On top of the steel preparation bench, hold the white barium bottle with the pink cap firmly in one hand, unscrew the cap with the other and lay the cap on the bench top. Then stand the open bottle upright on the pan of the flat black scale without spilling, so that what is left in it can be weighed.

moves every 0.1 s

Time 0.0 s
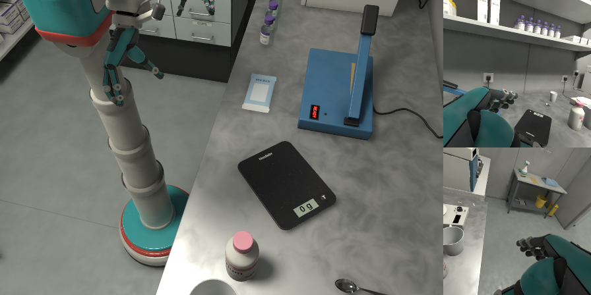C554 R465599350539587470423513437064t510492581i514569582m503570583r492570580l481569568e434539345 L480623440496542409404522514064t510508581i514431582m503430583r492430580l481431568e430593509

R499500500 L499499500
R499499499500501499500
R499497496499503497500
R499495491498508494500 L498500500
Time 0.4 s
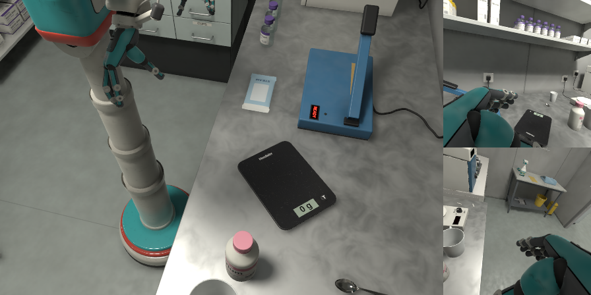C554 R465598349540586468422514439064t510492581i514569582m503570583r492570580l481569568e434539345 L480623440496542409404522514064t510508581i514431582m503430583r492430580l481431568e430593509

R500492485498514489500
R499489479497520484500e486497497
R498486473496526480500e483496497
R496484468496532476500e480499495
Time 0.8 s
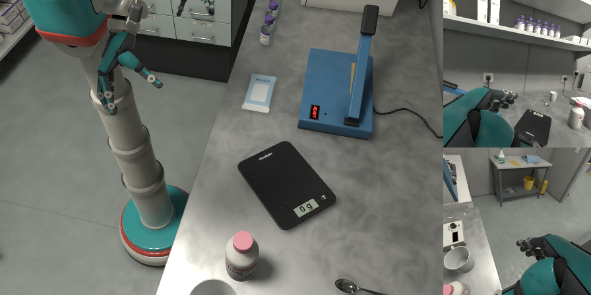C554 R466593339547573451412533466064t510492581i514569582m503570583r492570580l481569568e428538343 L480623440496542409404522514064t510508581i514431582m503430583r492430580l481431568e430593509

R492483464496537472500e476502493
R488483461496541470500e474505493
R484486460497545468500e473509493
R479490461498548466500e473514493
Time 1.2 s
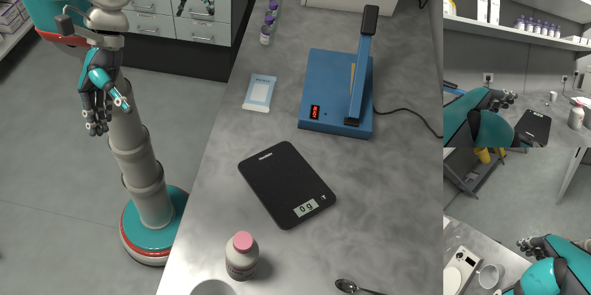C554 R461586321535551422431570515064t510492581i514569582m503570583r492570580l481569568e417540340 L480623439496542409404522514064t510508581i514431582m503430583r492430580l481431568e430593509

R476495462499551465500e474518493
R476502466501554465500e477523493
R478510471503555465500e482527494
R482518477505555467500e486530495
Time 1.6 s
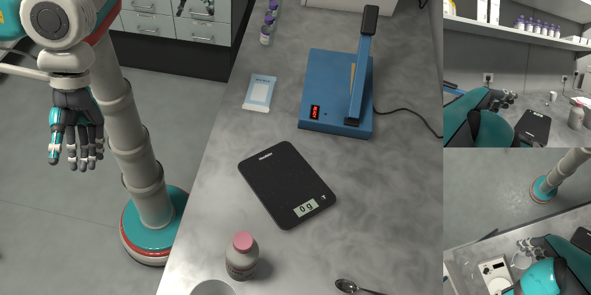C554 R451588307491548413501588548064t510492581i514569582m503570583r492570580l481569568e406550337 L480623439496542409404522514064t510508581i514431582m503430583r492430580l481431568e430593509

R489524484507555469500e494532495
R498527491509554472500e502532495
R509528497510552474500e510533496
R519527502510549477500e518533497
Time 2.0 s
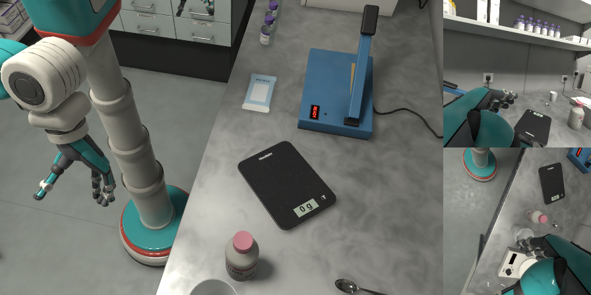C554 R451601304455570444567568531064t510492581i514569582m503570583r492570580l481569568e407564335 L480623439496542410404522514064t510508581i514431582m503430583r492430580l481431568e430593509

R528523507510546480500e523525499
R536516510509543482500e529516500
R542508512508540484500e533511502
R545500512506537486500e535505504
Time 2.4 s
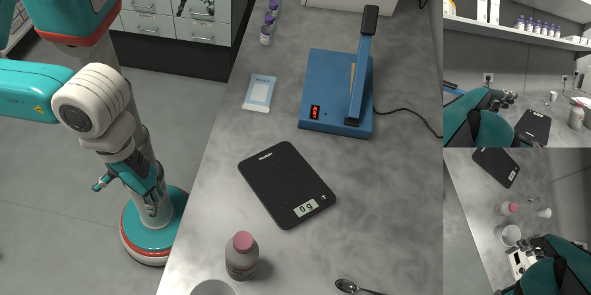C554 R467608309452586484588547490064t510492581i514569582m503570583r492570580l481569568e418572335 L480623439496542409404522514064t510508581i514431582m503430583r492430580l481431568e430593509

R545492512505534487500e536498505
R544485511503532488500e534491507
R541479510500530488500e531489508
R537473509498527489500e529485509
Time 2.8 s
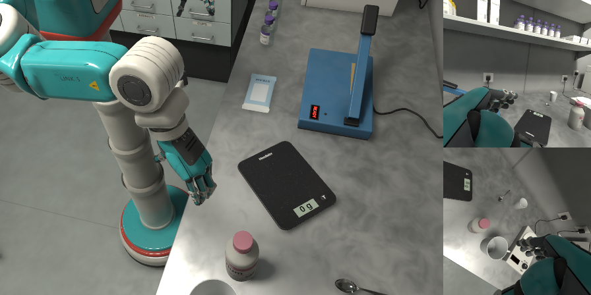C554 R486601314466594506581533451064t510492581i514569582m503570583r492570580l481569568e432569338 L480623439496542409404522514064t510508581i514431582m503430583r492430580l481431568e430593509

R532470507498525489500e526483510
R527469505497522489500e523483509
R522470504497520489500e519483510
R517472503497517490500e515483509
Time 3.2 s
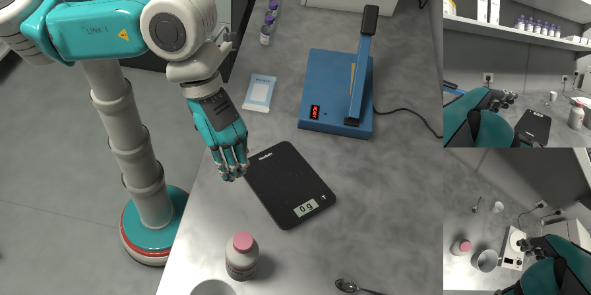C554 R498589315484598511566519427064t510492581i514569582m503570583r492570580l481569568e441562342 L480623439496542409404522514064t510508581i514431582m503430583r492430580l481431568e430593509

R513475502497514492500e511485510
R509479502497510493500
R505485502498507495500
R502492501499504497500
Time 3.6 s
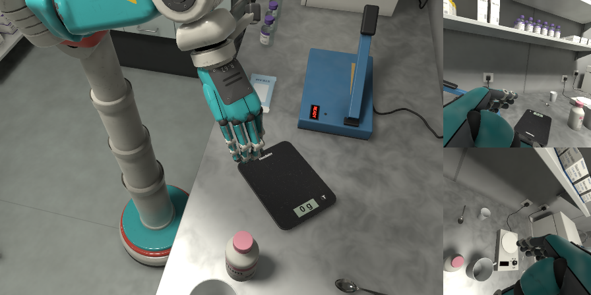C554 R503581316494599509556511418064t510492581i514569582m503570583r492570580l481569568e445557345 L480623439496542409404522514064t510508581i514431582m503430583r492430580l481431568e430593509

R499497501
R498499501
hold
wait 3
R497500502
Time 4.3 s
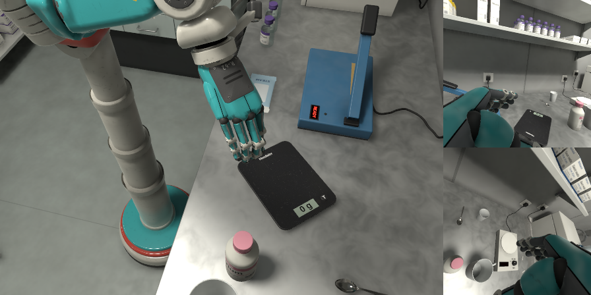C554 R503581316494599509556511418064t510492581i514569582m503570583r492570580l481569568e445557345 L480623439496542409404522514064t510508581i514431582m503430583r492430580l481431568e430593509

R496499502
R496499502
hold
hold
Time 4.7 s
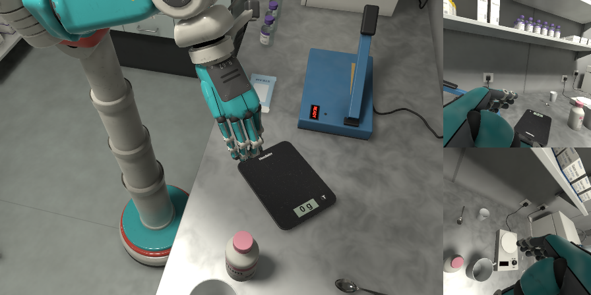C554 R502581316494599509556511418064t510492581i514569582m503570583r492570580l481569568e444557344 L480623439496542409404522514064t510508581i514431582m503430583r492430580l481431568e430593509

hold
R499500501 L499500501
R499503501 L499503501
R498508501e503511501 L499508501e503507500
R497513501e503519501 L498513501e503513501
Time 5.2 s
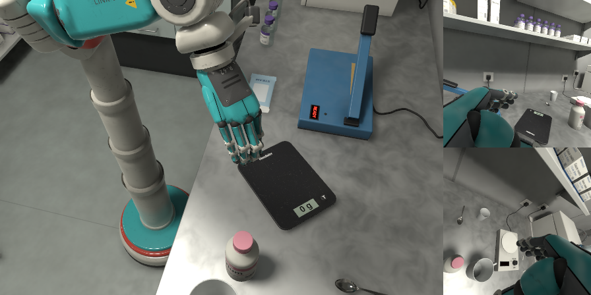C554 R502583316494599509556511418064t510492581i514569582m503570583r492570580l481569568e444559344 L480625440496542409404522514064t510508581i514431582m503430583r492430580l481431568e430595509

R498517502e504524502 L498517501e503517501
R499520502e504525501 L499521501e503520500
R498525501e503527501 L499525501e503522499
R498526501e502527500 L498525501e503523499
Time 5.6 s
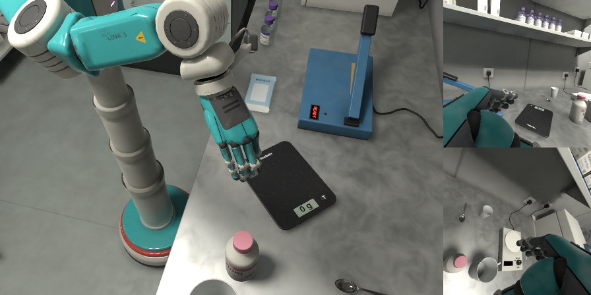C554 R502592316494599509556511418064t510492581i514569582m503570583r492570580l481569568e445570344 L480634440496542409404522514064t510508581i514431582m503430583r492430580l481431568e431603509

R498524501e502526501 L498523500e503523499
R498521501e503524501 L499521500e503522500
R498520501e503524501 L499521501e503521500
R498521501e503524501 L499521501e503521500
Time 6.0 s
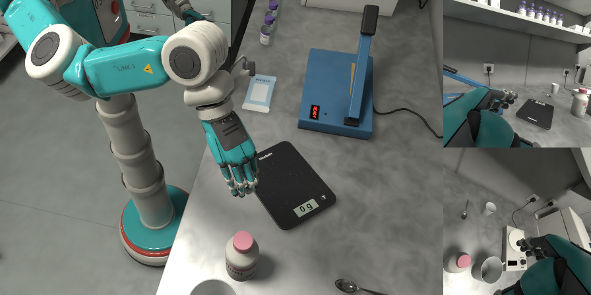C554 R502603316494599509556511418064t510492581i514569582m503570583r492570580l481569568e445580344 L480645440496542409404522514064t510508581i514431582m503430583r492430580l481431568e431612509

R498522501e503524501 L499521501e502521500
R498520501e503523501 L499520501e502521500
R498521501e503523501 L498521500e502521500
R498521501e503523501 L498520500e503521500
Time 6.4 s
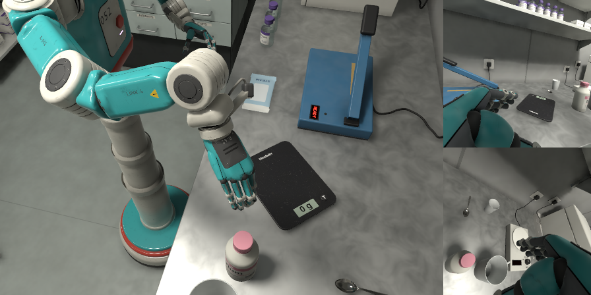C554 R502612316494599509556511418064t510492581i514569582m503570583r492570580l481569568e445591344 L480654439496542409404522514064t510508581i514431582m503430583r492430580l481431568e432621509

R498521501e503523501 L499521501e503521500
R499520501e503522501 L499520501e502521500
R499520501e503523501 L499521501e502521500
R498520501e503523501 L499520501e502521500
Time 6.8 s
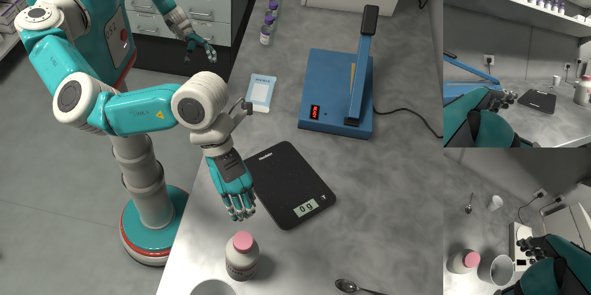C554 R502621316494599509556511418064t510492581i514569582m503570583r492570580l481569568e446601344 L480663440496542409404522514064t510508581i514431582m503430583r492430580l481431568e432630509

R498520502e503523501 L499520500e502521500
R498521501e503523501 L498520500e503521500
R498522501e503524501 L498522501e503521500
R498521501e503524501 L499521501e502521500
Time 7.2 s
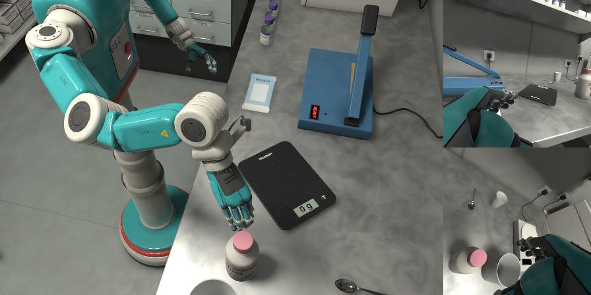C554 R502630316494599509556511418064t510492581i514569582m503570583r492570580l481569568e446611343 L480672440496542409404522514064t510508581i514431582m503430583r492430580l481431568e432638509

R499519501e504522501 L499519501e502520500
R499519501e504522501 L499519500e502520500
R498520501e503523501 L499520500e503520500
R498521501e503523501 L499520501e503520500
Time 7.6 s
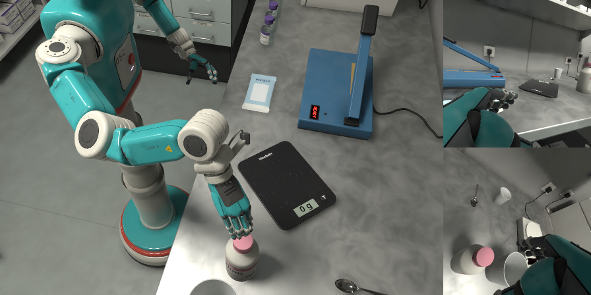C554 R502639316494599509556511418064t510492581i514569582m503570583r492570580l481569568e447621343 L480681439496542409404522514064t510508581i514431582m503430583r492430580l481431568e433647509

R498519501e504523501 L499520501e502520500
R498516501e504521502 L499517501e502519501
R498513501e505519502 L499513500e502516502
R499508501e505513502 L498508500e502511502
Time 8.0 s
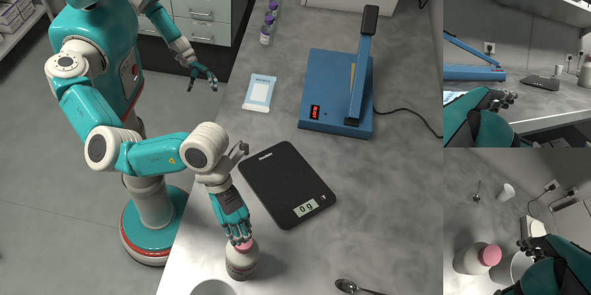C554 R502645316494599509556511418064t510492581i514569582m503570583r492570580l481569568e448630343 L480687439496542409404522514064t510508581i514431582m503430583r492430580l481431568e433655510

Re503505502
R498500501 L499500501
L499500501
hold
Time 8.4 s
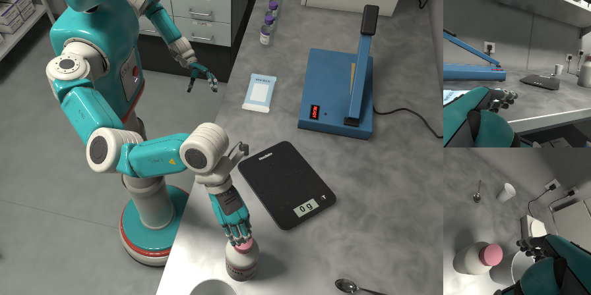C554 R502645316494599509556511418064t510492581i514569582m503570583r492570580l481569568e448631343 L480688440496542409404522514064t510508581i514431582m503430583r492430580l481431568e433655510

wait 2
Lt500502500i500497499m500499500
Lt500507497i500491496m500494498r500497499l500499499
Lt500512493i500489493m500488493r500492496l499495497
Lt500514490i500484488m500487491r500486491l499491493
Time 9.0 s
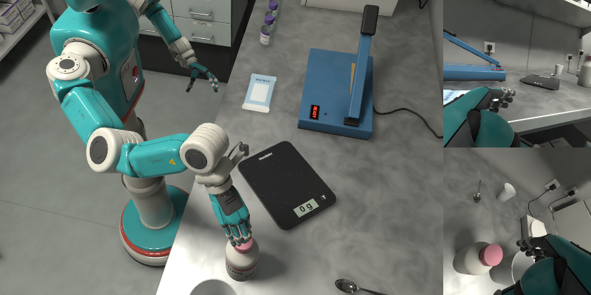C554 R502646316494599509556511418064t510492581i514569582m503570583r492570580l481569568e448631343 L480688440496542409404522514064t510514579i514423579m503425581r492427579l481431567e433656510

Lt499511491i500489491m500488490r500486490l498487488
Li500494494m500492494l499491491
Lt500503498i500497496r500495496
Lt501501499i500498497r500498498
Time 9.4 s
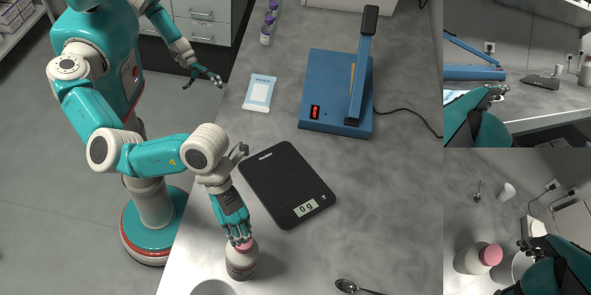C554 R502646316494599509556511418064t510492581i514569582m503570583r492570580l481569568e448631343 L480688440496542409404522514064t509525570i514415573m502412571r492413569l480420558e433656510

Li500497496l500498497
Li500498497
Li500498497
Li500498497l499498497
Li500498497
Li500498497
Li501498497
Li501498497l499498497
Li500498497
Li500499498
Li500499498
Li500499498
Li500498497
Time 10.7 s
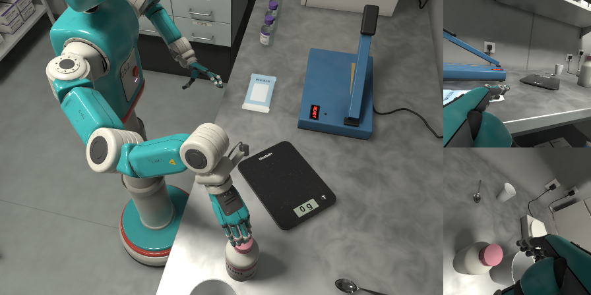C554 R502646316494599509556511418064t510492581i514569582m503570583r492570580l481569568e448631343 L480688440496542409404522514064t510525570i514414573m502412571r492412568l480418556e433656510

Li500498497
Li500498497
Li500498497
Li501498497
Li501498497
Li500498497
Li500498497
Li500498497
Li500498497
Li500499498
Li500499498
Li500499498
Li500498497
Li500498497
Li501498497
Li501498497
Li501498497
Li500498497
Li500498497
Li500498497
Li500498497
Li500499497
hold
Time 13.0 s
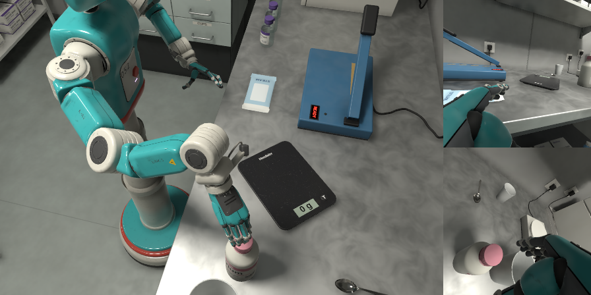C554 R502646316494599509556511418064t510492581i514569582m503570583r492570580l481569568e448631343 L480688440496542409404522514064t510525570i514413572m502412571r492412568l479417555e433656510

hold
R499502500t500501500i500499500m500499500r500499500l500499500 L499499499i500501500m500502501r500501501l501501501
R505512497t500505501i500495501m500495500r500495500l500496502 L499494493t500496504i500503503m500503503r500505504l501503503
R510522494t500505501i500494501l500497502 L500489485499499501500t500494504m500502501
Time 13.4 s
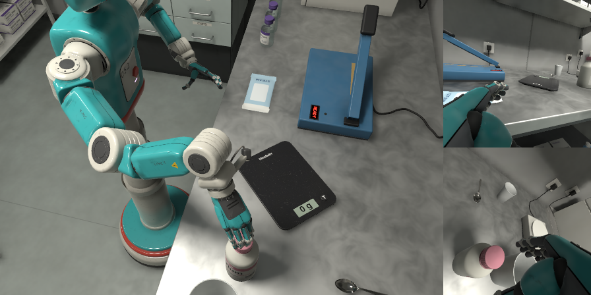C554 R504649315494599509556511418062t510495582i514566583m503567583r492567580l481566569e449632344 L480686437496542409403522514064t510523571i514415572m502414573r492415571l481420558e433656510

R510527494499500500500t500506500i500494500m500495500r500495500 L502485476498498502500t500499502i500503503m500504503
R506527495t500505500i500496500m500495500r500495500 L502482469498497502500t500497502i500502501m500503501
R502523497t500504500i500496500m500495500r500495500l500497501 L503481465498497502500t500488507i500508504m500506503
R499518499t500505500i500495500m500495500r500495500l500496502 L504483463498497503500t500499501i500502501m500501500
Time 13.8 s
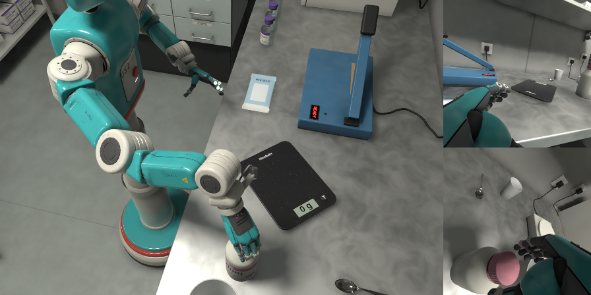C554 R507660313494599508556510418050t510501582i514560583m503561583r492561580l482564570e451635346 L482679424499539408402519509064t510516577i514420575m503419575r492417572l481421560e431667501

R498513501t500505500m500495500r500495500l500497501 L505486461498498503500t500492504i500506503m500503502
R498508502t500505500i500496500m500495500r500495500l500493502 L506488461497498503500t500506496i500497498m500498499
Rt500505500i500496500m500495500r500495500l501495501 L507492461497497502500m500498500
Rt500505500i500495500m500495500r500495500l500495500 L508494460498497502500i500496498
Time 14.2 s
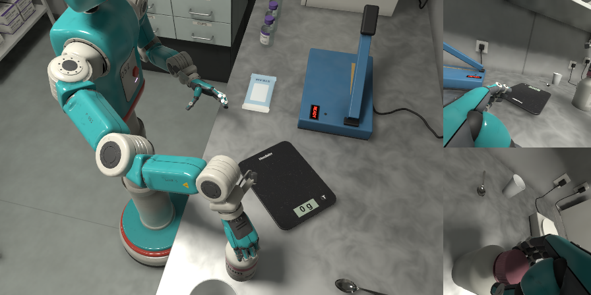C554 R507663313494599508556510418038t510507582i514555583m503555583r492555580l482555573e450637346 L486675407501536407401515505064t510519574i514419574m503417575r492417572l481421559e434680482

R498499501t500504500i500496500m500495500r500495500l500499499 L508495460498497503500e512513453
Rt500504500i500495500m500495500r500495500l499500499 L509496460498497503500e517507459
Rt500501500i500499500m500499500r500495500l499498499 L509497462498497503500e519502463
Rt501515497i500493499m500497499l499496499 L508496464498498502500e515500464
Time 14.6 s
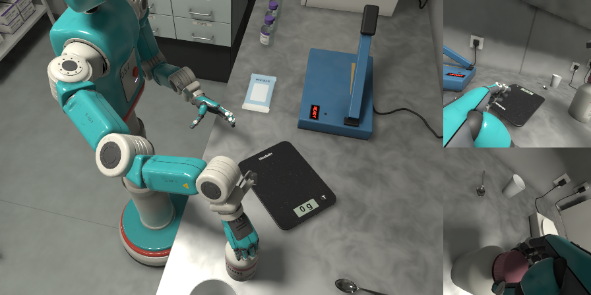C554 R507663313494599508556510418034t510508582i514552583m503553583r492549580l482551574e450637346 L490673389503533406401511501064t510520574i514418574m503417575r492417572l481421559e440684464

Rt502528491i500487497m500494498 L506496468498498502500e510498466
Rt503534486i499481495m500490497 L505497473498498502500e509496472
Rm500489497 L504498480e509496480
Rt503532486i499478493m501486496r500494499l500498499 L503498486499499500500e508496486
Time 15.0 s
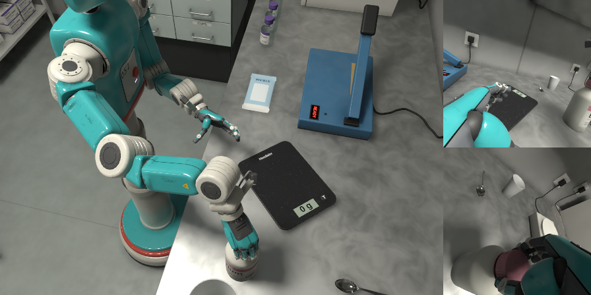C554 R507663313494600508556510418030t511513582i513552583m502553583r492549580l482549573e450637346 L493672378504531405400509499064t510520574i514418574m503417575r492417572l481421559e443683453

L501499493
Ri500478494
Rt502533485i500479494r501495499
R498498503
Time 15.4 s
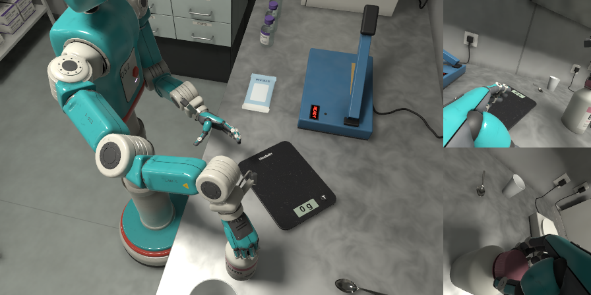C554 R507663313494599508556510418030t511512582i515551583m503552583r492546580l482546572e450637346 L493672377505531405400509498064t510520574i514418574m503417575r492417572l481421559e444682451

R498493503
R497488505500501500500
R496485512500505500500
R494484521500509500500 L499499502
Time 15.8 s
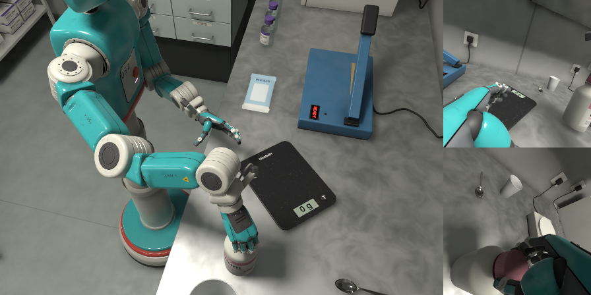C554 R506659315494599509552510415030t511512582i515551583m503552583r492547580l482546572e450637345 L493672377505531405400509498064t510520574i514418574m503417575r492417572l481421559e444682451

R491487530500513500500
R489492537500518500500
R489495540500522500500
R490496540500523500500e507504506
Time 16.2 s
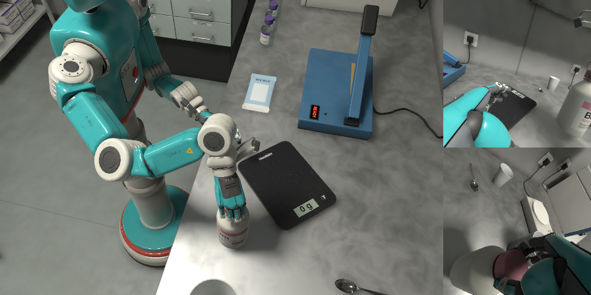C554 R502656330497599510527510404030t511512582i515551583m503552583r492547580l482546572e449640345 L493672377505531405400509498064t510520574i514418574m503417575r492417572l481421559e444682451

R492497535500524500500e504486500
R493498527500525500500e501470496
R492500521501527500500e504467499
R493500519501528500500e507470504
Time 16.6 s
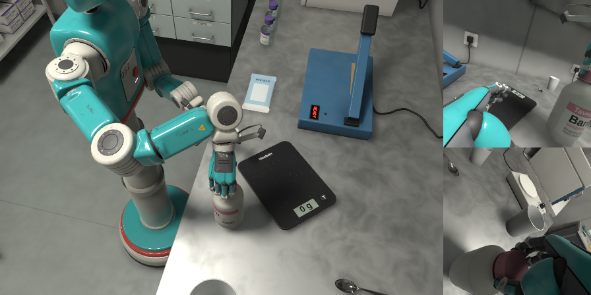C554 R500656341500599510491510401030t511512582i515551583m503552583r492547580l482546572e450632345 L493672377505531405400509498064t510520574i514418574m503417575r492417572l481421559e444682451

R494500519500527500500e510474508 Le502500500
R494500519500527500500e511479510 Le503500500
R494500519500527500500e511482512
R494500518500528500500e511484513
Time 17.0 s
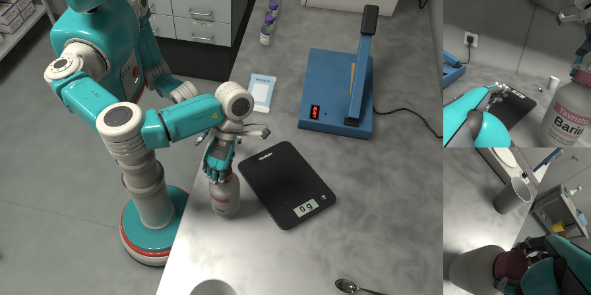C554 R498657348504599509453510412030t511512582i515551583m503552583r492547581l482546572e453622348 L493672377505531405400509498064t510520574i514418574m503417575r492417572l481421559e444682451

R494500518500527499500e511490512
R494501519500526499500t501533485m500488497r501494498e509493511
R494505518500524500500e509494511
R495509515500521500500e509497510
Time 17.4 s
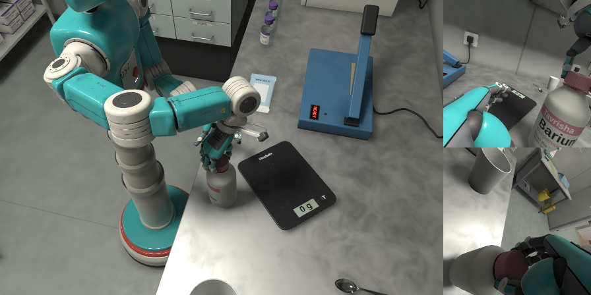C554 R496659355508599507425510435030t510512582i515551583m503552583r492547580l482546572e456618352 L493672377505531405400509498064t510520574i514418574m503417575r492417572l481421559e444682451

R496510510500515500500e507501507
R497508506500509500500e504500505
R497504503500504500500
R498500502
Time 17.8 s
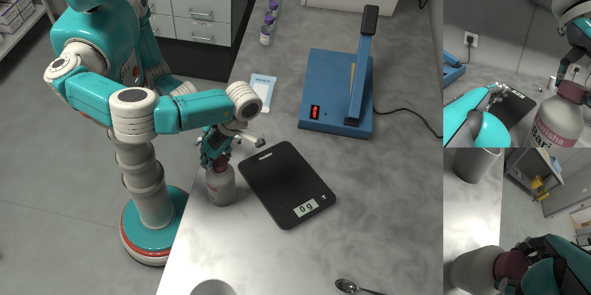C554 R495663357508599506417510444030t510512582i515551583m503552583r492547580l482546572e458618354 L493672377505531405400509498064t510520574i514418574m503417575r492417572l481421559e444682451

hold
hold
hold
hold
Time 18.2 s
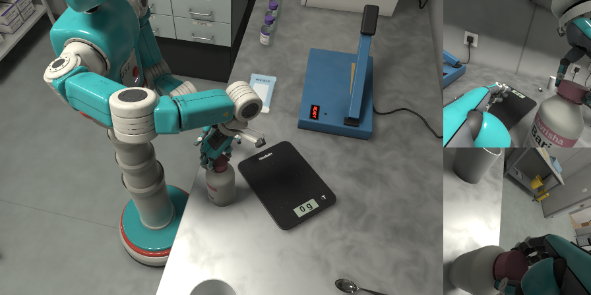C554 R495663357508599506418510444030t510512582i515551583m503552583r492547580l482546572e458618354 L493672377505531405400509498064t510520574i514418574m503417575r492417572l481421559e444682451

L498498502
L498498503
hold
hold
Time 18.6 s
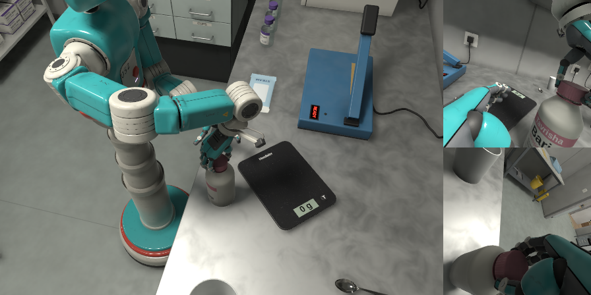C554 R495663357508599506418510444030t510512582i515551583m503552583r492547580l482546572e458618354 L493672377505531405400509498064t510520574i514418574m503417575r492417572l481421559e444682452

hold
hold
hold
hold
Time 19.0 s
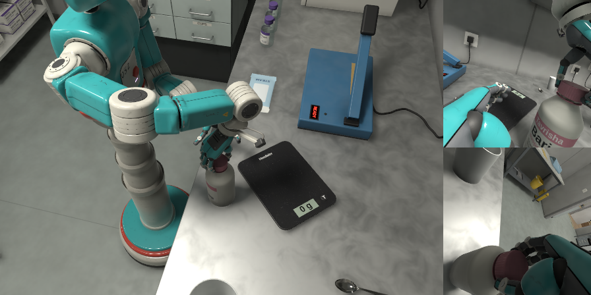C554 R495663357508599506418510444030t510512582i515551583m503552583r492547580l482546572e458618354 L493672377505531405400509498064t510520574i514418574m503417575r492417572l481421559e444682452

hold
hold
hold
hold
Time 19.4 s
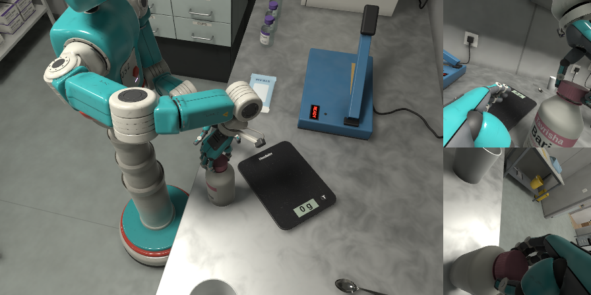C554 R495663357508599506418510444030t510512582i515551583m503552583r492547580l482546572e458618354 L493672377505531405400509498064t510520574i514418574m503417575r492417572l481421559e444682452

hold
hold
hold
hold
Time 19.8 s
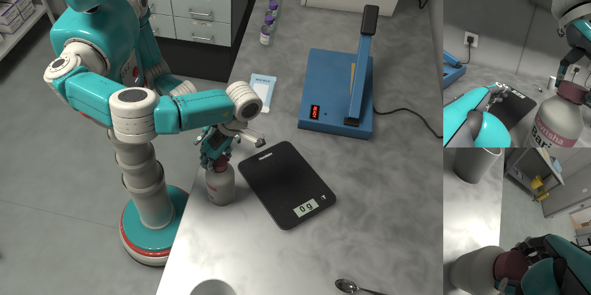C554 R495663357508599506418510444030t510512582i515551583m503552583r492547580l482546572e458618354 L493672377505531405400509498064t510520574i514418574m503417575r492417572l481421559e444682452

hold
hold
Rt503534485i498480494m501487496r500495498
hold
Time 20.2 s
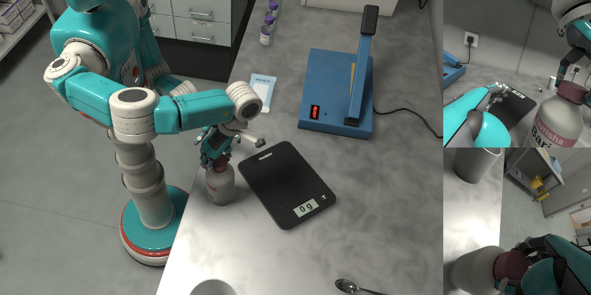C554 R495663357508599506418510444030t510512582i514551583m503552583r492547580l482546572e458618354 L493672377505531405400509498064t510520574i514418574m503417575r492417572l481421559e444682452

hold
hold
hold
hold
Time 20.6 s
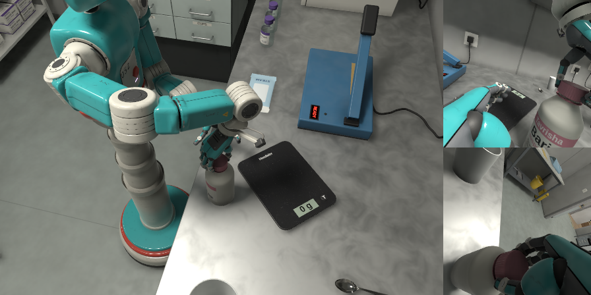C554 R495663357508599506418510444030t510512582i513551583m503552583r492547580l482546572e458618354 L493672377505531405400509498064t510520574i514418574m503417575r492417572l481421559e444682452

hold
hold
Le512499504
Le524497512
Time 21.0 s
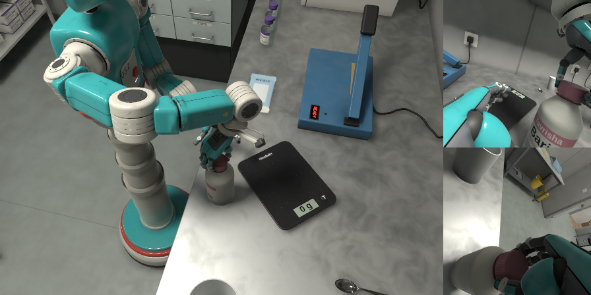C554 R495663357508599506418510444030t510512582i513551583m503552583r492547580l482546572e458618354 L493672377505531405400509498064t510520574i514418574m503417575r492417572l481421559e445682452

Le531494515
R499498502 Le533490515
Le534487513
L499499501e534484511
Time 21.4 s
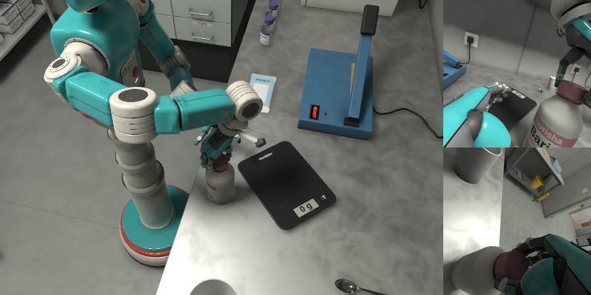C554 R495663357508599506418510444030t510512582i513551583m503552583r492547580l482546572e458618354 L493672377505531405400509498064t510520574i514418574m503417575r492417572l481421559e458679459

Le534481508
Le533478506
Le531475504
R498499501t501527490i500485496m500490497r501497499 L499500500499500501500e526475500
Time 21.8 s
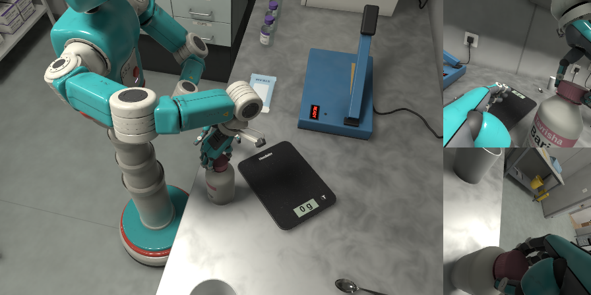C554 R495663357508599506418510444030t510512582i513551583m503552583r492547580l482546572e458618354 L493672377505531405400509498064t510520574i514418574m503417575r492417572l481421559e471670462

Rt500510498i500495499m500497499r500499500 L500504491496500501500e512487490
Rt500499500i500501500m500501500r500501500l500501500 L501508480493500500500e498501480
Rt500497500i499503500m500503500r500503500l500504500 L501510471492501500500
Rt500496499i499505500m500505500r500505500l500506500 L500511468493501500500
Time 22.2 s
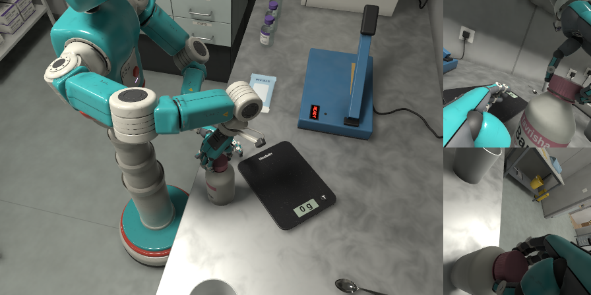C554 R495663357508599506418510444036t510508582i513554583m503555583r492549580l482549572e458618354 L494675368504522403400509498064t510520574i514418574m503417575r492417572l481421559e472669455

Rt500483499i500515500m500515500r500514501l499516498 L499510471495501501500
R499498502t500483499i501511500m500510500r500514500l500513498 L499508475497500501500
R498492503t500489499i501505499m500505499r500511500 L500505482498500500500
R497485503t500501500l501503500e501489505 L500503488498500500500
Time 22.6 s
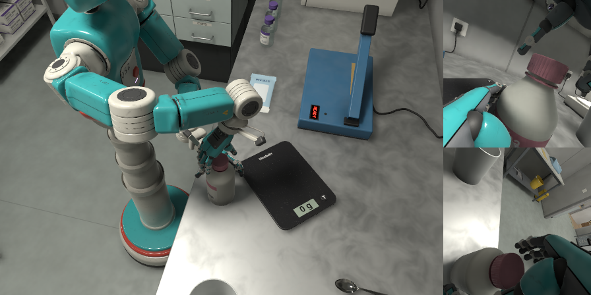C554 R495661357508599506418510444062t510493581i514564583m503565583r492563580l482562570e458617354 L494679357503518402400508498064t510520574i514418574m503417575r492417572l481421559e467670444

R497482503i500499500m500499500e501484507 L499501494
R498482503e501486507
R499489502t500502500l500501500 L499499502
R499496501
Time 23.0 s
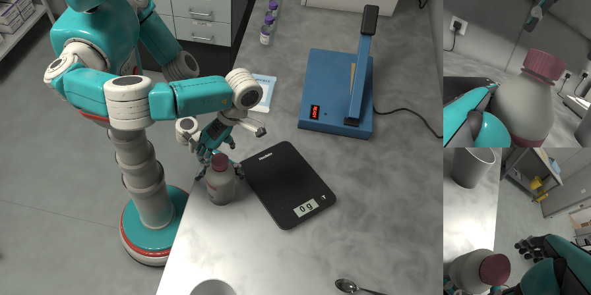C554 R495655357508599506418510444057t510497582i514564583m503564583r492564580l482564570e457611356 L494679356503517401400508498064t510520574i514418574m503417575r492417572l481421559e466669442

hold
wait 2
Lt500497503i500504503m500506504r500505503l501504504
hold
R498499501 Lt500497502i500505503m500506503r500505503l501504504
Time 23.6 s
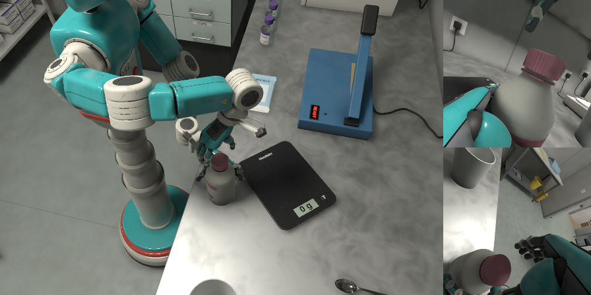C554 R495655357508599506418510444057t510498582i514564583m503564583r492564580l482564570e457612356 L494679356503517402400508498064t510518576i514420576m503421578r492420574l481424562e466670442

Lt500497501i500505503m500506503r500504503l500504503
Lt500498501i500505503m500506503r500504503l500506504
Lt500497502i500501501r500504503l500508505
Lt500497502i500498499m500505502r500505503l500504503
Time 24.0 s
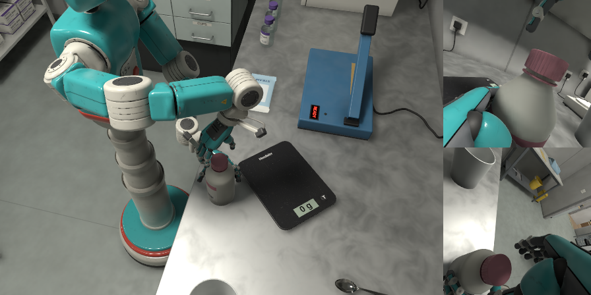C554 R495655357508599506418510444057t510498582i514564583m503564583r492564580l482564570e457611356 L495679356503517402400508498064t510515577i514425579m503428581r492425578l482430566e466669442

Lt500496502m500505501r500505502l500502502
Lt500496502r500506502l500501501
Lt500496502m500506500r500505501l500499499
Lt500495502m500506500r500506500
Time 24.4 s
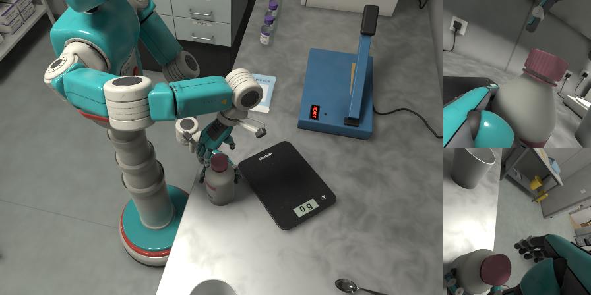C554 R495655357508599506418510444057t510498582i514564583m503564583r492564580l482564570e457611356 L494679356503517402400508498064t510511580i514422577m503432582r492431580l481432568e466670442

Li500501501m500501501r500502500l500499499
Lt500485503i500508503m500504501r500501500l500502501
Lt501470502i500516505m500509501r500504501l500503502
Lt501460497i500521504m500514499r500507501l500504502
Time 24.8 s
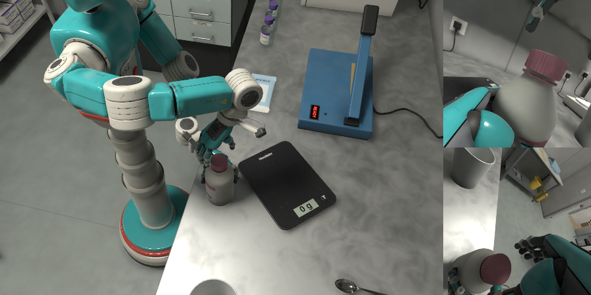C554 R495655357508599506418510444057t510498582i514564583m503564583r492564580l482564570e457611356 L494679356503517402400508498064t511505582i514429580m503434583r492433580l481433568e466670442

Li500515502m500515499r500509501l500504502
Re502498504 Lt500460496i500517503m500519497r501509501
R498500501 Lt499461496r501509501
R498499500 Lt498461496
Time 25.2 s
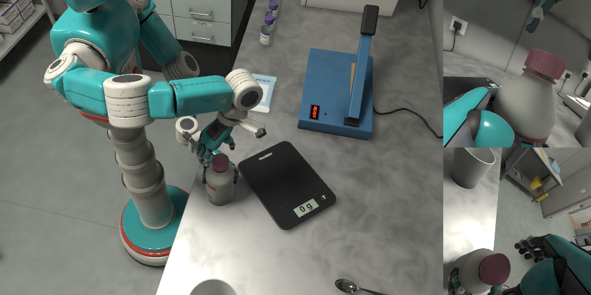C554 R495655357508599506418510444057t510498582i514564583m503564583r492564580l482564570e457611356 L494679356503517402400508498060t512503582i513432581m502435583r492435581l481434569e466670442

Lm501518498
R498499500
R498500500
Lt497459496i500515503
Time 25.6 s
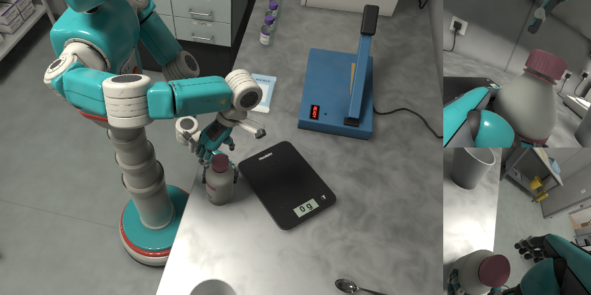C554 R495655356508599506418510444057t510498582i514564583m503564583r492564580l482564570e457611356 L494679356503517402400508498060t512504582i513432581m502435583r492435581l481435569e466670442

hold
hold
hold
Lt496459496
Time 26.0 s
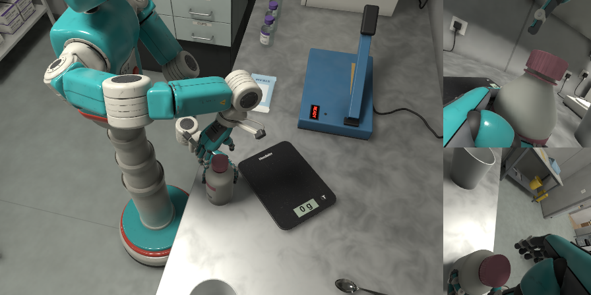C554 R495655356508599506418510444057t510498582i514564583m503564583r492564580l482564570e457611356 L494679356503517402400508498061t511504582i513431581m502435583r492435581l481435569e466670442

hold
hold
R500506502t500507500i500495500m500495500r500496500l500496502
R501513502499500500500
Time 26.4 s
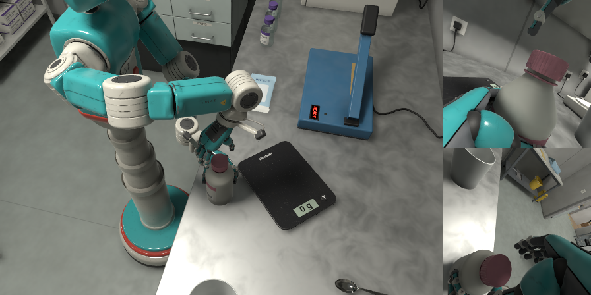C554 R495656356508599506418510444055t510499582i514563583m503563583r492564580l482564570e457611356 L494679356503517402400508498061t510504582i514431581m502435583r492435581l481435569e466670442

R501515502m500495500r500496500l500496502
R500513502t500506500i500496500m500495500r500496500l500495501
R499509502t500506500i500496500m500495500r500496500l500495501
R499506502t500506500i500496500m500495500r500495500l500495500
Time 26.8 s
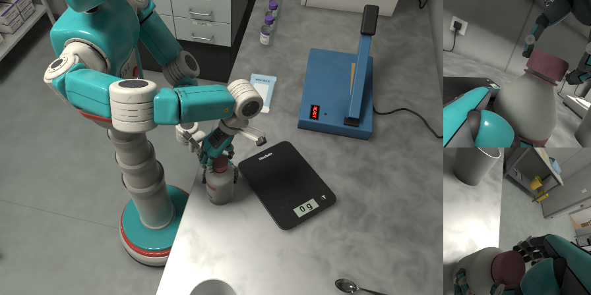C554 R496662357508600505418510444040t510507582i514557583m503556583r492558580l482557572e458614356 L494679356503517402400508498061t510504582i514431581m502435583r492435581l481434569e466670442

Rt500505500i500495500m500495500r500495500l500496500 Lt497460496i500514503
Rt500504500i500495500m500495500r500495500l500496500
Rt500499500i500495500m500500499r500495500l500496500
Rt500506500i500497500m500498500r500495500
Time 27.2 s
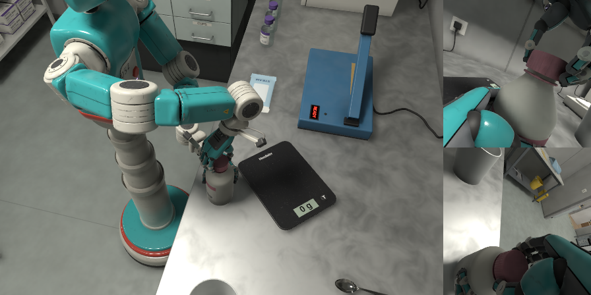C554 R496663357508600505418510444034t510509582i514553583m503554583r492552580l482552572e458614356 L494679356503517402400508498061t510504582i514431581m502435583r492435581l481434569e466670442

Rt501521496i500491499m500495499
Rt503531489i500485497m500491498
Rt502524492i500487497m500492498
Rt501524492i499484497m500489498r500497500l500497500
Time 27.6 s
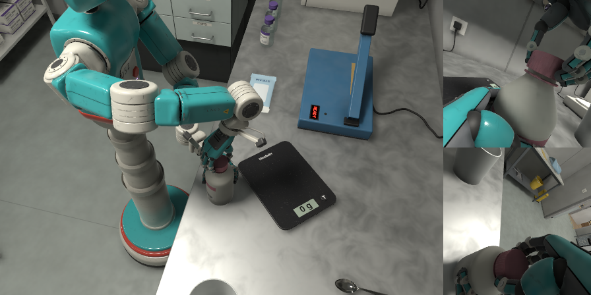C554 R496663357508600505418510444031t511513582i514553583m502554583r492549581l482550572e458614356 L494679356503517402400508498061t510504582i514431581m502435583r492435581l482434569e466670442

Rr500495499
hold
hold
R498500501500499500500
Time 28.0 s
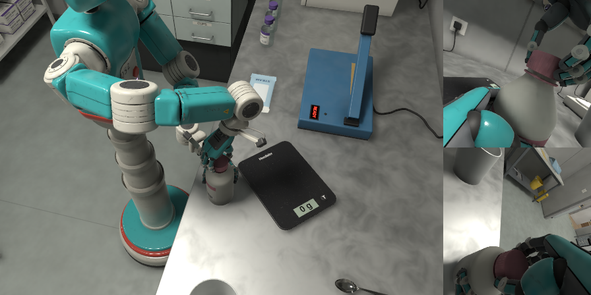C554 R496663357508600505418510444031t511512582i514552583m502553583r491547580l482547572e458614356 L494679356503517402400508498061t510504582i514431581m502435583r492435581l482434569e466670442

R498499501500493500500e500496502
R499499502500485500500
R499500502500480499500t500525491 Lt498461496i500514502m501518498r501510501
R499499501500477499500t498527490i500484496
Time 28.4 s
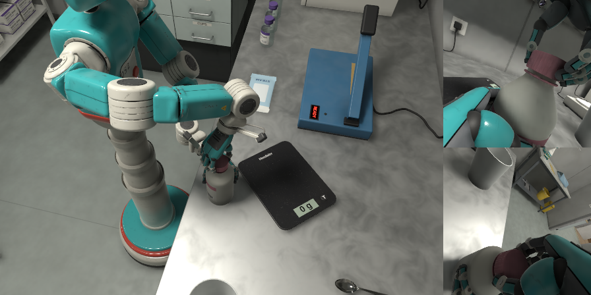C554 R496663357507599507429510430030t514512582i513553583m501552583r491546580l482547572e457613355 L495679356504517402400508498061t510504582i514431581m502435583r492435581l482434569e466669442

R499499501500474500500t496530488i501482495m502490497r501498500
R499499501500470500500t495532485i501479494m502489496
R499499501500461500500t493533484i501478494m503488496r501501500
R500499501500451500500t489532485r500503501e484494488
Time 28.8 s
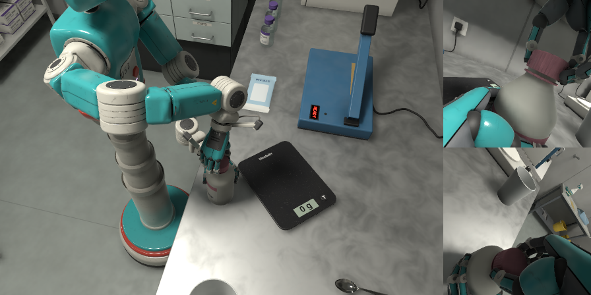C554 R496663357503599510467510406028t520515581i513553583m501551582r492544580l482547572e453611352 L495679356504517402400508497061t511503582i514431581m503435583r492434581l482434569e466669441

R500499502500446500500t488532485e480500483
R499499502500445500500t490532484r500498500
R499499501500446500500i498481494r501493498 Li499512502
R499500501500446500500t502533485i498483495
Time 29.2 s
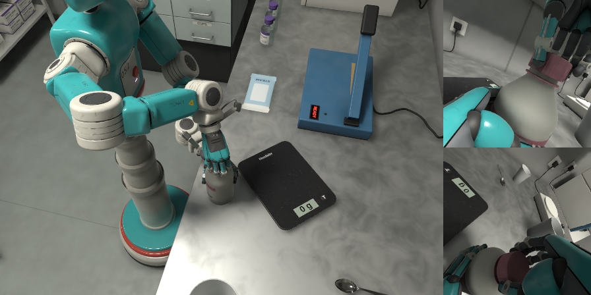C554 R496662357496599509543510410030t504512581i516550583m504553583r491549581l482547572e444612345 L494679356504517402400508498061t510504582i515432581m503435583r492434581l482434569e466669441

R498500502500446500500t506533485
R498499501500446500500t509534486m499487497e475509486
R498500501500446500500
R498500501501446500500t508534485r500493498
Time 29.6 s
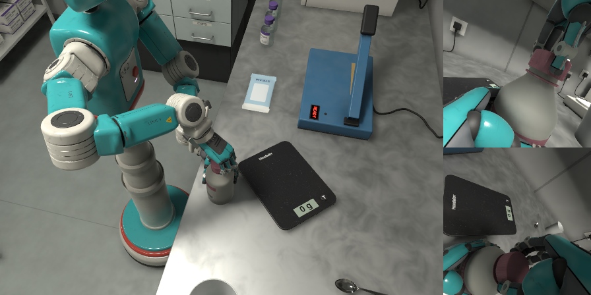C554 R495662358490599503594510468030t507511582i515550583m503553583r492548581l482547572e434616338 L494679356504517402400508498061t510504582i514432581m503435583r492435581l482434569e466669441

R498500501501446500500
R499500500500446500500 Lt498462497i499511503r500510501l499503501
R499499500500446500500
R499499501501446500500
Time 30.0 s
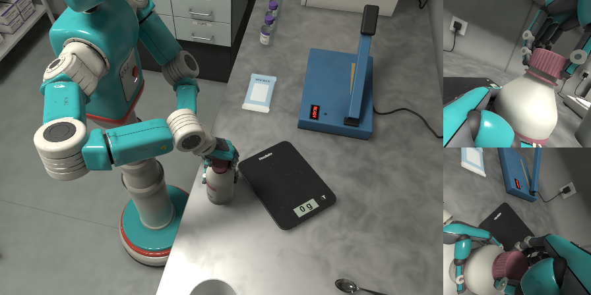C554 R495662357490599495589511544030t511512582i516551583m502552583r491547580l482547572e432620337 L494679356503517402400508498061t511504582i513430581m503435583r492435581l482435569e466669441

R499500501501446500500e521504506 Lt498462497l499497498
R499499501501445500500 Ll499498499
R498499501500445501500
R498500502500445501500i497481495r501496499 Lt496462496m501519498l501497498
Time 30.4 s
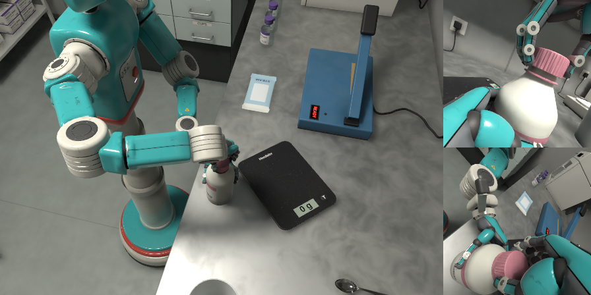C554 R495662357496599490541510591030t512512582i516551583m502552583r491546580l482547572e441622340 L495679356503517402400508498062t512504582i513430581m503435583r491435581l481433568e466669441

R498499502500446501500
R499499501500446501500e534502523
R499500501500445501500
R499499501500445500500e529498526
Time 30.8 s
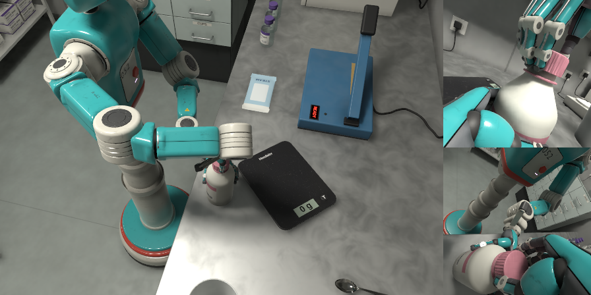C554 R495662357505599490455511589030t513512582i512552583m502552583r491546580l482547572e453623348 L495679356503517402400508498061t512503582i513430581m503435583r491435581l482431566e466670442

R498499501500446500500t498533484m502487496
R498499501500446500500
R498500502500446501500 Lt495462496i501513503r501510501
R499499502499449501500
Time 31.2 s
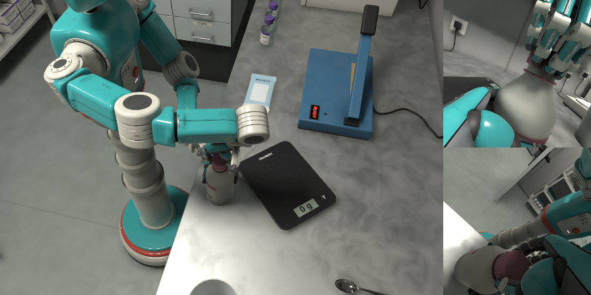C554 R495662356510599497405510530030t510512582i512552583m503553583r491547580l482547572e459622355 L494679356503517401400508498062t511504582i513430581m503435583r492435581l482431566e466670442

R499496502499467500500e504493507
R498493502
R498494502500498500500
hold
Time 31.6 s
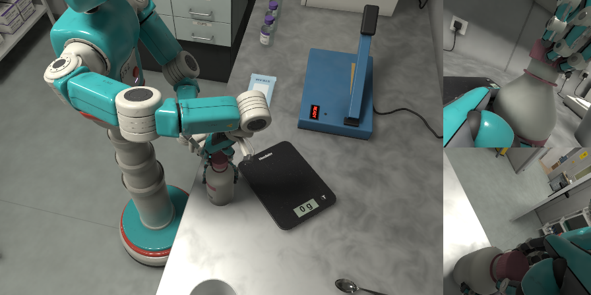C554 R495660356510599499401510501030t508512582i513552583m503553583r491548580l482547572e460619356 L494679356503517401400508498062t509504582i513430581m503435583r492434581l482431566e466670442

hold
hold
R498490503500509500500
R498481503500519500500t504533485i501481495m500487496r501495499 L499498501t499462497m500520498
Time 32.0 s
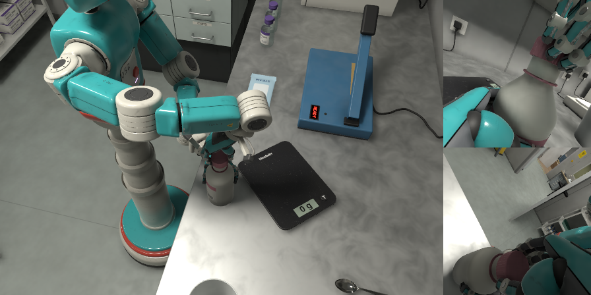C554 R495660356510599499401510503030t508512582i513552583m503553583r491548580l482547572e460619356 L494679356503517401400508498062t509504582i513430581m503435583r492434581l482431566e466670442

R498478502500528500500 L500493501
R497480502500534501500 L501488502
R497484502500538501500 L507484505e512491503
R497489502501539501500t504530488i498484496m501488497 L515483508500499499500e517487504
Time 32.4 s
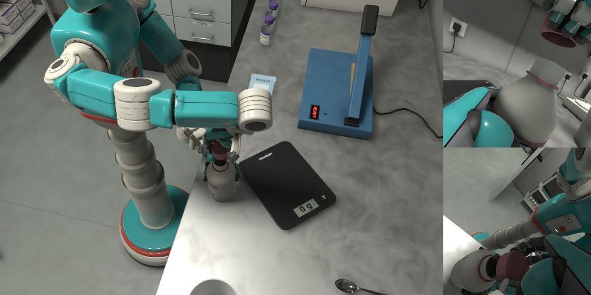C554 R496651356508600495414509550030t508512582i516551583m503553583r492548580l482547572e459614358 L496675357503517402400508498062t507504582i514431581m502435583r492434581l482431566e468668443

R497494502501539501500t503525492i498488497m501490497r501496499 L524484511500498499500t502462497e517487505
R497498502501538501500 L530487513499497499500e511491505
R497499503501538501500i498487497 L535491515499497499500t503462497e505496503
R497501503501539501500 L538496516499497500500e502498500
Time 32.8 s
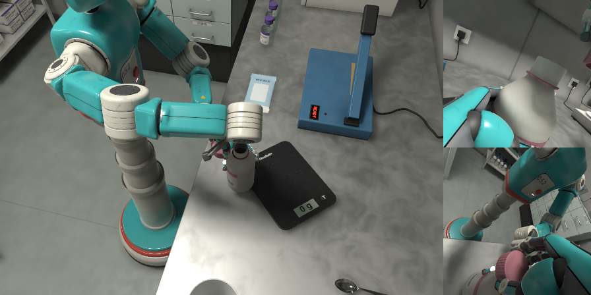C554 R495649356503600494454507589031t509511582i514551583m503553583r492548580l482547572e454613352 L509670361507516402401509494062t508504582i514431581m502435583r492434581l482431566e473665445

R498509502501539500500e481510480 L537499516499497500500e501498497
R498519502501539500500 L534499514499497499500t504462497r500510501e503495494
R498533501502539500500 L530498513499497499500
R498545502502539500500t503526491m500491498r500497500 L527497512500497499500
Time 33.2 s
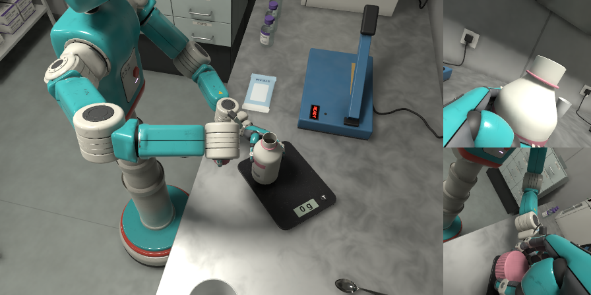C554 R495657356499600495510505599031t509511582i514551583m503553583r492548580l482547572e444618342 L524671367511515402401510490061t510504582i514431581m502435583r491434581l482431566e474664445

R499552502501539500500t504528490m500490498 L522498510500498500500
R499555502501538499500t504531488i499484496m500489497 L517498509499498500500
R499555502501534499500t504533485i499482495m500488497r501495499 L512497508
R499551502501530499500t504534484i499481495 L508498507500499500500
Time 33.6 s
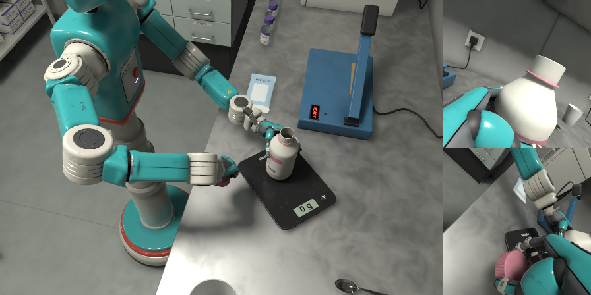C554 R495678357497600498555503583030t511512582i514551583m503553583r492548581l482547572e438626338 L532671370514514402401510488061t510504582i513431581m502435583r491435581l482431566e474662441

R499542502500523499500t503534484 L503498505
R499532502500517499500m501487496e504516502
R499522502500510499500
R499514501
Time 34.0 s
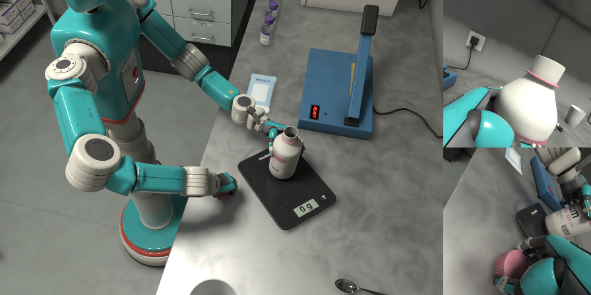C554 R495696357498600499579502562030t513513582i513552583m502553583r492547580l482547572e438632338 L534671370514514402401510487061t510504582i513431581m502435583r491435581l482431566e473662439

R499508501
R499504502t500533484
hold
hold
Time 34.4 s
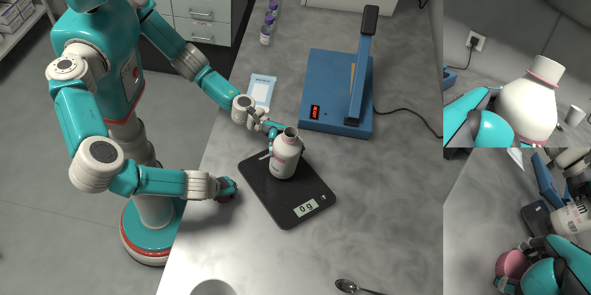C554 R495698357498600499579502561030t512513582i513552583m502553583r492547581l482547572e439634339 L534671370514514402401510487061t510504582i513431581m502435583r491435581l482431566e473662439

hold
hold
hold
R499498502
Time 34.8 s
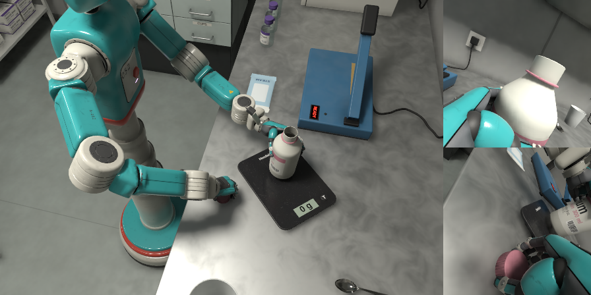C554 R495698357498600499579502562030t511513582i513552583m502553583r492547581l482547572e439634339 L534671370514514402401510487061t510504582i513431581m502435583r491435581l482431566e473662439

hold
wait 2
Rt499518495i500490498m501493499r500498499
Rt501500500i500499500m500499500r500499500 L497499503t500462497i500512502m501519498r502510501
Rt500498500i500502500m500502500r500502500l500502500 L497500503
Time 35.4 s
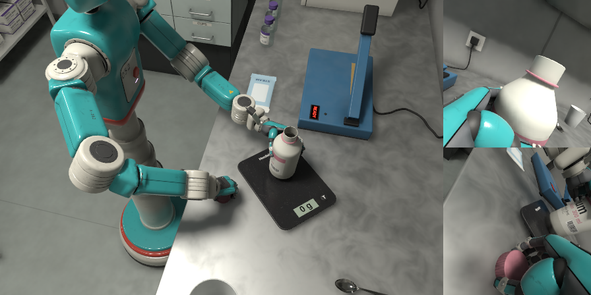C554 R496698357498600499579502562032t511511582i514552583m502553583r492548580l482547572e439633339 L534671370514514402401510487061t510504582i513431581m502435583r491435581l482431566e473662439

R498497502t500497500i499504500m500504500r500504500l500505500 L497501503
R498491502t499489499i500511500m500511500r500513500l500511500 L498501503
R498484502t499483499i500514500m500515500r500515500l500515498 L497501503
R497476503501500498500t499488500i500509500m500509500r500513500 L497501503
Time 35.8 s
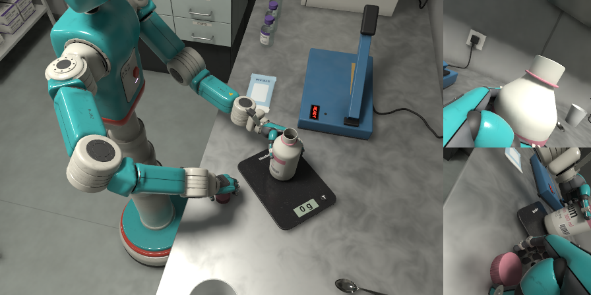C554 R495695357498600499579502562053t511501582i514563583m502563583r492559581l481559572e438632338 L534673370514514402401510487061t509504582i513431581m502435583r492434581l482431566e470662436

R494470503503500496500t499495500i500502499m500502499l500507497 L497501503
R489466503506500492500t499501500i500498500m500498499 L497501503
R485464504508500489500 L497500503
R485469504508500489500t500501500 L497499503
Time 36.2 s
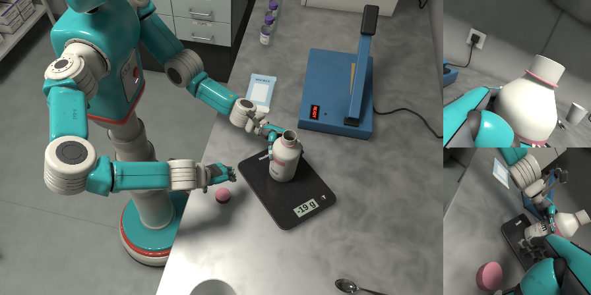C554 R492682358508599507578489561059t510496582i514565583m502565582r492565581l482564570e427629335 L534674370514514402401510487061t510504582i513431581m502435583r492434581l482431566e469661434

R488477504507500491500 L497499503
R493487503504500495500
R497495502501500498500
hold
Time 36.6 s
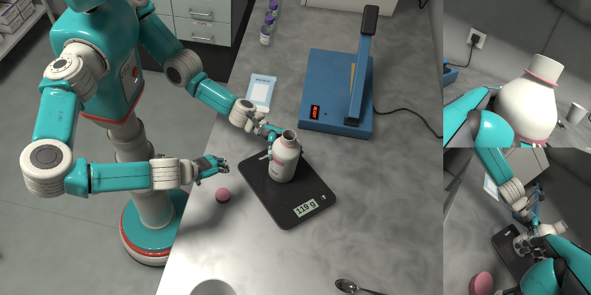C554 R489675358517598514577478560058t510497582i514565583m502565582r492565581l482564570e421629334 L534674370514514402401510487061t510504582i513431581m502435583r492434581l482431566e469661433

hold
hold
hold
R499499502 Lt500471500i500509502m501515499r500507501
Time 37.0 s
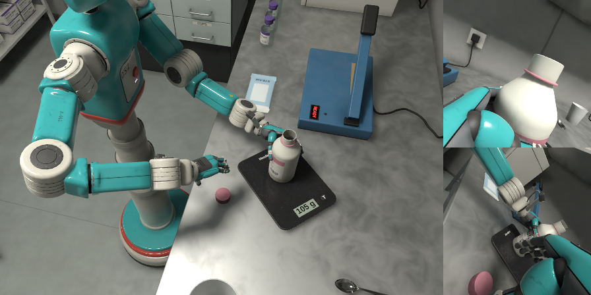C554 R489675358517598514577478560058t510497582i514565583m502565582r492565581l482564570e420629334 L534675370514514402401510487061t511504582i513431581m502435583r492434581l482431566e469661433

Lt500490501i500503501m500505500r500503501
Lt500501500i500499500m500499500r500499500l500499499
Lt500503500i500497500m500497500r500497499l500497498
Lt500503499i500497500m500495499r500495498l500495496
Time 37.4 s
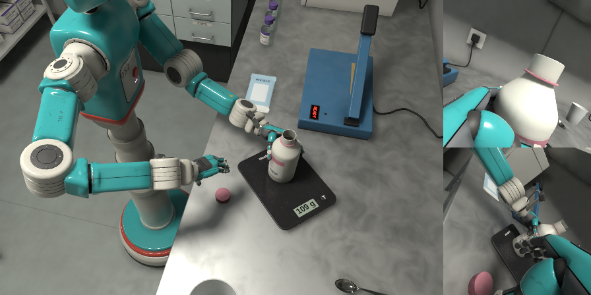C554 R489675358517598514577478560058t510497582i514565583m502565582r492565581l482564570e421629334 L534675370514514402401510487064t511509581i513428580m503433583r492432581l482430566e469661433

Lt499509496i500486491m500482490r500483490l499490492
Lt499515489i500486489m500485491r500485492
Lt501515487m500489492r500491495l499494495
Lt499507494i500498498r500496497
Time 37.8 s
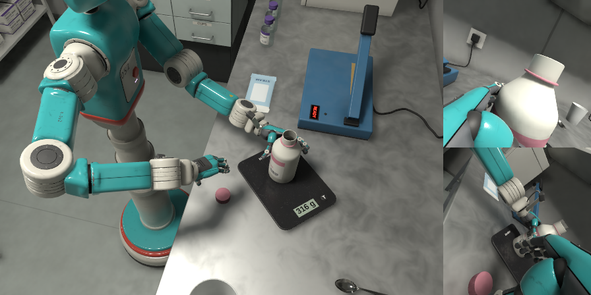C554 R489675358517598514577478560058t510497582i514565583m502565582r492565581l482564570e421629334 L534675370514514402401510487064t511523572i513413570m502417575r492417573l481420558e469661433

Lt499499500i500503502
hold
hold
L499498505t500499501
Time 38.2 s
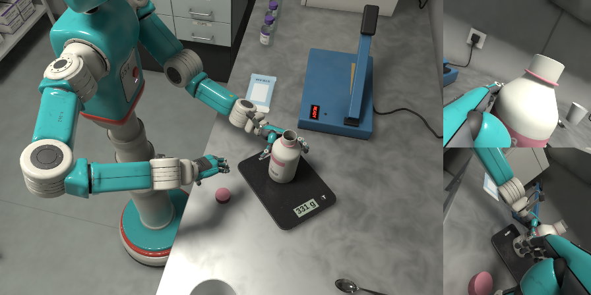C554 R489675358517598514577478560058t510497582i514565583m502565582r492565581l482564570e421629334 L534675370514514402401510487064t510523572i513416572m502416573r492415571l480419557e469661433

L499495511500499500500
L497493516500499499500
L494492522
L492494528
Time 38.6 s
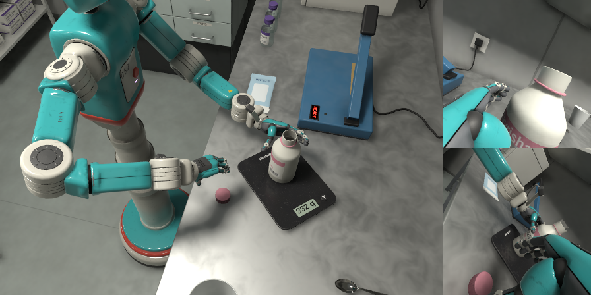C554 R489675358517598514577478560058t510497582i514565583m502565582r492565581l482564570e421629334 L534672376516514402402511486064t510522573i513416572m502416573r492415571l480419557e474664445

L491494533500501501500
L492484537e509497547
L492478539500501500500e506494545
L492479534e502493537
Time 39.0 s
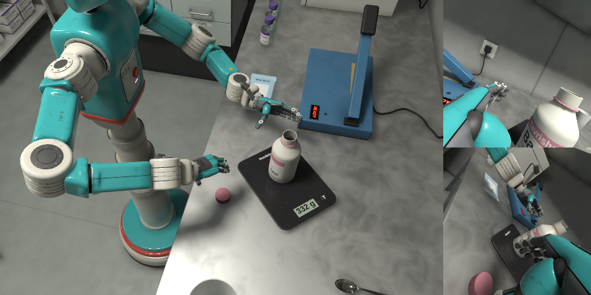C554 R489675358517598514577478560058t510497582i514565583m502565582r492565581l482564570e420629334 L531668390515514402401510487064t510522573i513416572m502416573r492415571l480419557e478663466

L495483525e500494524
L497490513e500497510
Le501499501
L499499501500500500500
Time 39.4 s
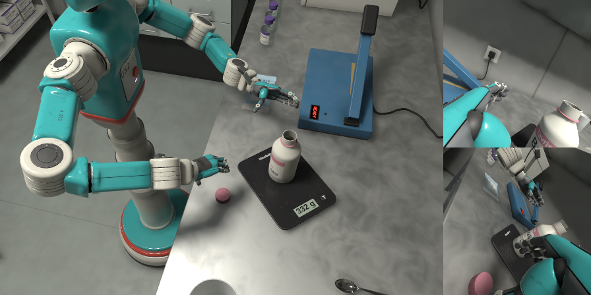C554 R489675358517598514577478560058t510497582i514565583m502565582r492565581l482564570e421629334 L530663397514514402401510487064t510522573i513416572m502416573r492415571l480419557e477662473

hold
L499499501
hold
hold
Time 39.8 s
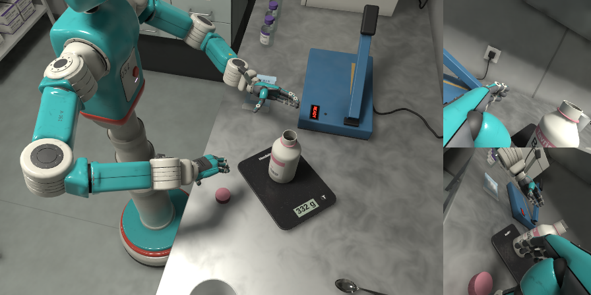C554 R489675358517598514577478560058t510497582i514565583m502565582r492565581l482564570e420629334 L530663397514514402401510487064t510522573i513416572m502416573r492415571l480419557e478661473

hold
hold
hold
hold
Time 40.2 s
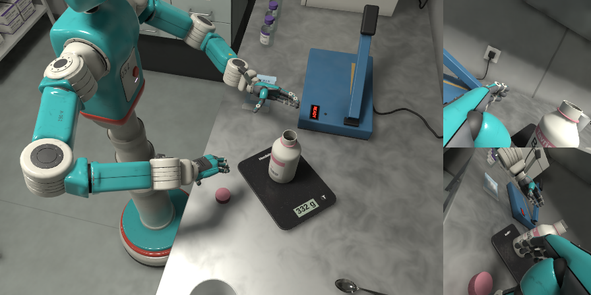C554 R489675358517598514577478560058t510497582i514565583m502565582r492565581l482564570e420629334 L530663397514514402401510487064t510522573i513416572m502416573r492415571l480419557e478661473

hold
hold
hold
hold
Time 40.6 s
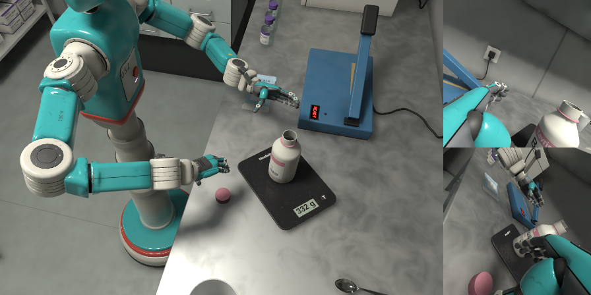C554 R489675358517598514577478560058t510497582i514565583m502565582r492565581l482564570e420629334 L530663397514514402401510487064t510522573i513416572m502416573r492415571l480419557e478661473

done
